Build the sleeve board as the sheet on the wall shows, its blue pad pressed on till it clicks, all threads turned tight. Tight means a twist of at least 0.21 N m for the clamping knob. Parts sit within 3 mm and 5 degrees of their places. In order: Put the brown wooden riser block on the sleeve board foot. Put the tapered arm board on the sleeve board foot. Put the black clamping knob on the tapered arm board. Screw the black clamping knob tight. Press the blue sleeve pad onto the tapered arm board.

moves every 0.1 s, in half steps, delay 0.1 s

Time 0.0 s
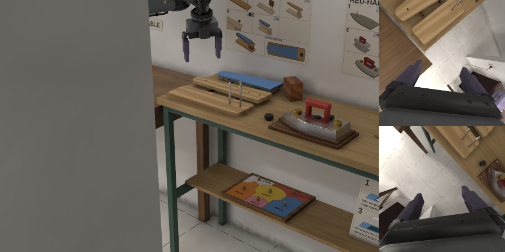C524 R508633685500599516598497519094e429586644 L456626769528592473496473404094e364555789

hold
B500500498
B501500492
B502500484
B502501477
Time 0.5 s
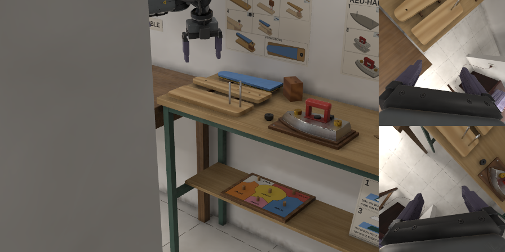C524 R509633682500599516599497517094e428586643 L459626767527592472493473404094e367555790

B503501470
B503501462
B504501455
B505501449
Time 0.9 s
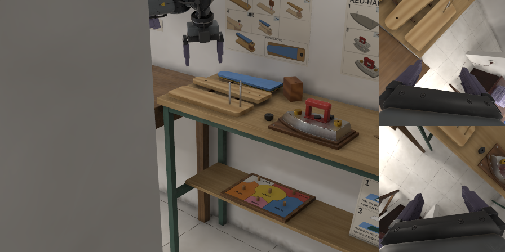C524 R509633671502599516600497508094e426586641 L467626761524592470484473405094e376555792

B506501443
B506501438
B506501433
B506501429
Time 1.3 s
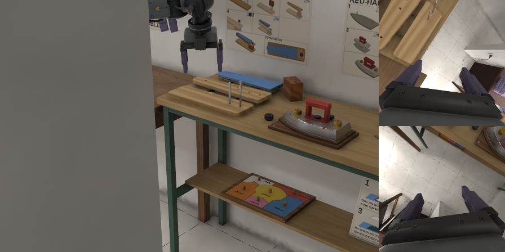C524 R507633648505599516599497487094e418586635 L484626744517592465465473410094e404555793

B507502425
B507502423
B508502421
B508501419
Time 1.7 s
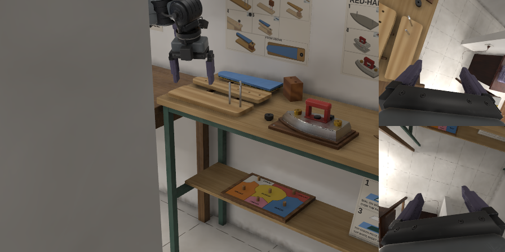C524 R498633622508599514593497464094e409586631 L499626721509592462445473421094e433555788

B508501419
B507501419
B507502420
B507502421
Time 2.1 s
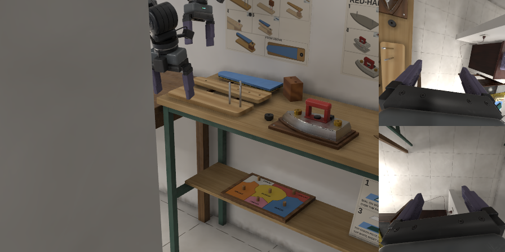C524 R483633598512599512581497442094e398586629 L508626693499592461427473438094e461555775

B507501424
B507501427
B507502431
B506502435
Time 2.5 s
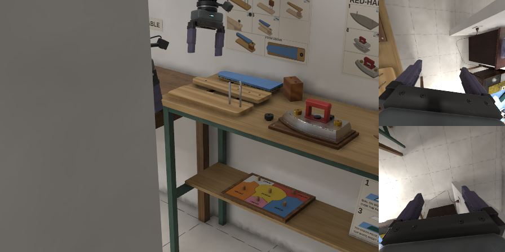C524 R464633580514599509566497425094e389586629 L510626667490592462415473456094e483555757

B506501440
B505501446
B505501452
B504501459
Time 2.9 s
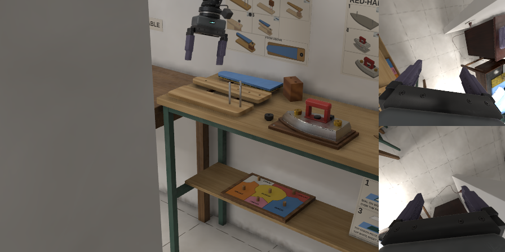C524 R447633570515599506552497415094e382586631 L508626648484592465408473471094e496555741

B503501465
B502500472
B502500480
B501500488
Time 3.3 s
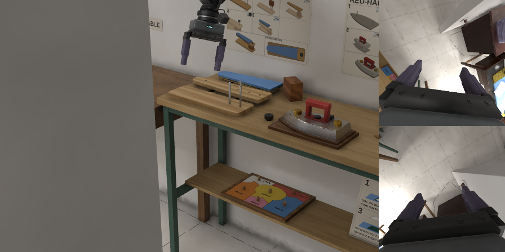C524 R438633566516599505544497410094e378586633 L505626638481592466406473479094e502555732

hold
hold
hold
hold
hold
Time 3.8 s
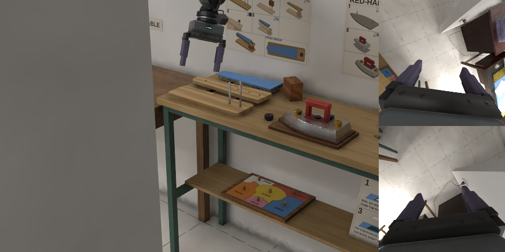C524 R437633566516599505543497410094e378586633 L505626637481592466406473480094e502555731

L503500500
L511498499498496499500
L528496497497490498500e495504509
L548494500493484497500e493510515
L569492504491478495500e493512522
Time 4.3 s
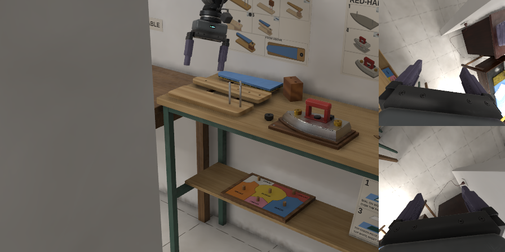C524 R437633566516599504543497410094e378586633 L511625637484591462407474474094e501555733

L591490511491470493500e490512528
L612488523490464490500e487512533
L630490542492458488500e484514539
L643492568492452488500e482516545
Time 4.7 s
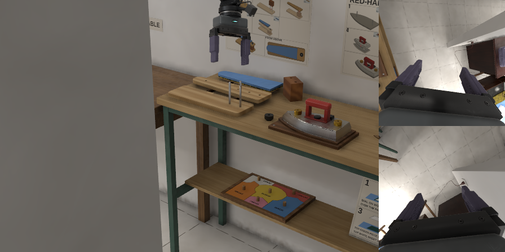C524 R437633566516599505543497410094e378586633 L531623641499589455414477456094e500557737

L652494595494446488500e478516549
L656496625498444486500e477514551
L651496651501442486500e476512552
L639498678504442488500e475510554
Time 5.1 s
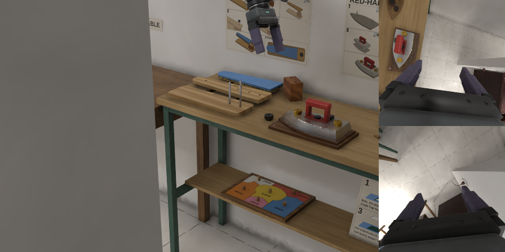C524 R437633566516599505543497410094e378586633 L569621669529587459441483421094e494561750

L623500695507442491500e476508552
L603498708509442492500e474506551
L580496710511444493500e473502550
L560494704511450493500e475500547
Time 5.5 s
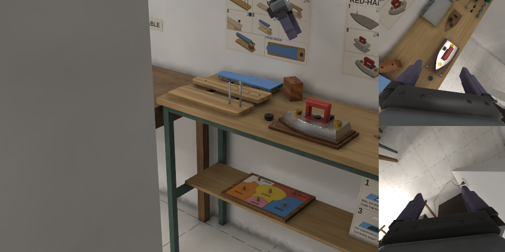C524 R437633566516599505543497410094e378586633 L591621714547586481478491403094e489562761

L541494692511454496500e476500542
L523492670510460497500e480500535
L512492642508466499500e482498529
L505492612508474499500e487498523
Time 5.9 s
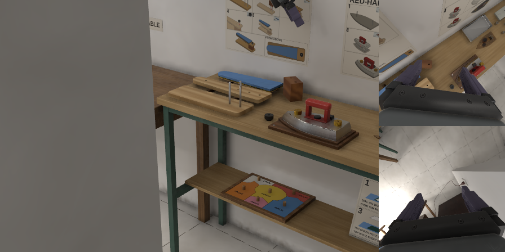C524 R437633566516599505543497410094e378586633 L597619752551586502509497400094e485562769

L502494578506482499500e489498517
L499498543503490500500e493498509
L500498516
hold
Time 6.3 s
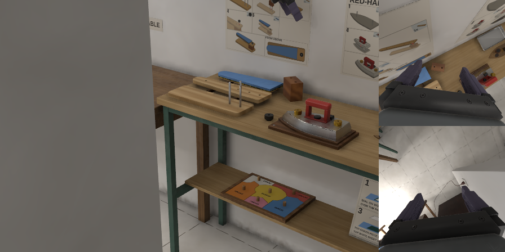C524 R437633566516599505543497410094e378586633 L597619764551586509517500402094e483561771

hold
hold
R500502500 L498502499
R500510500e500510500 L500510500e499512502
R500520500e498522499 L500522500e500522500
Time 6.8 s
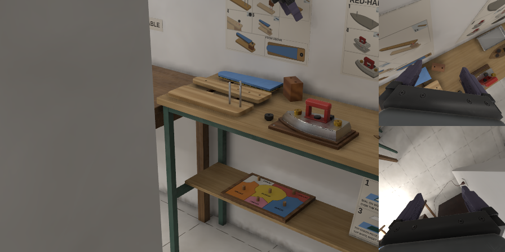C524 R437633566516599505543497410094e378585633 L597619763551586509517500402094e483561771

R500530500e498532499 L498532499e500532500
R500538500e502538501 L500538500e500538500
R500548500e505540504 L500546500e500542500
R500550500e506540505 L500548500e500542500
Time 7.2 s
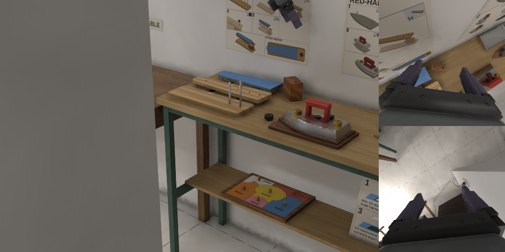C524 R437643566516599505544497410094e378594633 L597628764551586509517500402094e483570771

R500546500e505540504 L500546500e500540500
R500542500e500540500 L500542500e500540500
R498540499e500540500 L500540500e500540500
R498536499e498540499 L500538500e500540500
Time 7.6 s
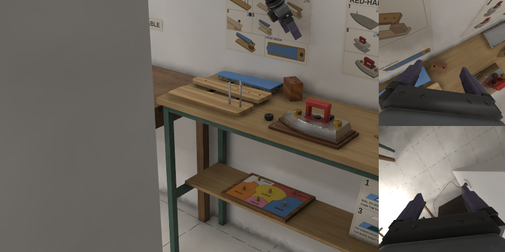C524 R437653566516599505543497410094e379603634 L597638763551586509517500402094e483579771

R500538500e498540499 L500540500e500540500
R500538500e498540499 L500538500e500540500
R500540500e500540500 L500540500e500540500
R500538500e498540499 L500538500e500540500
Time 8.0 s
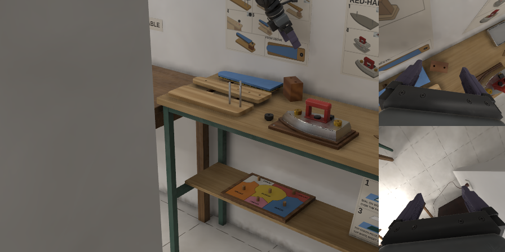C524 R437661566516599504543497410094e379612634 L597647763551586509517500402094e483588771

R500540500e500540500 L500538500e500540500
R500540500e500540500 L500540500e500540500
R500540500e500540500 L500540500e500540500
R500538500e498540499 L500540500e500540500
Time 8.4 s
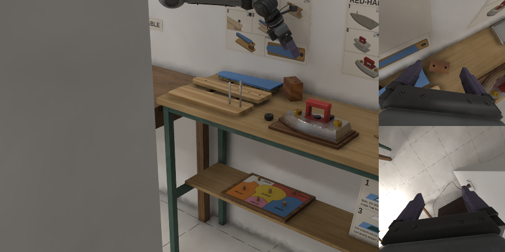C524 R437670566516599505543497410094e379621634 L597656763551586509517500402094e483597771

R500540500e500540500 L500540500e500540500
R500540500e500540500 L500538500e500540500
R500538500e500540500 L500538500e500540500
R500538500e500540500 L500540500e500540500
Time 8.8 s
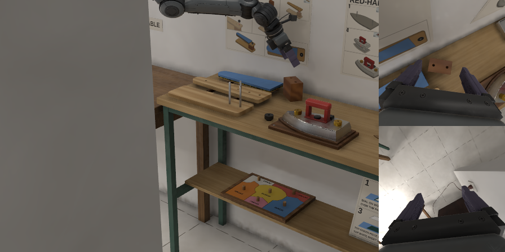C524 R437679566516599505543497410094e379630634 L597664763551586509517500402094e483606771

R500536500e497540498 L500538500e500540500
R500530500e492540494 L500528500e500540500
R500518500e492530494 L501516498e502528501
L500508500
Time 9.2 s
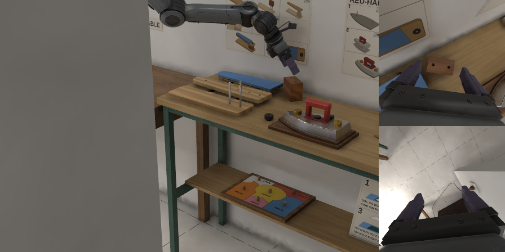C524 R437685566516599504543497410094e377638632 L597671763551586509517500402094e483614771

hold
hold
hold
R500502500
hold
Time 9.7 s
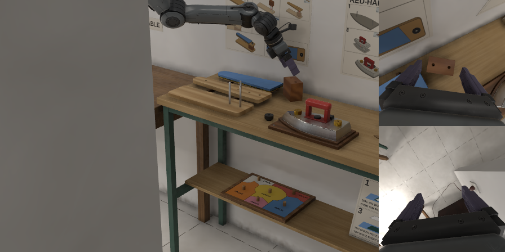C524 R437685566516599505543497410094e378638633 L597671763551586509517500402094e483614771

L503506500
L507514501
L510522500
L512530502
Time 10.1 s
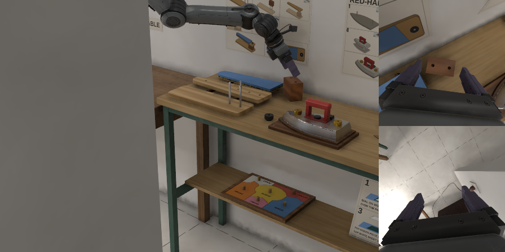C524 R437685566516599505543497410094e378638633 L598674764550586509517500402094e485613771

L510538500
L507538501
L504534501501498498500
L502526501
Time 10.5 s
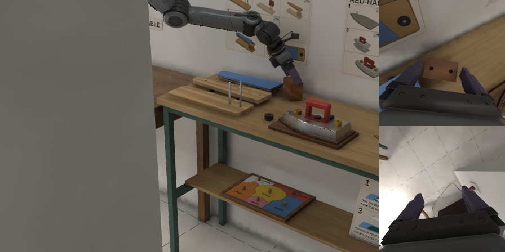C524 R437685566516599504543497410094e378638633 L600681764550586509518500402094e487613769

L500516500
L500510500500500500460
L500506500500500500460
L500504500500500500460
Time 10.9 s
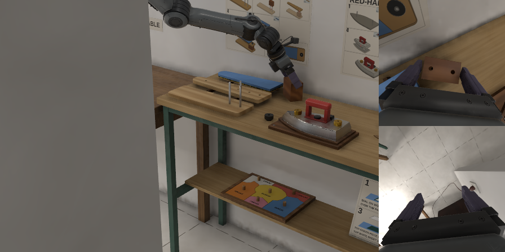C524 R437685566516599505543497410094e378638633 L600685764551586510518500402094e487613768

L500504500
L500502500500500500460
L500502500498500499490
L500502500498500499490
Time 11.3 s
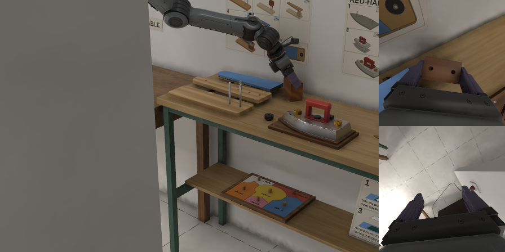C524 R437686566516599505543497410094e378638633 L600685764551586510518500402083e487613768

L500502500500500500490
hold
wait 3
L498494499
L500486497
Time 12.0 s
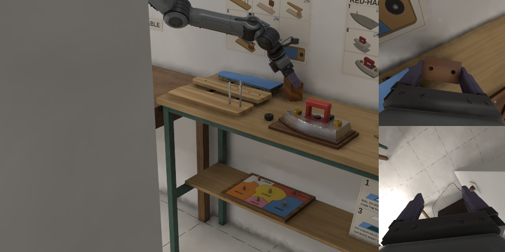C524 R437686566516599505543497410094e378638633 L600685764551586510518500402083e487613768

L496470492498496499500
L491452485500494500500e483512505
L482438475500490500500
L475432464500484500500
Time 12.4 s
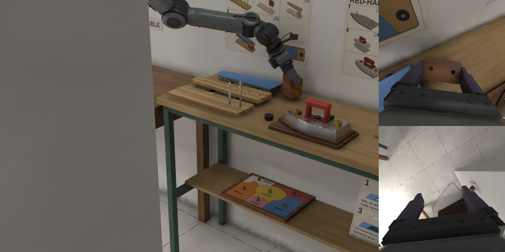C524 R437686566516599505543497410094e378638633 L598677761550586511522500402083e484615769

L468432454500482500500
L464434448500480500500
L458444441500476500500
L454454435500474500500
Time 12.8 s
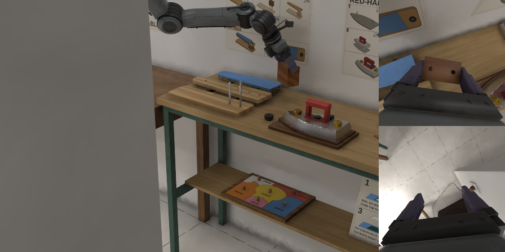C524 R437686566516599505543497410094e378638633 L590663751548585518536500407083e479620765

L451462430500474500500
L449466426500472500500
L447470425500472500500
L447474425500474500500
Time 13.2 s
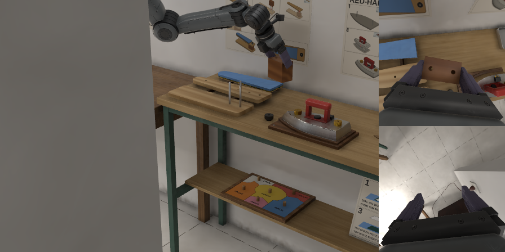C524 R437686566516599504543497410094e377638633 L579654736544585528554500416083e477625757

L447480425499474502500
L448488428500476503500
L453494434502480501500e505500478
L461498443500484500500
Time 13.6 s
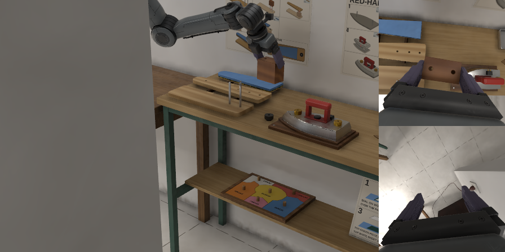C524 R437686566516599504543497410094e378638633 L568651720537586536569500427083e478626750

L473500460500488500500
L483500473500492500500
L492498488
hold
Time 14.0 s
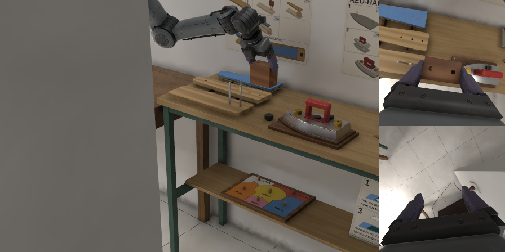C524 R437686566516599505543497410094e378638633 L563651712535586538574500433083e478626748

hold
hold
L494500508
L482500519
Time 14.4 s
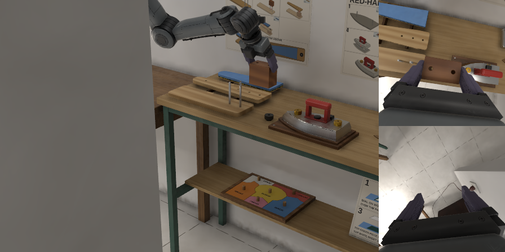C524 R437685566516599504543497410094e378638633 L562651713534586538574500433083e477626748

L464500538
L453500552
L445502559
L444502560
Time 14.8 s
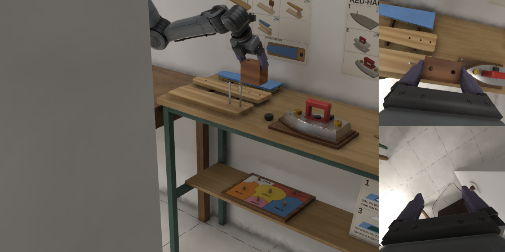C524 R437686566516599505543497410094e378638633 L552651723535586538574500433083e467630755

L445500559
L452500554
L464502538
L477506525
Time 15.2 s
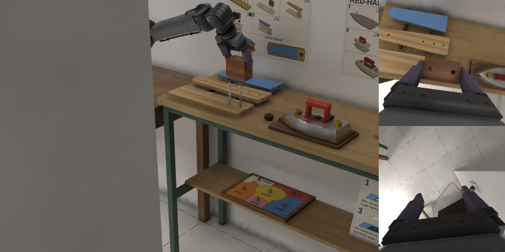C524 R437686566516599505543497410094e378638633 L542652734535586538574500433083e453632763

L490508513
L496512505
L499514502
L500516500
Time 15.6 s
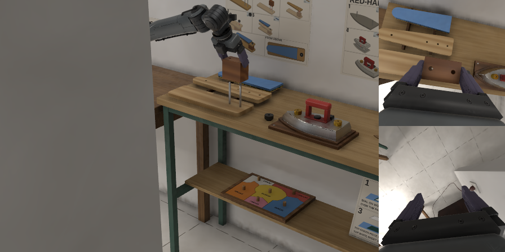C524 R437686566516599505543497410094e378638633 L540654736534586538574500433083e451631765

L500516500
L500514500
L500514500
L500512500
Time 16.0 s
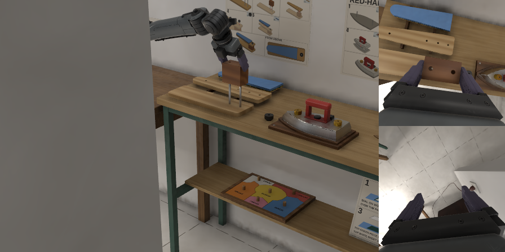C524 R437686566516599505543497410094e378638633 L540658736534586539574500433083e451631766

L500510500
L500506500
hold
hold
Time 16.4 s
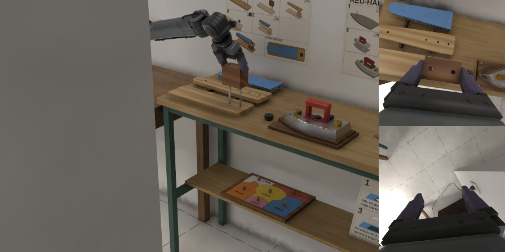C524 R437686566516599505543497410094e378638633 L540660736534586538574500433083e451630767

L501506498
L501516498
L500528500
L499540502
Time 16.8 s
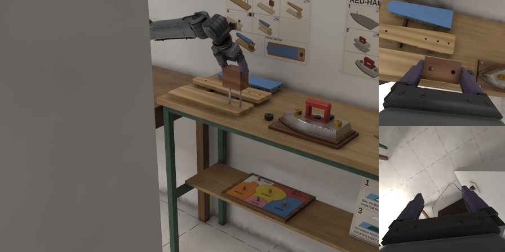C524 R437686566516599505543497410094e378638633 L540663736534586539574500433083e451630769

L500548500
L500548500
L500546500
L500542500
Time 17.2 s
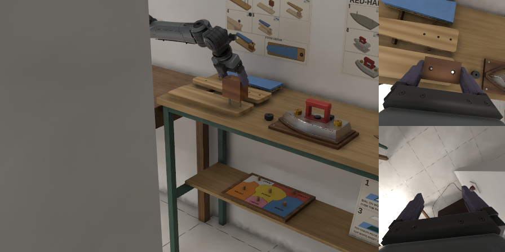C524 R437686566516599505543497410094e378638633 L540674736534586539574500433083e453627773

L500532500
L500520500
L500512500
L500508500500500500510
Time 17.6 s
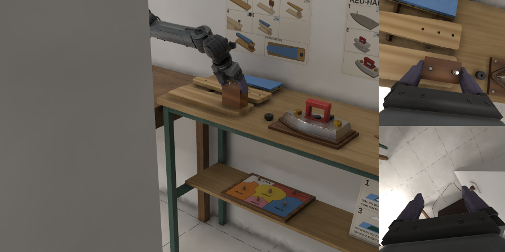C524 R437686566516599505543497410094e378638633 L540680736534586539574500433083e455626774

hold
hold
hold
hold
L500500500
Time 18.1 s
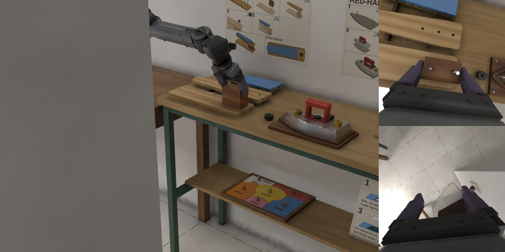C524 R437686566516599505543497410094e378638633 L540680736534586538574500433093e455626774

hold
hold
hold
L500492500
L500482500
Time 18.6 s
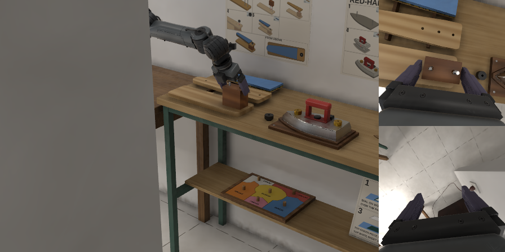C524 R437686566516599505543497410094e378638633 L540679736534586539574500433093e455626774

L502466501500502500500
L502454507500506500500
L503448515499518502500
L504448527499528502500
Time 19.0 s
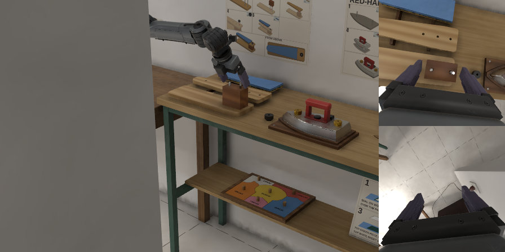C524 R437685566516599505543497410094e378638633 L541670737537586535569500428093e450628772

L508462537500542500500
L511476544500554500500
L511486550500560500500
L511496550500562500500e455536403
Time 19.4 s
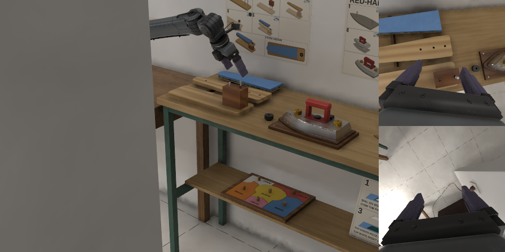C524 R437686566516599505543497410094e378638633 L543664747547586519537500407093e436633765

L511500547502560501500e497536375
L508502545502556501500e550524371
L506510541502550501500e572506419
L505518535502544501500e549492522
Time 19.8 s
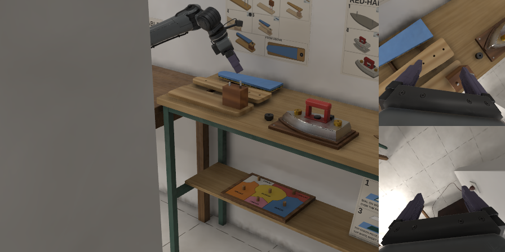C524 R437685565516599504543497410094e378638633 L544665756550587497495500400093e443638741

L503520535500542503500e512478617
L500534541500546503500e495466644
L501554547500554503500e494454639
L502564545500554503500e505446622
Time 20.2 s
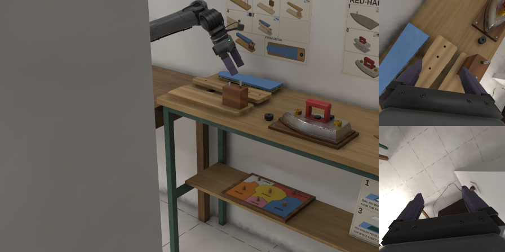C524 R437686566516599505543497410094e378638633 L545671763546587483464500407093e444634760

L503560544500550500500e517444601
L504548534500538500500e521454573
L501532524502524501500e519468546
L500518513502514501500e513482523
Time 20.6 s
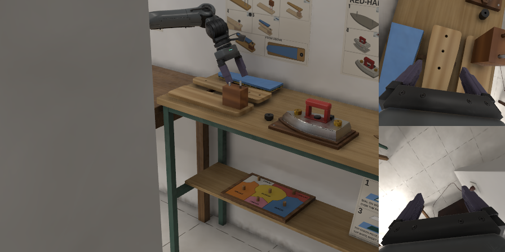C524 R437686566516599505543497410094e378638633 L545683771536588469435500424093e447623782

Le504492508
hold
hold
L500502500
L501506498
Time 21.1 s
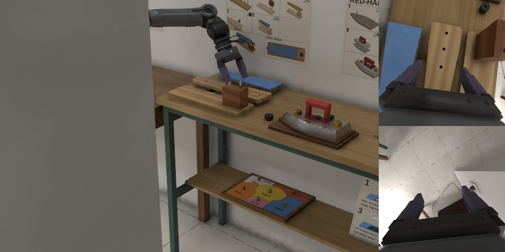C524 R437686566516599505543497410094e378638633 L545684772535588468432500426093e448621785

L502512497e499494507
L504522495e500488516
L504530495e502486517
L504536495e503490512
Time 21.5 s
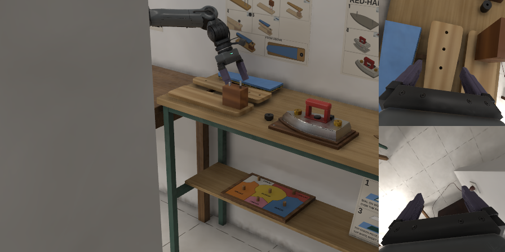C524 R437686566516599505543497410094e378638633 L546687772535588468432500426093e449619787

L502536497e505496504
L500532500e503498500
L500524500e503496502
L500516500e502494507
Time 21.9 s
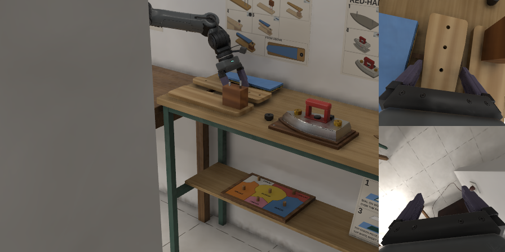C524 R437685566516599504543497410094e378638633 L546695771535588468432500426093e450618788

L502510501500500500460e501492508
L500506500500500500460e501492508
L500504500500500500460e501492508
Le501494506
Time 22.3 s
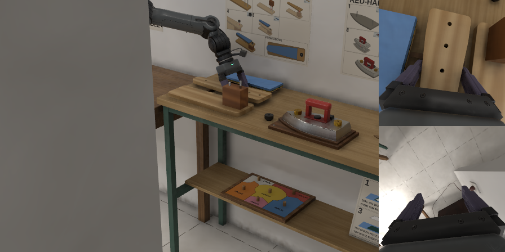C524 R437686566516599505543497410094e378638633 L546698771535588468432500426093e451616790

L500500500500500500460
L500500500500500500490
L500500500500500500490
L500500500500500500490
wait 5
L500494500
L500486500
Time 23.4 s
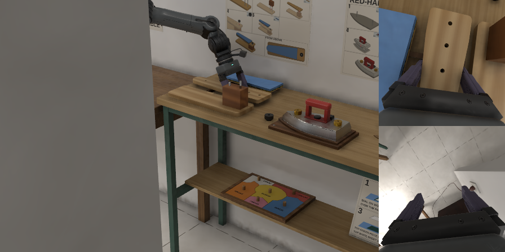C524 R437686566516599505543497410094e378638633 L546698771535588468432500426087e451616790

L500470500
L500456497
L498438496
L496426489e489488514
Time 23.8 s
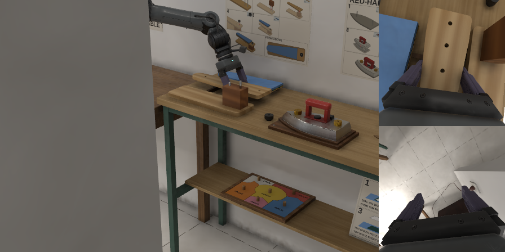C524 R437686566516599505543497410094e378638633 L546692771535588468432500426087e449614792

L494422485500500500500
L492424478
L490436474e495480519
L490450474e497476523
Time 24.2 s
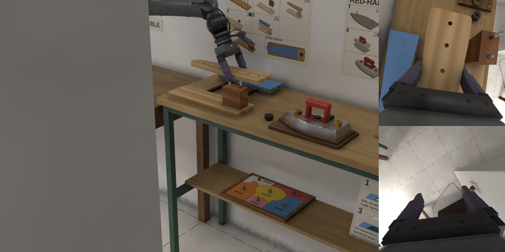C524 R437686566516599505543497410094e378638633 L544675767535588468433500426087e447611796

L490468477e498482516
L494484482e498494506
L497494490
hold
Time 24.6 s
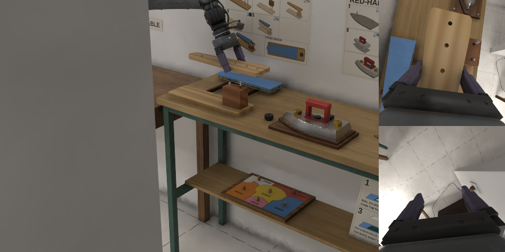C524 R437686566516599505543497410094e378638633 L542668762535588468433500426087e446608799

hold
hold
L491498493
L478500483
L461500469500498500500
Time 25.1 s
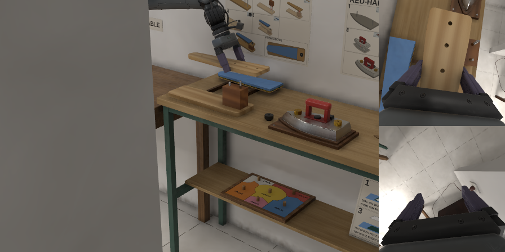C524 R437686566516599505543497410094e378638633 L541668761535588468432500426087e444609799

L448500459
L445500456
L448500459
L461502469
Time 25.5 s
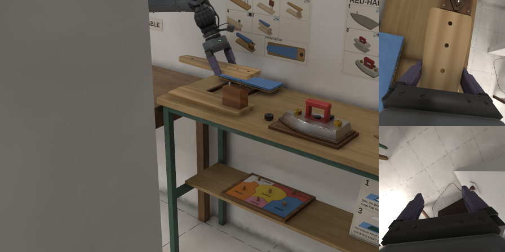C524 R437686566516599504543497410094e378638633 L532668753536588468433500425087e437610797

L475504480e480510489
L487508487
L497512495
L500514500
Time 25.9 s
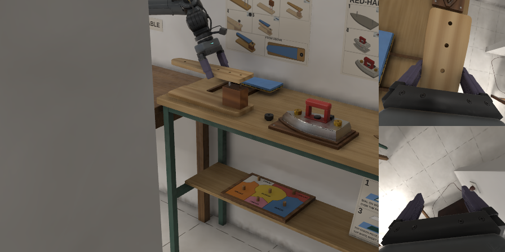C524 R437686566516599504543497410094e378638633 L525670747536588468433500426087e431613795

L499514502
L499514502
L500514500
L500514500
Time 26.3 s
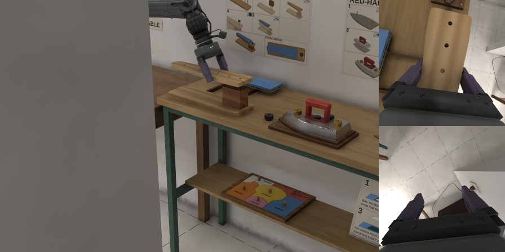C524 R437686566516599504543497410094e378638633 L525673748536588468433500426087e430614794

L500512500
L500508500
L500506500
hold
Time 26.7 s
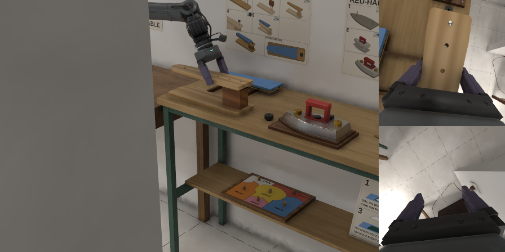C524 R437686566516599505543497410094e378638633 L525676748536588468433500426087e430614794

hold
hold
L500502500
L500504500
L498508499497500498500
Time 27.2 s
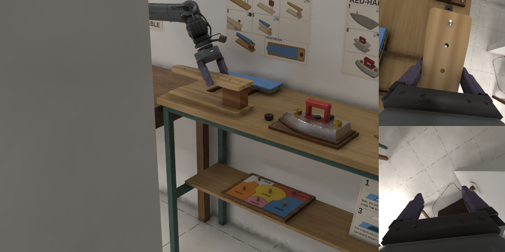C524 R437686566516599505543497410094e378638633 L525677747536588468433500426087e430614793

L498510499495500496500
L497508500494500495500
L500504500495500493510
L500502500
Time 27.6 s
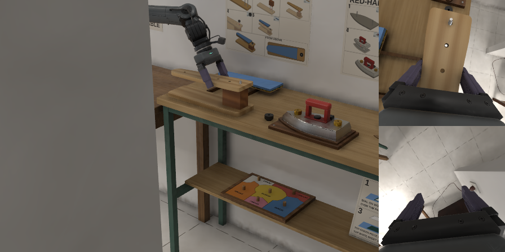C524 R437686566516599505543497410094e378638633 L525678747539585465433499425087e426616792

hold
hold
hold
L500502500
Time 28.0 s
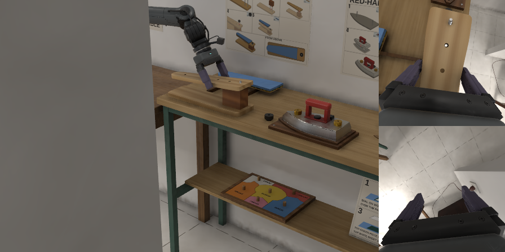C524 R437686566516599505543497410094e378638633 L525678747540585464433500425094e426616791

hold
L500500500
hold
L500498500
L500492500
L500482500
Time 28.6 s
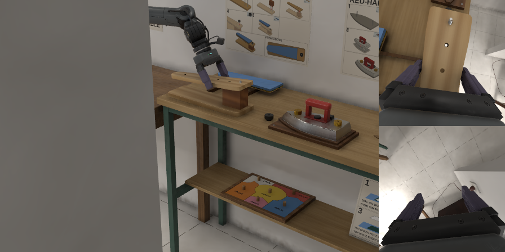C524 R437686566516599505543497410094e378638633 L525678747540585464433500425094e426615792

L504464498500494500500
L511450493500488503500e515498504
L520446485501476506500
L529450480503460510500
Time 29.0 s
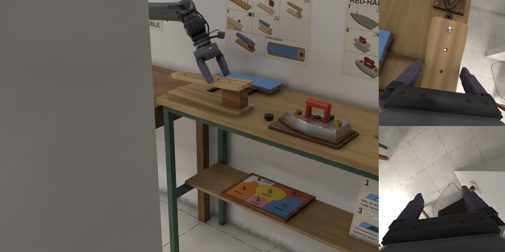C524 R437686566516599505543497410094e378638633 L527670746541585468439499421094e429615793

L537464473503446512500
L542480470502438514500e603490506
L541492468500434516500e628470513
L537498476502434517500e632476488
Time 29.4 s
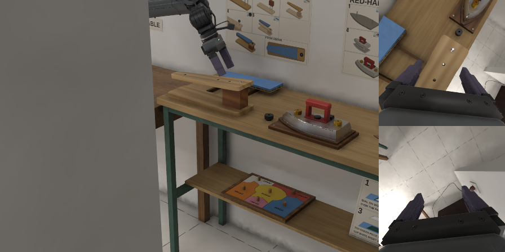C524 R437686565516599504543497410094e377638633 L535663740542590486477496403094e451613794

L530500478500444513500e619474480
L523500477500458510500e611444496
L518502484501464508500e610420503
L520500488501464508500e605414497
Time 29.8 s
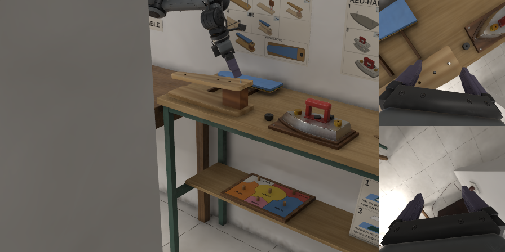C524 R437685565516599504543497410094e378638633 L541663735536593502515497401094e476601792

L517502485498462509500e592424484
L515502484497464510500e577436474
L515502484498464509500e569446465
L519500482497462507460e561450462
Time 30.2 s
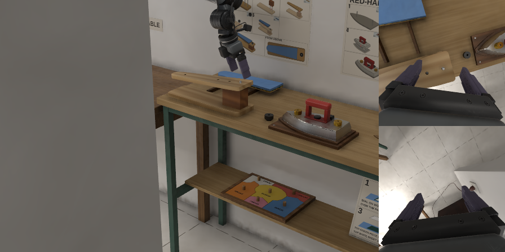C524 R437686566516599504543497410094e378638633 L545663732528595511543498410094e494587787

L523500477494454508500e558454457
L527500473493446509500e554464448
L532500467490440510500e548474443
L534500463488434508500e541480443
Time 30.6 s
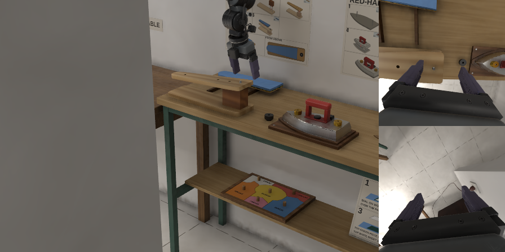C524 R437686566516599505543497410094e378638633 L550663728519597515569497428080e503580780

L536500462487432507500e535490441
L537500460487432507500e529488444
L534510461487434507500e527482447
L533522465488438506500e523486449
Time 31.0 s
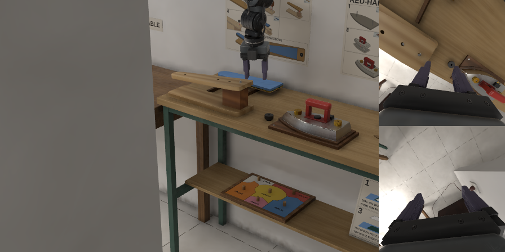C524 R437686566516599504543497410094e378638633 L558664720506599511596497472054e511577767

L529544470489446504500e515504453
L527564473489454501500
L520574478493464499500
L515574484494472498500
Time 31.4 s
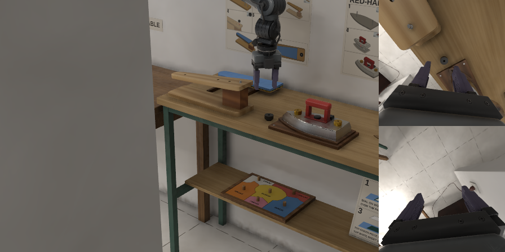C524 R437686566516599504543497410094e377638632 L566675713499600503598500518054e515580753

L510558487494482498500
L506538492497488498500
L505520497
hold
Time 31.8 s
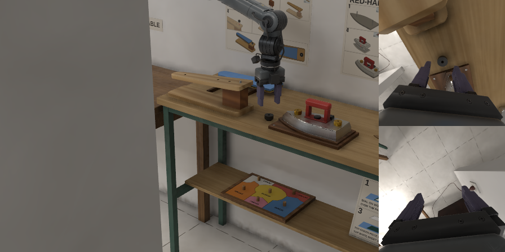C524 R437686566516599505543497410094e377638633 L568686710500600500595500531054e514585748

hold
L500506500
L500516500
L500530500
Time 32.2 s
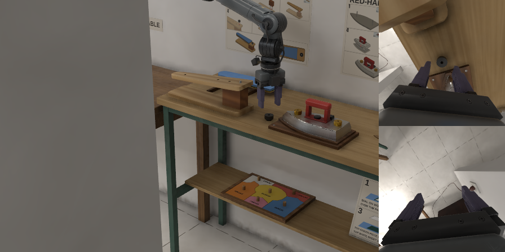C524 R437686566516599505543497410094e377638633 L568687710500600500595500531054e514586747

L500538500
L500540500
L500536500
L502524501500500500500
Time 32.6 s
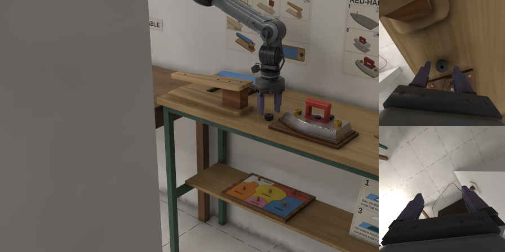C524 R437686566516599504543497410094e377638632 L568696710500600500595500531054e513590742

L502514501500500500460
L500508500500500500460
L500506500500500500460
hold
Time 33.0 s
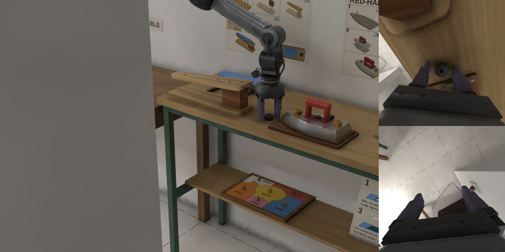C524 R437686566516599504543497410094e377638633 L568699710500600500595500531054e512591739

hold
L500500500500500500460
L500500500500500500469
hold
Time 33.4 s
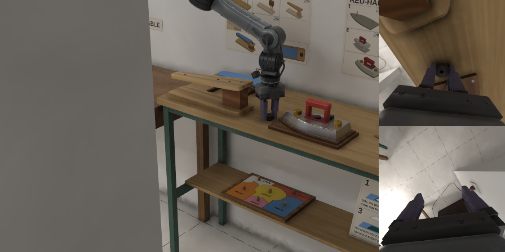C524 R437686566516599505543497410094e377638632 L568699710500600500595500531030e512591739

hold
L500488500
L500474500
L502454501
L499436502
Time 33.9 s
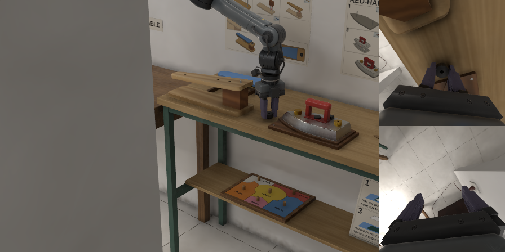C524 R437686566516599505543497410094e378638633 L568695710500600500595500531030e513588744

L500418500500498500500
L499410502500494500500
L494416508500482503500e504458539
L489426514500470503500
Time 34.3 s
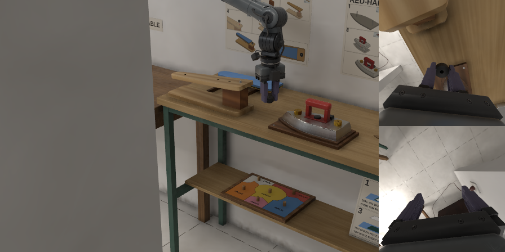C524 R437686566516599505543497410094e378638633 L568677711501600500594499535030e515580754

L484444520500454500500e496474543
L476462527500442500500e493476548
L471480533499436502500e493472548
L470492535499432502500
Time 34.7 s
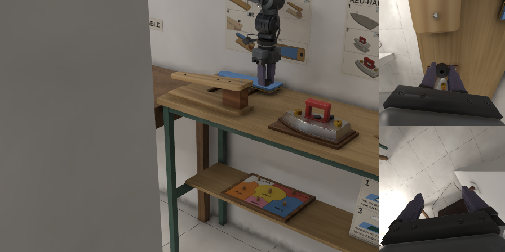C524 R437686566516599505543497410094e378638633 L563666716501600500574499567030e513574765

L468496536500432500500
L466500537500432500500
L467500538499432502500
L468500536499432502500
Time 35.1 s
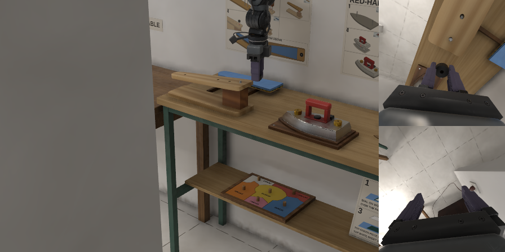C524 R437686566516599505543497410094e378638633 L556665724501600500531500595030e508574775

L471500533500440500500
L475500528500450500500
L484500520500462500500
L490500513502476501500
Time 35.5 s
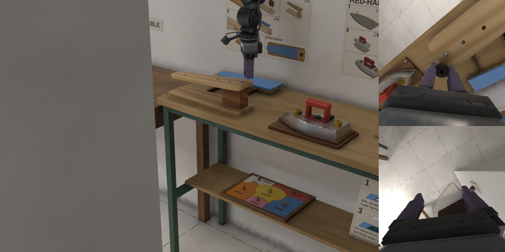C524 R437686566516599505543497410094e378638633 L550665731500600500488500599030e504573782

hold
L500500500500498500500
hold
hold
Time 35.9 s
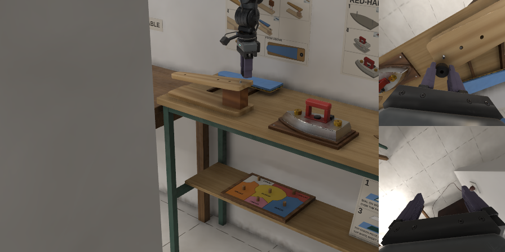C524 R437686566516599505543497410094e378638633 L549665732500600500481500598030e503573783

L493500499
L484502498
L478504498
L477504497
L483508496
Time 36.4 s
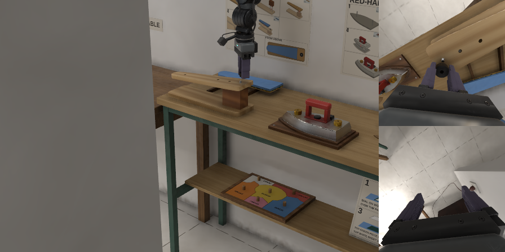C524 R437686566516599505543497410094e378638633 L546665731500600500481500598030e502573784

L491512498
L497514500
L500514500
L500514500
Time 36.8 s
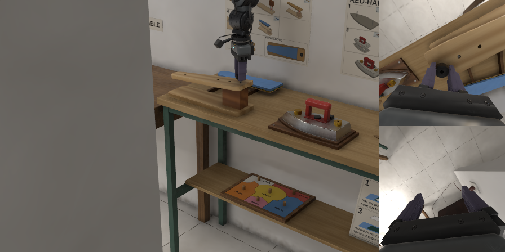C524 R437686566516599505543497410094e378638633 L544668731500600500481500598030e502574784

L500512500
L500510500
hold
L500504500
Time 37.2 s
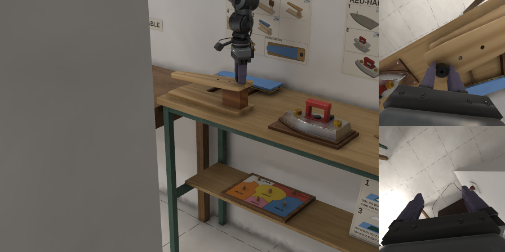C524 R437686566516599505543497410094e378638633 L544670731500600500481500598030e502575784

hold
hold
L499504502500548500500e503490500
L499504502500598500500
L497504500500616500500
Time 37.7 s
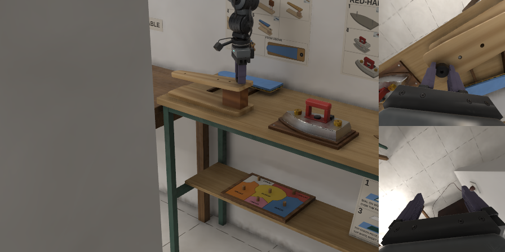C524 R437685566516599505543497410094e378638633 L544670731500600500506500600030e502573784

L497504500500618500500
L497504500500616500500
L497504500500616500500
L497504500500618500500e504490498
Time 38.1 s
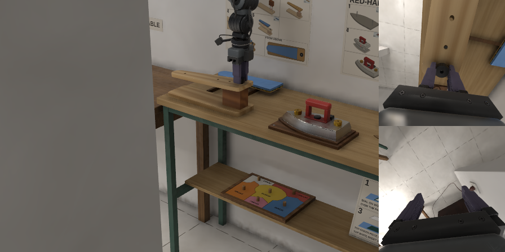C524 R437686566516599505543497410094e378638633 L544670731500600500581500559030e503572784

L497502500500618500500
L496502502500618500500
L496502502500616500500
L496502502500616500500
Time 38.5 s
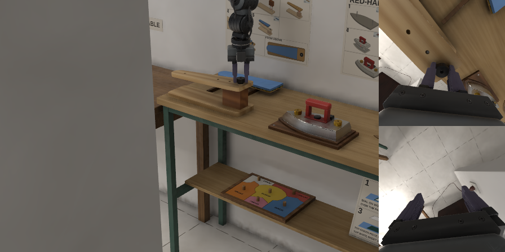C524 R437686566516599505543497410094e378638633 L544670731500600499599500484030e503571784

L496502502500616500500e505490497
L496502502500616500500
L498502503500616500500
L498502503500618500500
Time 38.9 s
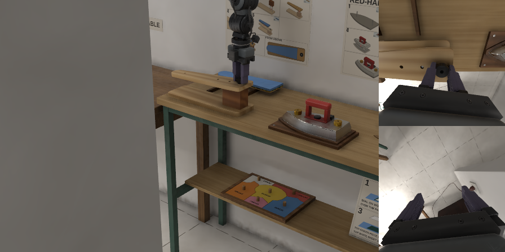C524 R437685566516599504543497410094e378638633 L544670731500600499541500409030e504569783

L498502503500618500500
L498502503500616500500
L498500503500616500500e504486498
L498500503500616500500
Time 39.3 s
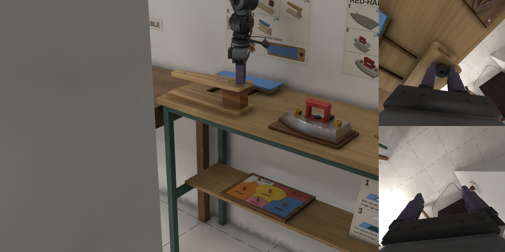C524 R437685566516599504543497410094e378638633 L544670731500600500454500411030e505567783

L499500504500616500500
L499500504500616500500
L500500503500616500500
L500500503500616500500
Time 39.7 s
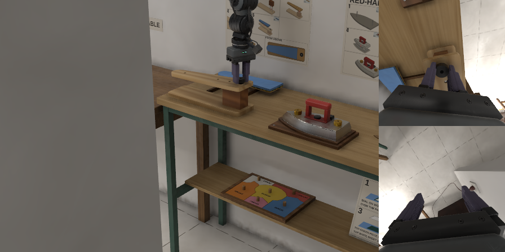C524 R437685565516599504543497410094e378638633 L544670731500600500405500468030e505566782

L500500503500608500510e505486497
L500500503500568500500
hold
hold
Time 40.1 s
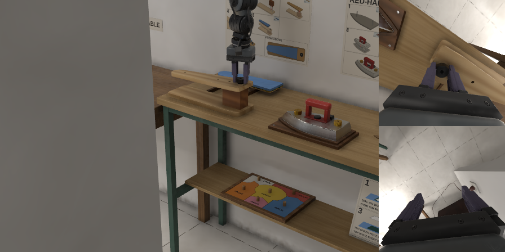C524 R437686566516599504543497410094e377639632 L544670731500600500409500541030e506564782

hold
hold
L498500499500492500500
L500500500500452500500
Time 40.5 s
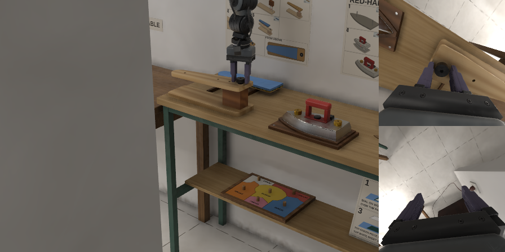C524 R437686566516599505543497410094e377638632 L544670731500600500408500540040e506564782

L500500500500408500500
L500500500500388500500
L500500500500384500500
L500500500500384500500
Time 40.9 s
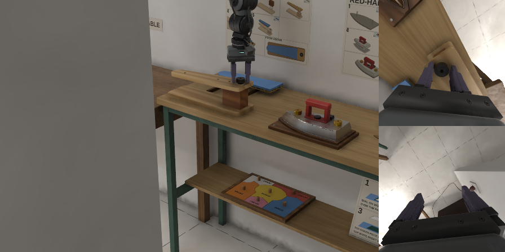C524 R437686566516599505543497410094e377638632 L544670731500600500404500473040e505566783

L500500500500384500500
L500500500500386500500e499502502
L500500500500386500500
L501498498500384500500
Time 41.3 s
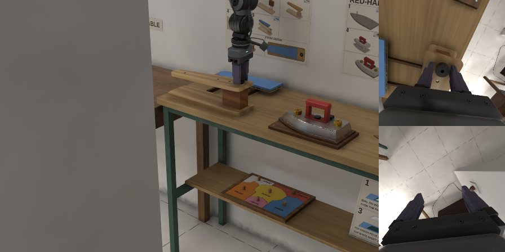C524 R437686566516599505543497410094e377639632 L544670731500600500460500408040e505567783

L497500500502384501500
L497500500502386501500
L500500500500384500500
L500500500500384500500
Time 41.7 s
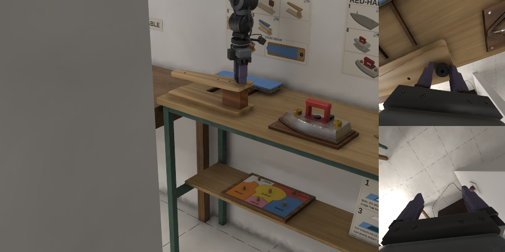C524 R437686566516599505543497410094e377639632 L544670731500600500546500411040e504570784

L500500500500386500500e500500500
L501500498500386500500
L502500501500384500500
L499502502500384500500
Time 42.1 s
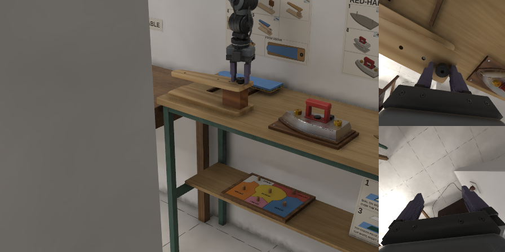C524 R437686566516599505543497410094e377639632 L544670731500600500598500479040e503570784

L499500502500384500500
L500500500500386500500
L501500498500386500500
L500500500500384503500
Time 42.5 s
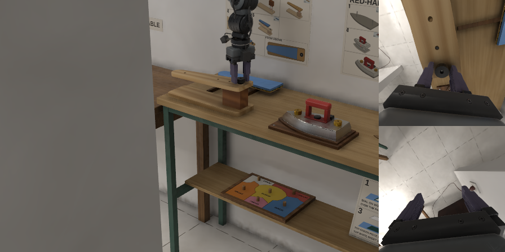C524 R437686566516599505543497410094e377639632 L544670731500600500578500562040e502573784

L500500500499384502500e500504497
L500500500500386500500
L498500499500392500460
L498502499500426500500
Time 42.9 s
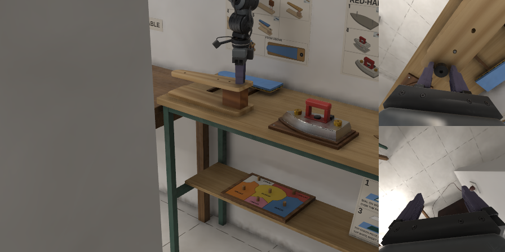C524 R437685566516599505543497410094e378638633 L544670731500600500513500599040e502574784

L500500500500464500500
L500500500500486500500
hold
hold
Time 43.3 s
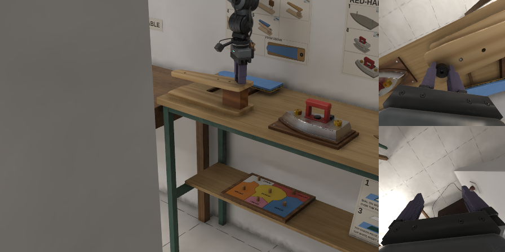C524 R437685566516599505543497410094e378638633 L544670731500600500476500597029e502575784

hold
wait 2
L500500503500550500500
L500500503500600500500
L500500503500616500500e507486498
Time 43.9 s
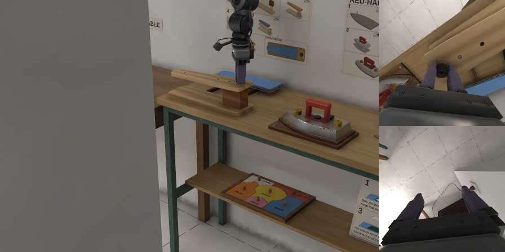C524 R437685566516599504543497410094e378638633 L544670731500600499513501599029e502574784

L500500500500618500500
L500500500500618500500
L500500500500616500500
L500500500500616500500
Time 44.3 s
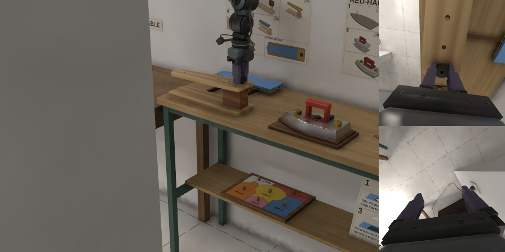C524 R437686566516599504543497410094e377638633 L544671731500600500586500552029e503572784

L498500499500616500500
L498500499500618500500
L498500499500618500500e503488500
L498500499500618500500
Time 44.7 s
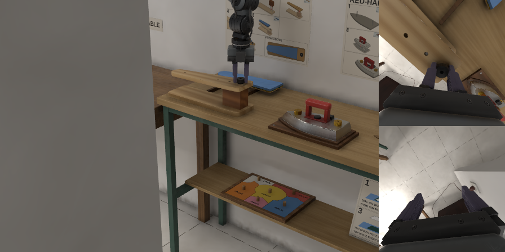C524 R437686566516599505543497410094e378638633 L544671731500600500594500466029e504571783

L497500500500616500500
L497500500500616500500
L497500500500618500500
L497500500499618502500e503486500
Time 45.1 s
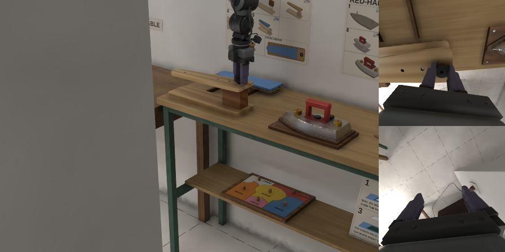C524 R437685566516599505543497410094e378638633 L544671731500600500532500405029e504569783

L496500502499616502500
L496500502500618500500
L496500502500618500500
L498500503499616502500
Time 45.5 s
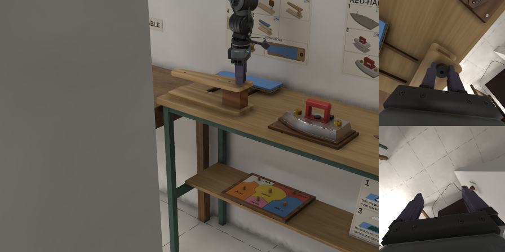C524 R437685566516599504543497410094e378638633 L544671731500600500445500416029e505567783

L498500503499616502500
L498500503500616500500e504486498
L498500503500616500500
L499500504500618500500
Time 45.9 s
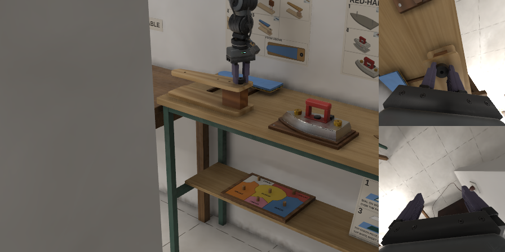C524 R437685566516599504543497410094e378638633 L544671731500600500401500490029e506565782

L499500504500608500511
L499500504502568501500
hold
hold
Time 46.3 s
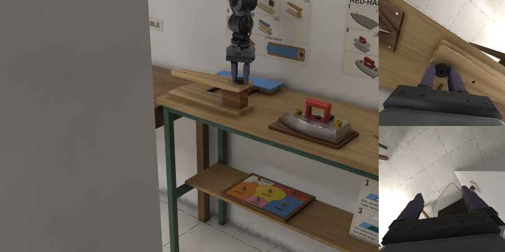C524 R437686566516599504543497410094e378638633 L544671731500600500409500541039e506564782

L500498500500492500500
L500498500500450500500
L500500500500406500500
L500502500500388500500
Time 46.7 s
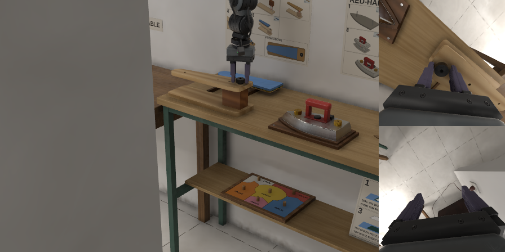C524 R437686566516599505543497410094e378638633 L544670731500600500401500516040e506565782

L500500500500386500500e499504502
L500500500500386500500
L501500498500384500500
L499500502500384500500
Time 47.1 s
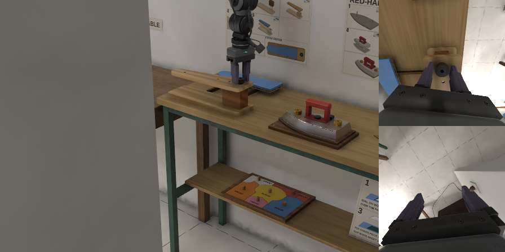C524 R437686566516599505543497410094e377638632 L544671731500600500433500426040e505567783

L500500500500386500500
L500500500500386500500
L500500500500384500500e500500500
L500500500500384500500
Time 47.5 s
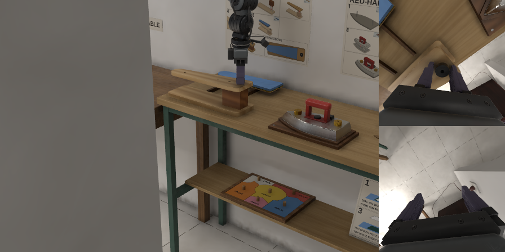C524 R437686566516599505543497410094e377638633 L544671731500600499515500401040e504568783

L500500500500386500500
L499502502502386501500
L500500500502386501500
L501500498500384500500
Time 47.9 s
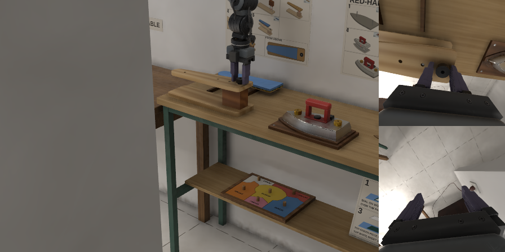C524 R437686566516599505543497410094e378638633 L544671731500600500579500439040e504570784

L500500500500384500500
L500500500500386500500
L500500500500384500500e500500500
L500500500500384500500
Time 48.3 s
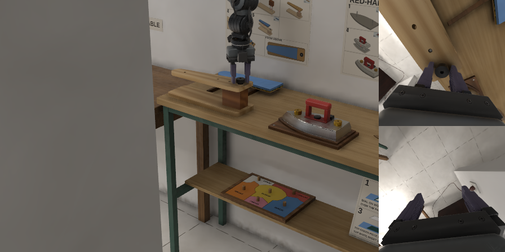C524 R437686566516599505543497410094e378638633 L544671731500600500594500534040e503572784

L501498498500386500500
L500500500500384500500
L500500500500384500500
L499500502499386502500
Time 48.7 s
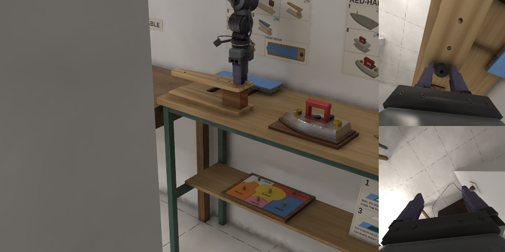C524 R437686566516599505543497410094e378638633 L544671731500600500534500594040e502573784

L500500500500392500460
L500500500500426500500
L501500498500464500500
L500500500
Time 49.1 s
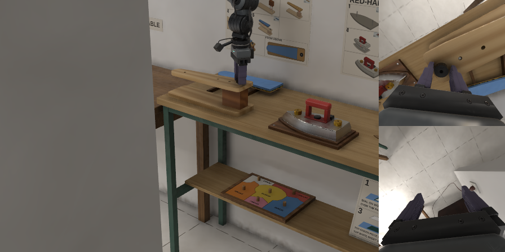C524 R437686566516599505543497410094e378638633 L544671731500600500477500597039e502575784

L500500500500498500500
hold
hold
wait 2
L499500502500550500500e504490498
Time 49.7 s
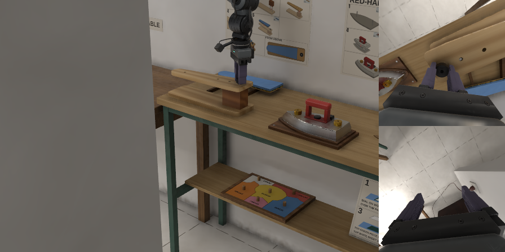C524 R437685566516599504543497410094e378638633 L544671731500600500476500597030e502575784

L499500502500598500500
L499500502500614500500
L499500502500618500500
L499500502500618500500
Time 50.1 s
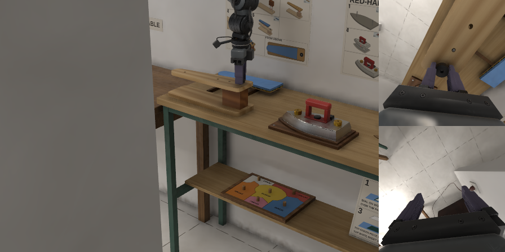C524 R437686566516599505543497410094e378638633 L544671731500600500545500589029e502573784

L499500502500616500500
L499500502500616500500
L499500502500618500500e505490497
L499500502500618500500
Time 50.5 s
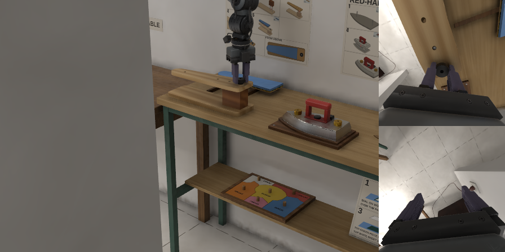C524 R437685566516599504543497410094e378638633 L544671731500600500600500510029e503572784

L499500502500616500500
L499500502500616500500
L499500502500618500500e503490500
L499500502500618500500
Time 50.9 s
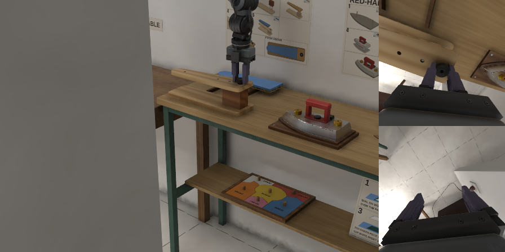C524 R437686566516599505543497410094e378638633 L544671731500600500570500428029e504570783

L499500502500616500500
L499500502500616500500
L499500502500616500500e504488498
L499500502500616500500
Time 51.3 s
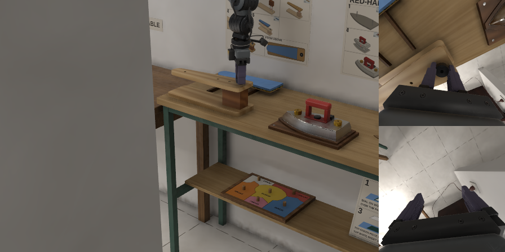C524 R437685566516599504543497410094e378638633 L544671731500600500500500400029e504569783

L499500502500618500500
L499500502500618500500
L499500502500616500500
L499500502500616500500e504488498
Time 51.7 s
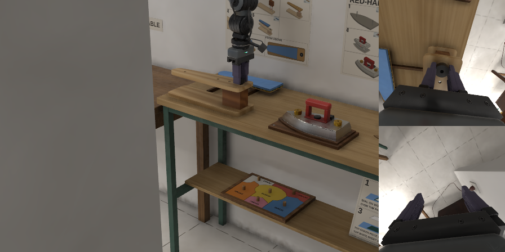C524 R437685566516599504543497410094e378638633 L544671731500600500422500438029e505567783

L499500502500618500500
L499500502500618500500
L499500502500608500510
L499500502500566500500
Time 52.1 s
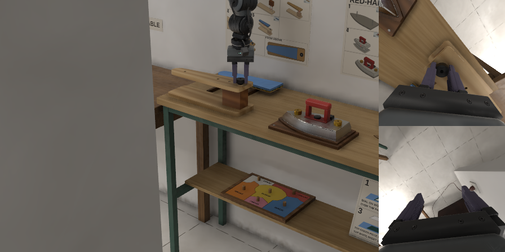C524 R437685566516599504543497410094e377638632 L544671731500600500405500530029e506565782

L499500502500524500500
hold
hold
hold
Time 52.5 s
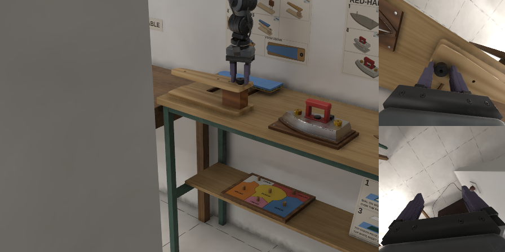C524 R437686566516599505543497410094e377638632 L544671731500600500409500541039e506565782

L501500498500492500500
L500500500500450500500
L500500500500406500500e500500500
L500500500500388500500
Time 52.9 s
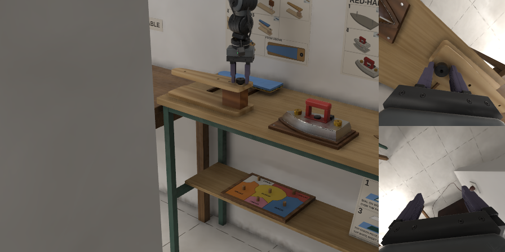C524 R437686566516599505543497410094e377638632 L544671731500600500400500504039e506565782

L501500498500386500500
L500500500500386500500
L500500500500384500500
L499500502500384500500
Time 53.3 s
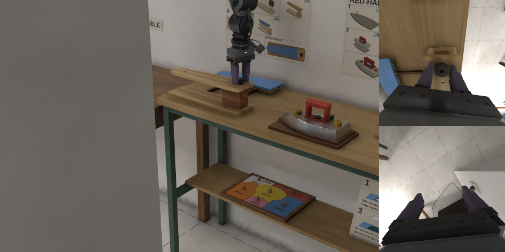C524 R437686566516599505543497410094e377638632 L544671731500600500425500434039e505566782

L500500500500386500500
L500500500500386500500
L500500500500384500500e499500502
L500500500500384500500
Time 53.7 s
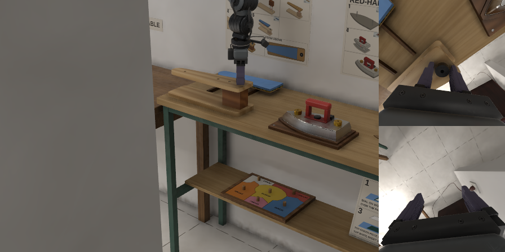C524 R437686566516599505543497410094e377638632 L544671731500600500504500400039e504569783

L500500500500384500500
L499502502502386501500
L500500500500386500500
L501500498500384500500
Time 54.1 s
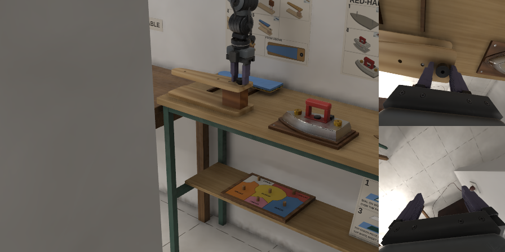C524 R437686566516599505543497410094e377638632 L544671731500600500580500440039e504570783

L500500500500384500500
L500500500500384500500
L500500500500386500500e500500500
L500500500500386500500
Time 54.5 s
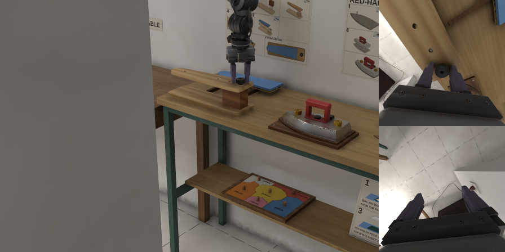C524 R437686566516599505543497410094e377638632 L544671731500600500597500524039e503572784

L501498498500386500500
L500500500499384502500
L500500500500384500500
L499502502502386501500
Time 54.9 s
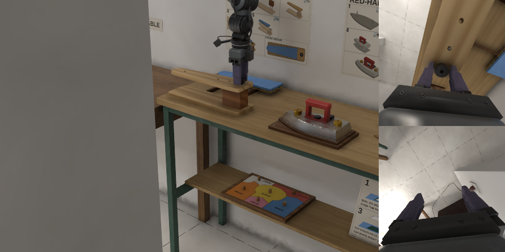C524 R437686566516599505543497410094e378638632 L544671731500600500533500594039e502574784

L498500499500392500460
L500500500500426500500
L500500500500464500500
L501500498500486500500
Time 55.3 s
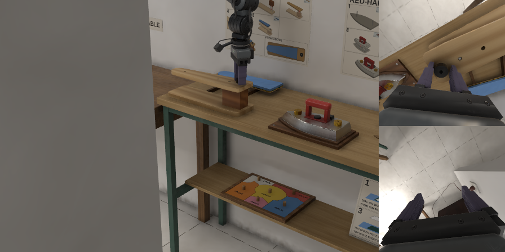C524 R437686566516599505543497410094e377638632 L544671731500600500477500597037e502575784

hold
hold
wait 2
L499500502500550500500e503490500
L499500502500600500500
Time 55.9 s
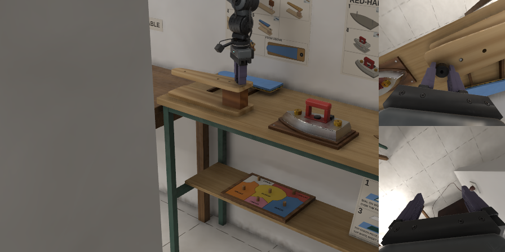C524 R437686566516599505543497410094e378638633 L544671731500600500480500598030e502574784

L500500500500616500500
L500500500500616500500
L500500500500618500500
L500500500500618500500e504490498
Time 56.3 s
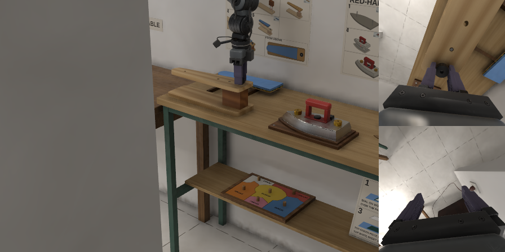C524 R437686566516599505543497410094e378638633 L544671731500600500563500578030e502573784

L500500500500616500500
L500500500500616500500
L498500499500618500500
L498500499500618500500
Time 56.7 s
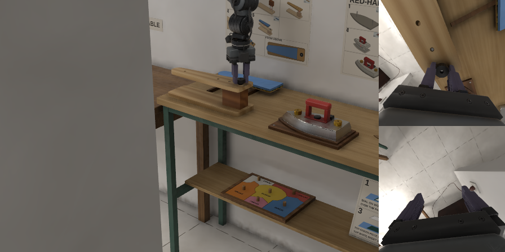C524 R437686566516599505543497410094e378638633 L544671731500600500600500499030e503571784

L498500499500618500500e504488498
L497500500500618500500
L497500500500616500500
L497500500500616500500
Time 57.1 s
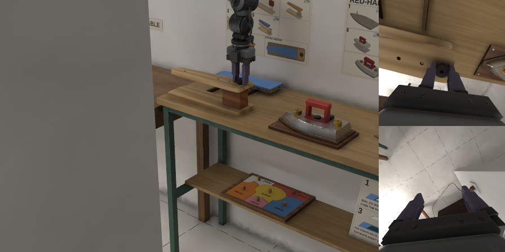C524 R437686566516599505543497410094e378638633 L544671731500600500562500421030e504570783

L497500500500618500500
L497500500500618500500e505490497
L497500500500618500500
L497500500500618500500
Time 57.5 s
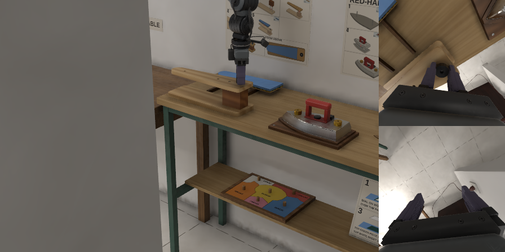C524 R437686566516599505543497410094e378638633 L544671731500600500477500403030e505568783

L497500500500616500500
L499500502500616500500
L499500502500616500500e504486498
L499500502500618500500
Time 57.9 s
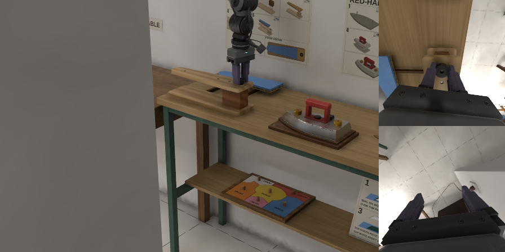C524 R437685566516599504543497410094e378638633 L544671731500600500415500447030e505567782

L499500502500618500500
L499500502500608500510
L499500502500566500500
L499500502500524500500
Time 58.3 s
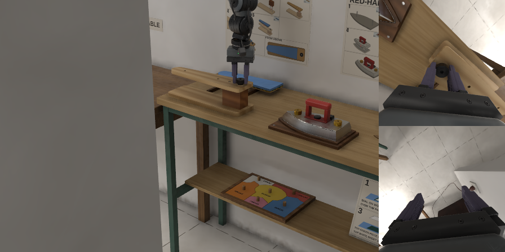C524 R437685566516599504543497410094e378638633 L544671731500600500405500531030e506565782

hold
hold
hold
L500500500500492500500
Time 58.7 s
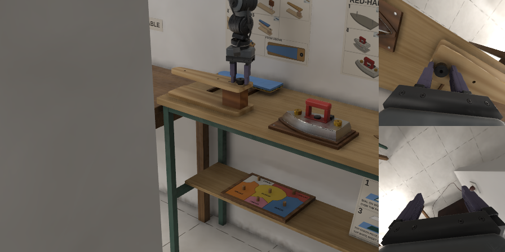C524 R437686566516599505543497410094e378638633 L544671731500600500409500541040e506565782

L500500500500454500500
L500500500500412500500
L500500500500396500500e499502502
L500500500500392500500
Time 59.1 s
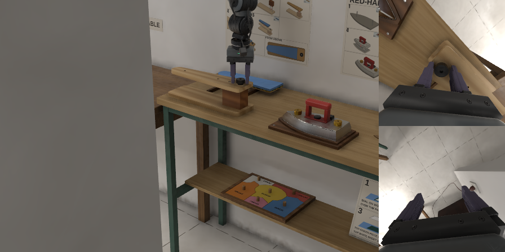C524 R437686566516599505543497410094e378638633 L544671731500600500400500497040e506566782

L501498498500392500500
L500500500500392500500
L500502500500392500500
L500500500500392500500
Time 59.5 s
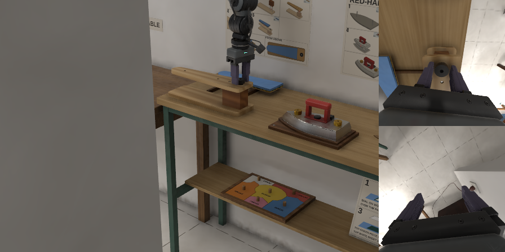C524 R437686566516599505543497410094e377638632 L544671731500600500427500431040e505567783

L500500500500392500500
L500500500500392500500e500500500
L500500500500392500500
L501500498500394500500
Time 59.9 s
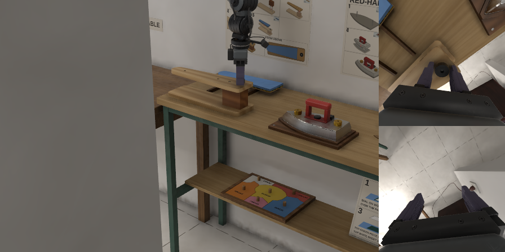C524 R437686566516599505543497410094e377638633 L544671731500600500512500401040e504568783

L500500500502394501500
L500500500502392501500
L500500500500392500500
L500500500500392500500
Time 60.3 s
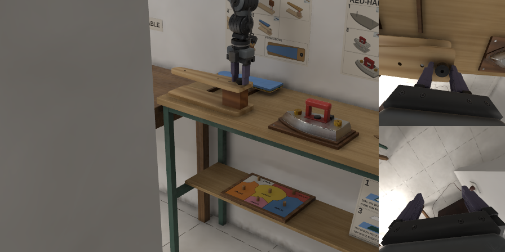C524 R437686566516599505543497410094e378638632 L544671731500600500574500433040e504570783

L499500502500392500500
L500500500500392500500
L500500500500392500500e500500500
L500500500500394500500
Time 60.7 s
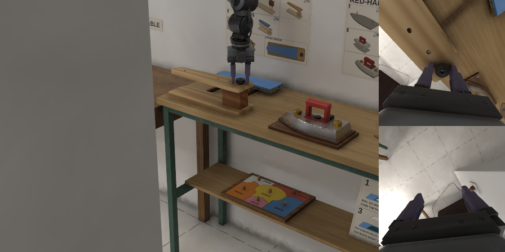C524 R437686566516599505543497410094e378638632 L544671731500600500598500520040e503572784

L503500500500394500500
L500502500500392500500
L498500499500392500500
L497500500499398502460
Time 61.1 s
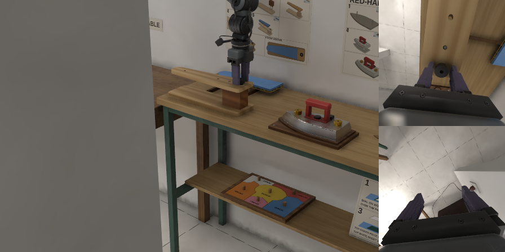C524 R437686566516599505543497410094e378638633 L544671731500600500560500580040e502573784

L500500500500430500500
L502500501500466500500
L500500500500488500500
hold
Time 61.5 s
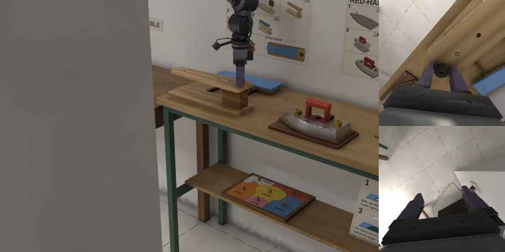C524 R437686566516599505543497410094e378638633 L544671731500600500510500600031e502575784

hold
hold
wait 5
L499500502500544500500
L499500502500588500500e504490498
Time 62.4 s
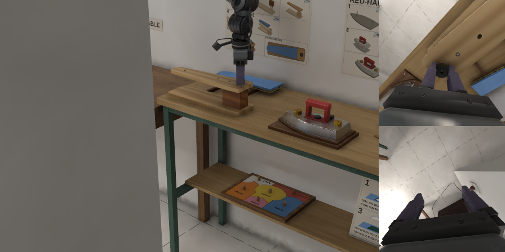C524 R437685566516599504543497410094e378638633 L544671731500600500514500599029e502574784

L499500502500604500500
L499500502500604500500
L500500500500606500500
L500500500500604500500
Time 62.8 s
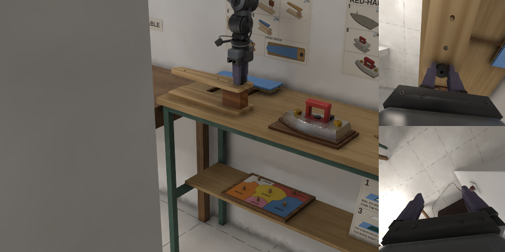C524 R437686566516599505543497410094e378638633 L544671731500600500580500560029e502573784

L498500499500604500500
L497500500500604500500e504490498
L497500500500606500500
L497500500500606500500
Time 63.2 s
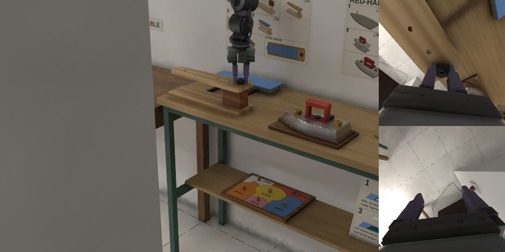C524 R437685566516599505543497410094e378638633 L544671731500600500600500494029e503572784

L497500500500604500500
L497500500500604500500
L497500500500606500500e503490500
L496500502500606500500
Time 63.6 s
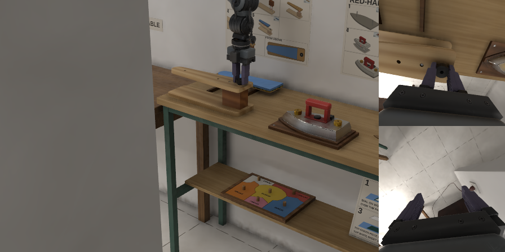C524 R437685566516599504543497410094e378638633 L544671731500600500557500418029e504570783

L496500502500604500500
L496500502500604500500
L496500502500606500500e503488500
L498500503500604500500
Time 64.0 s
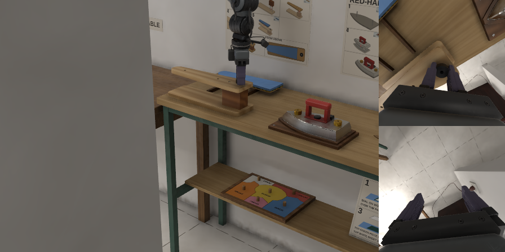C524 R437685566516599504543497410094e378638633 L544671731500600500481500402029e505568782

L498500503500598500500
L498500503500588500500
L496500505500576500500
L496500505500566500500
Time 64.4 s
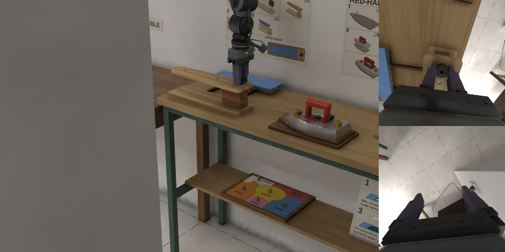C524 R437685566516599504543497410094e378638633 L544671731500600500421500438029e505567782

L498500506500556500500
L499500504500546500500
L499500504502526501500
L499500504502510501500
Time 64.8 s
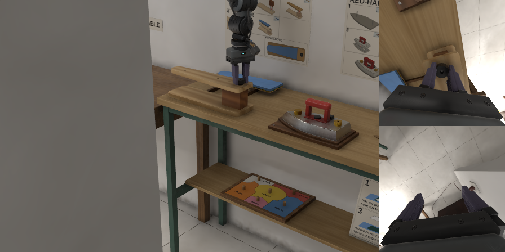C524 R437685565516599504543497410094e378638633 L544671731500600499405500469029e505567783

hold
hold
L499500504500502500519
hold
hold
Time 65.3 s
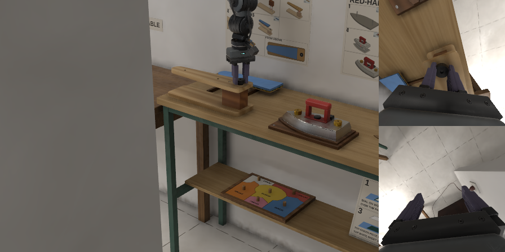C524 R437685565516599504543497410094e378638633 L544671731500600499404500472029e505566783

hold
hold
hold
L500494500
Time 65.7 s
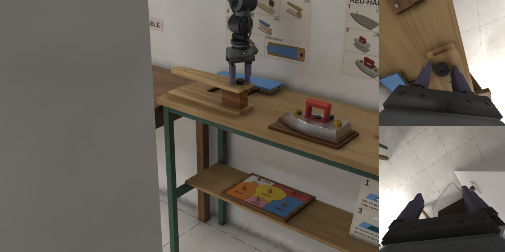C524 R437686566516599505543497410094e378638633 L544672731500600500404500473048e505566783

L500486500
L502474507
L506460518497496500500
L513456538491490498500
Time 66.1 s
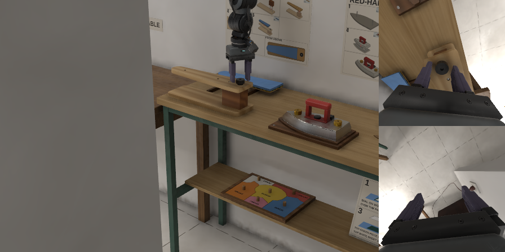C524 R437685566516599504543497410094e378638633 L544667732500600499404500473048e503564785

L520460562487486494500
L526472582482480493500
L529492595479476491500
L531512599479474488540
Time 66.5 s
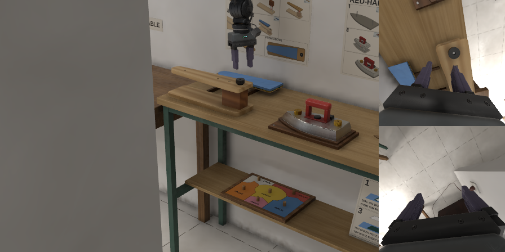C524 R437686566516599505543497410094e378638633 L549660747505599488408500460048e491560799

L531526596479476488540
L532534595480476487540
L532538592483476486540
L529542592483478486540
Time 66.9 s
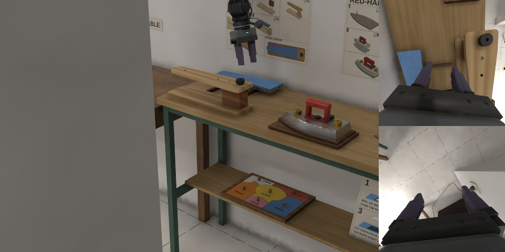C524 R437686566516599505543497410094e378638633 L556666769518595476417501444059e483558805

L530542591481478485528
L528540587483478486500
L526536577486480489500
L521528557489484491500
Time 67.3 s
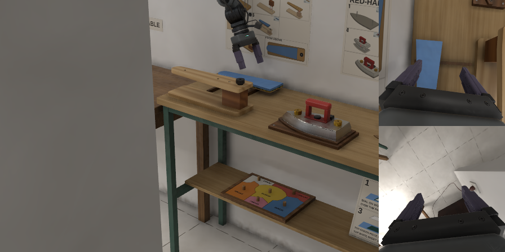C524 R437686566516599505543497410094e378638633 L562674788532589468428501431094e483561805

L514520537492490494500
L507512521
L502504507498498499500
hold
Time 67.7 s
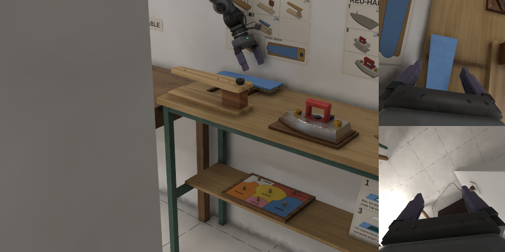C524 R437686566516599505543497410094e378638633 L564678796537586466432500427094e484563804

hold
hold
hold
L499508502
L495518503
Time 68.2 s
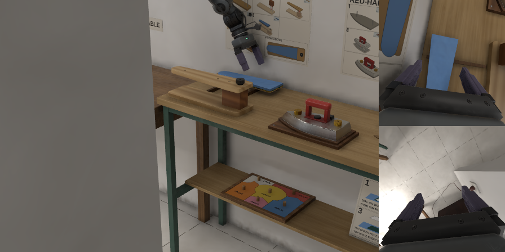C524 R437686566516599505543497410094e378638633 L564678796537586466432500426094e484564804

L491532505
L488542508
L490550510
L492554507
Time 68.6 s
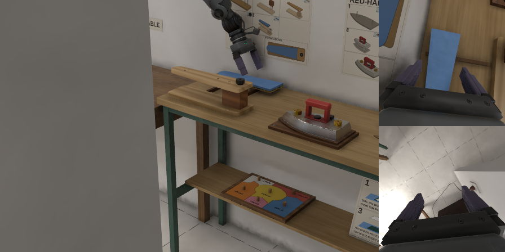C524 R437686566516599504543497410094e378638633 L562686797537586466432499426094e487569801

L496546502
L499536502
L500522503
L500512500501500498460
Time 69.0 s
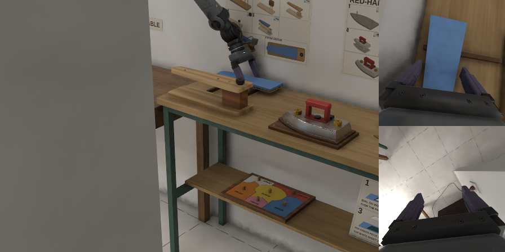C524 R437685566516599504543497410094e378638633 L561694798537586465432499426094e488576798

L500508500501500498460
L500506500500500500460
hold
hold
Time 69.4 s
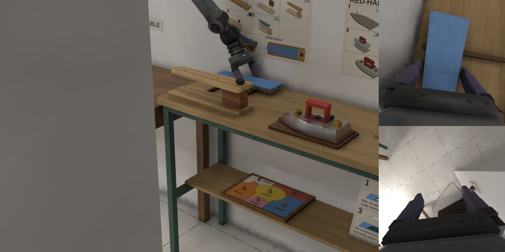C524 R437686566516599505543497410094e378638633 L561697798537586466432500426090e489578797

L500500500500500500460
L500500500500500500490
L500500500500500500490
L500500500500500500490
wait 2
L500494500
L498486499
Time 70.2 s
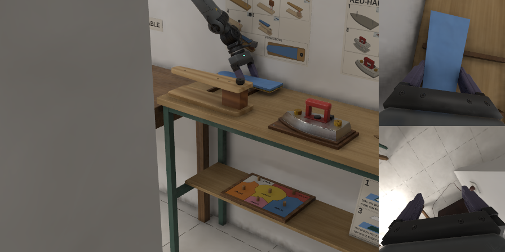C524 R437686566516599505543497410094e378638633 L561697798537586465432500426077e488578797

L495470496
L489456494
L480442487
L472434478
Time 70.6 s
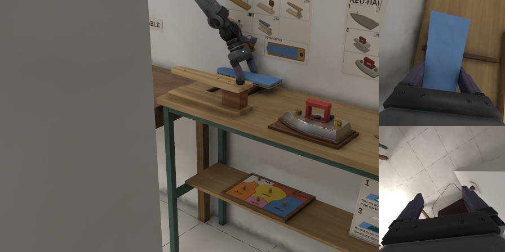C524 R437686566516599505543497410094e378638633 L559689797537586466432500426077e485567803

L461434469
L452440464
L444448458
L439456454
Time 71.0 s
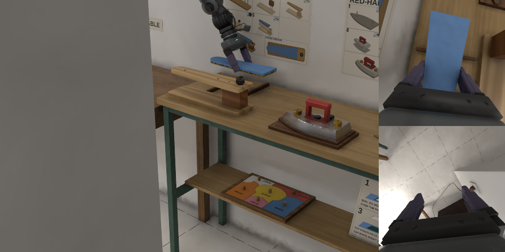C524 R437686566516599505543497410094e378638633 L550675790538586466433500426077e474554811

L436466452
L436476452e459470516
L442484457
L450492463
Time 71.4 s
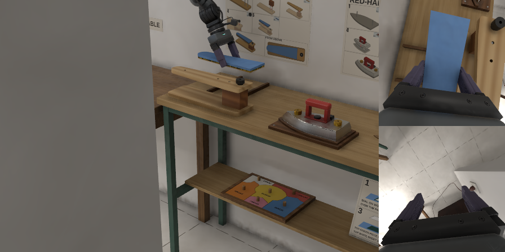C524 R437686566516599505543497410094e377638632 L536668779538586466432500426077e465547814

L463498473
L478500483
L491500493
hold
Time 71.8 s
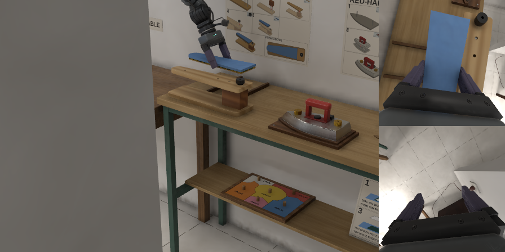C524 R437686566516599504543497410094e377638632 L529668774537586466432500426077e464545814

hold
hold
hold
L491498493
L480498484
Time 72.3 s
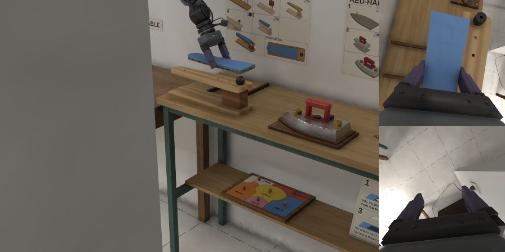C524 R437686566516599505543497410094e377638632 L529667773537586465432500426077e463545814

L462500470500498500500
L450500457
L447500455
L448500459
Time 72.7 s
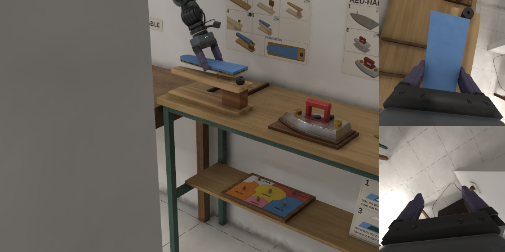C524 R437686566516599505543497410094e377638632 L520667766538586466433500426077e462543815

L461502469e492502504
L475504480
L487508487
L494512495
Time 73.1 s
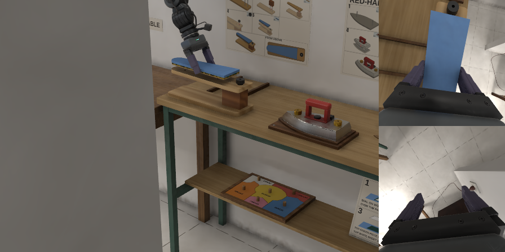C524 R437686566516599505543497410094e378638633 L513669759538586466433500426077e462544815

L498514499
L500514500
L502510501
hold
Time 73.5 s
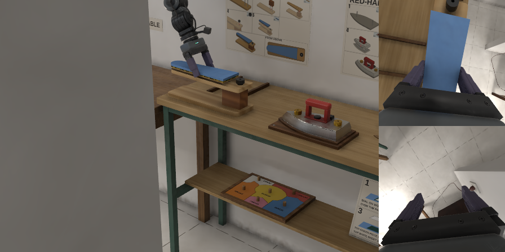C524 R437686566516599505543497410094e378638633 L512671759538586466433500426077e464546814

L500502500
hold
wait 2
L500502500
L500504500
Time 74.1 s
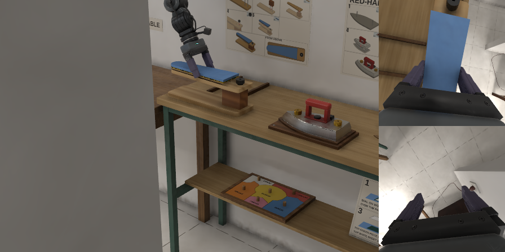C524 R437686566516599505543497410094e378638633 L512672759537586466433500426077e464546814

L500506500
L500510500
L500510500
L499514502
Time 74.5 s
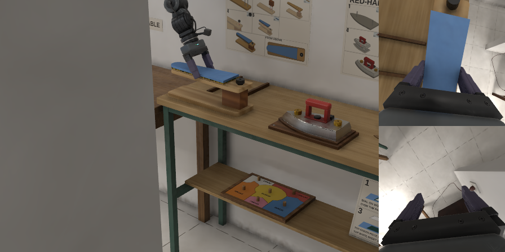C524 R437686566516599505543497410094e378638633 L512673759538586466433500426077e465547814

L499518502
L499520502
hold
hold
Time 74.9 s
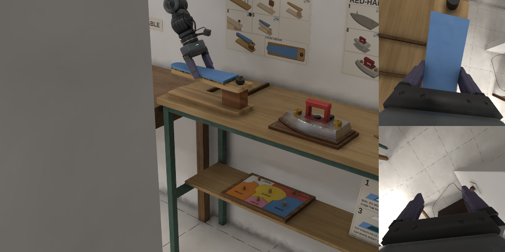C524 R437686566516599505543497410094e378638633 L512673759538586465433500426077e465547814

L499510502
L499504502
L499500502
L499496502
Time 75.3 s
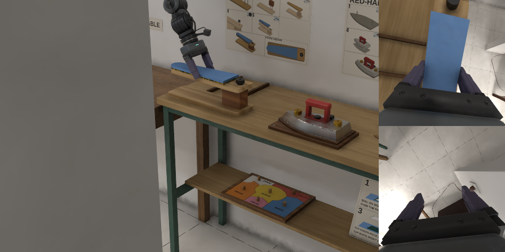C524 R437686566516599505543497410094e378638633 L512673759538586465433500426077e465547814

hold
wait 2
L500500500500500500500
hold
hold
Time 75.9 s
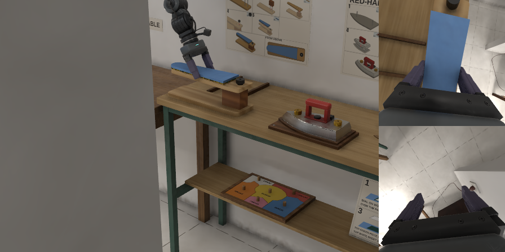C524 R437685566516599505543497410094e378638633 L512673759538586466433500426077e465547814

hold
L499500502500500500517
hold
hold
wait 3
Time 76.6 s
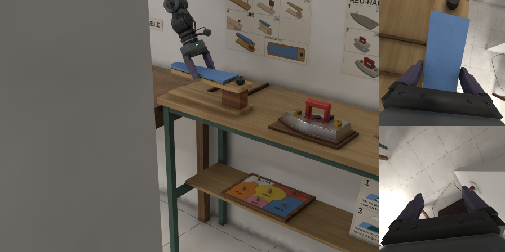C524 R437686566516599505543497410094e378638633 L512673759538586466433500426094e465547814

L500496500
L502488501
L500478503
L499468504
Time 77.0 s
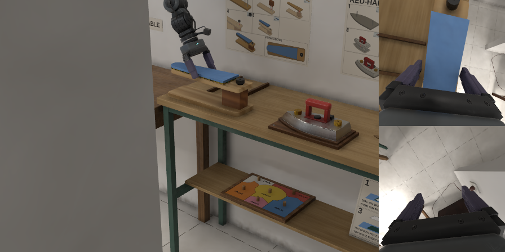C524 R437686566516599505543497410094e378638633 L512672760538586466433500426094e464546814

L495456509
L493444518
L493436528
L490432535e436448500
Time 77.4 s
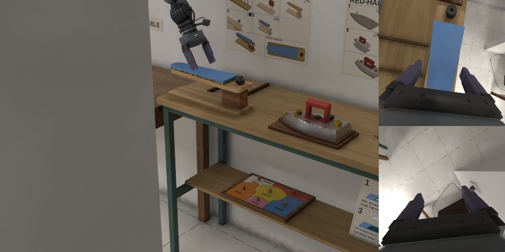C524 R437686566516599505543497410094e378638633 L511662762538586466433500426094e457538816

L489434540e433446498
L490440538e442450492
L491450531
L493466522
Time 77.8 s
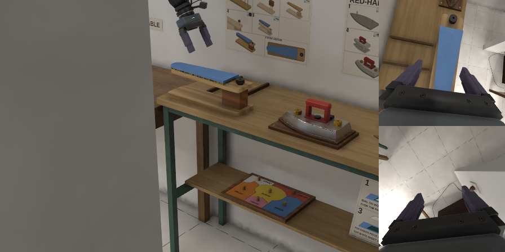C524 R437686566516599505543497410094e378638633 L509647770538586466433500426094e443526815

L496480512
L499492504
hold
hold
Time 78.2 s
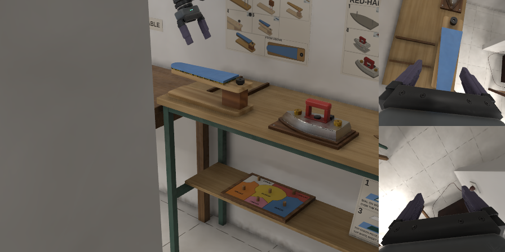C524 R437686566516599505543497410094e377638632 L508642773538586466433500426094e438522813

hold
hold
hold
L503500500
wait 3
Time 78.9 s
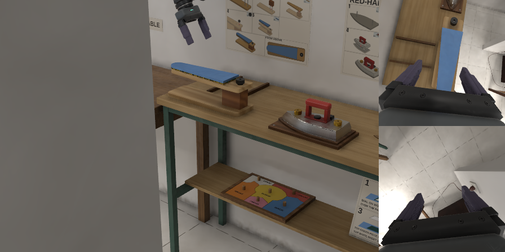C524 R437686566516599505543497410094e377638632 L508642773538586466433500426094e439522813

hold
hold
hold
hold
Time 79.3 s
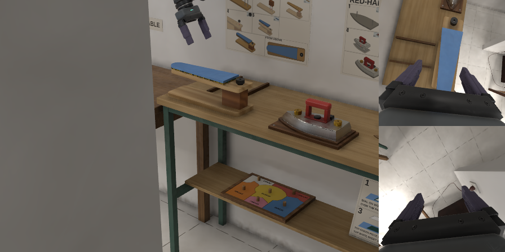C524 R437686566516599505543497410094e377638632 L508642773538586466433500426094e439522813

hold
hold
hold
hold
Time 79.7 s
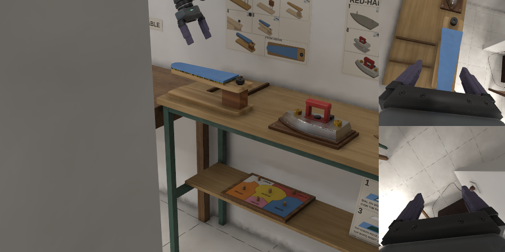C524 R437686566516599505543497410094e377638632 L508642773538586466433500426094e439522813

done
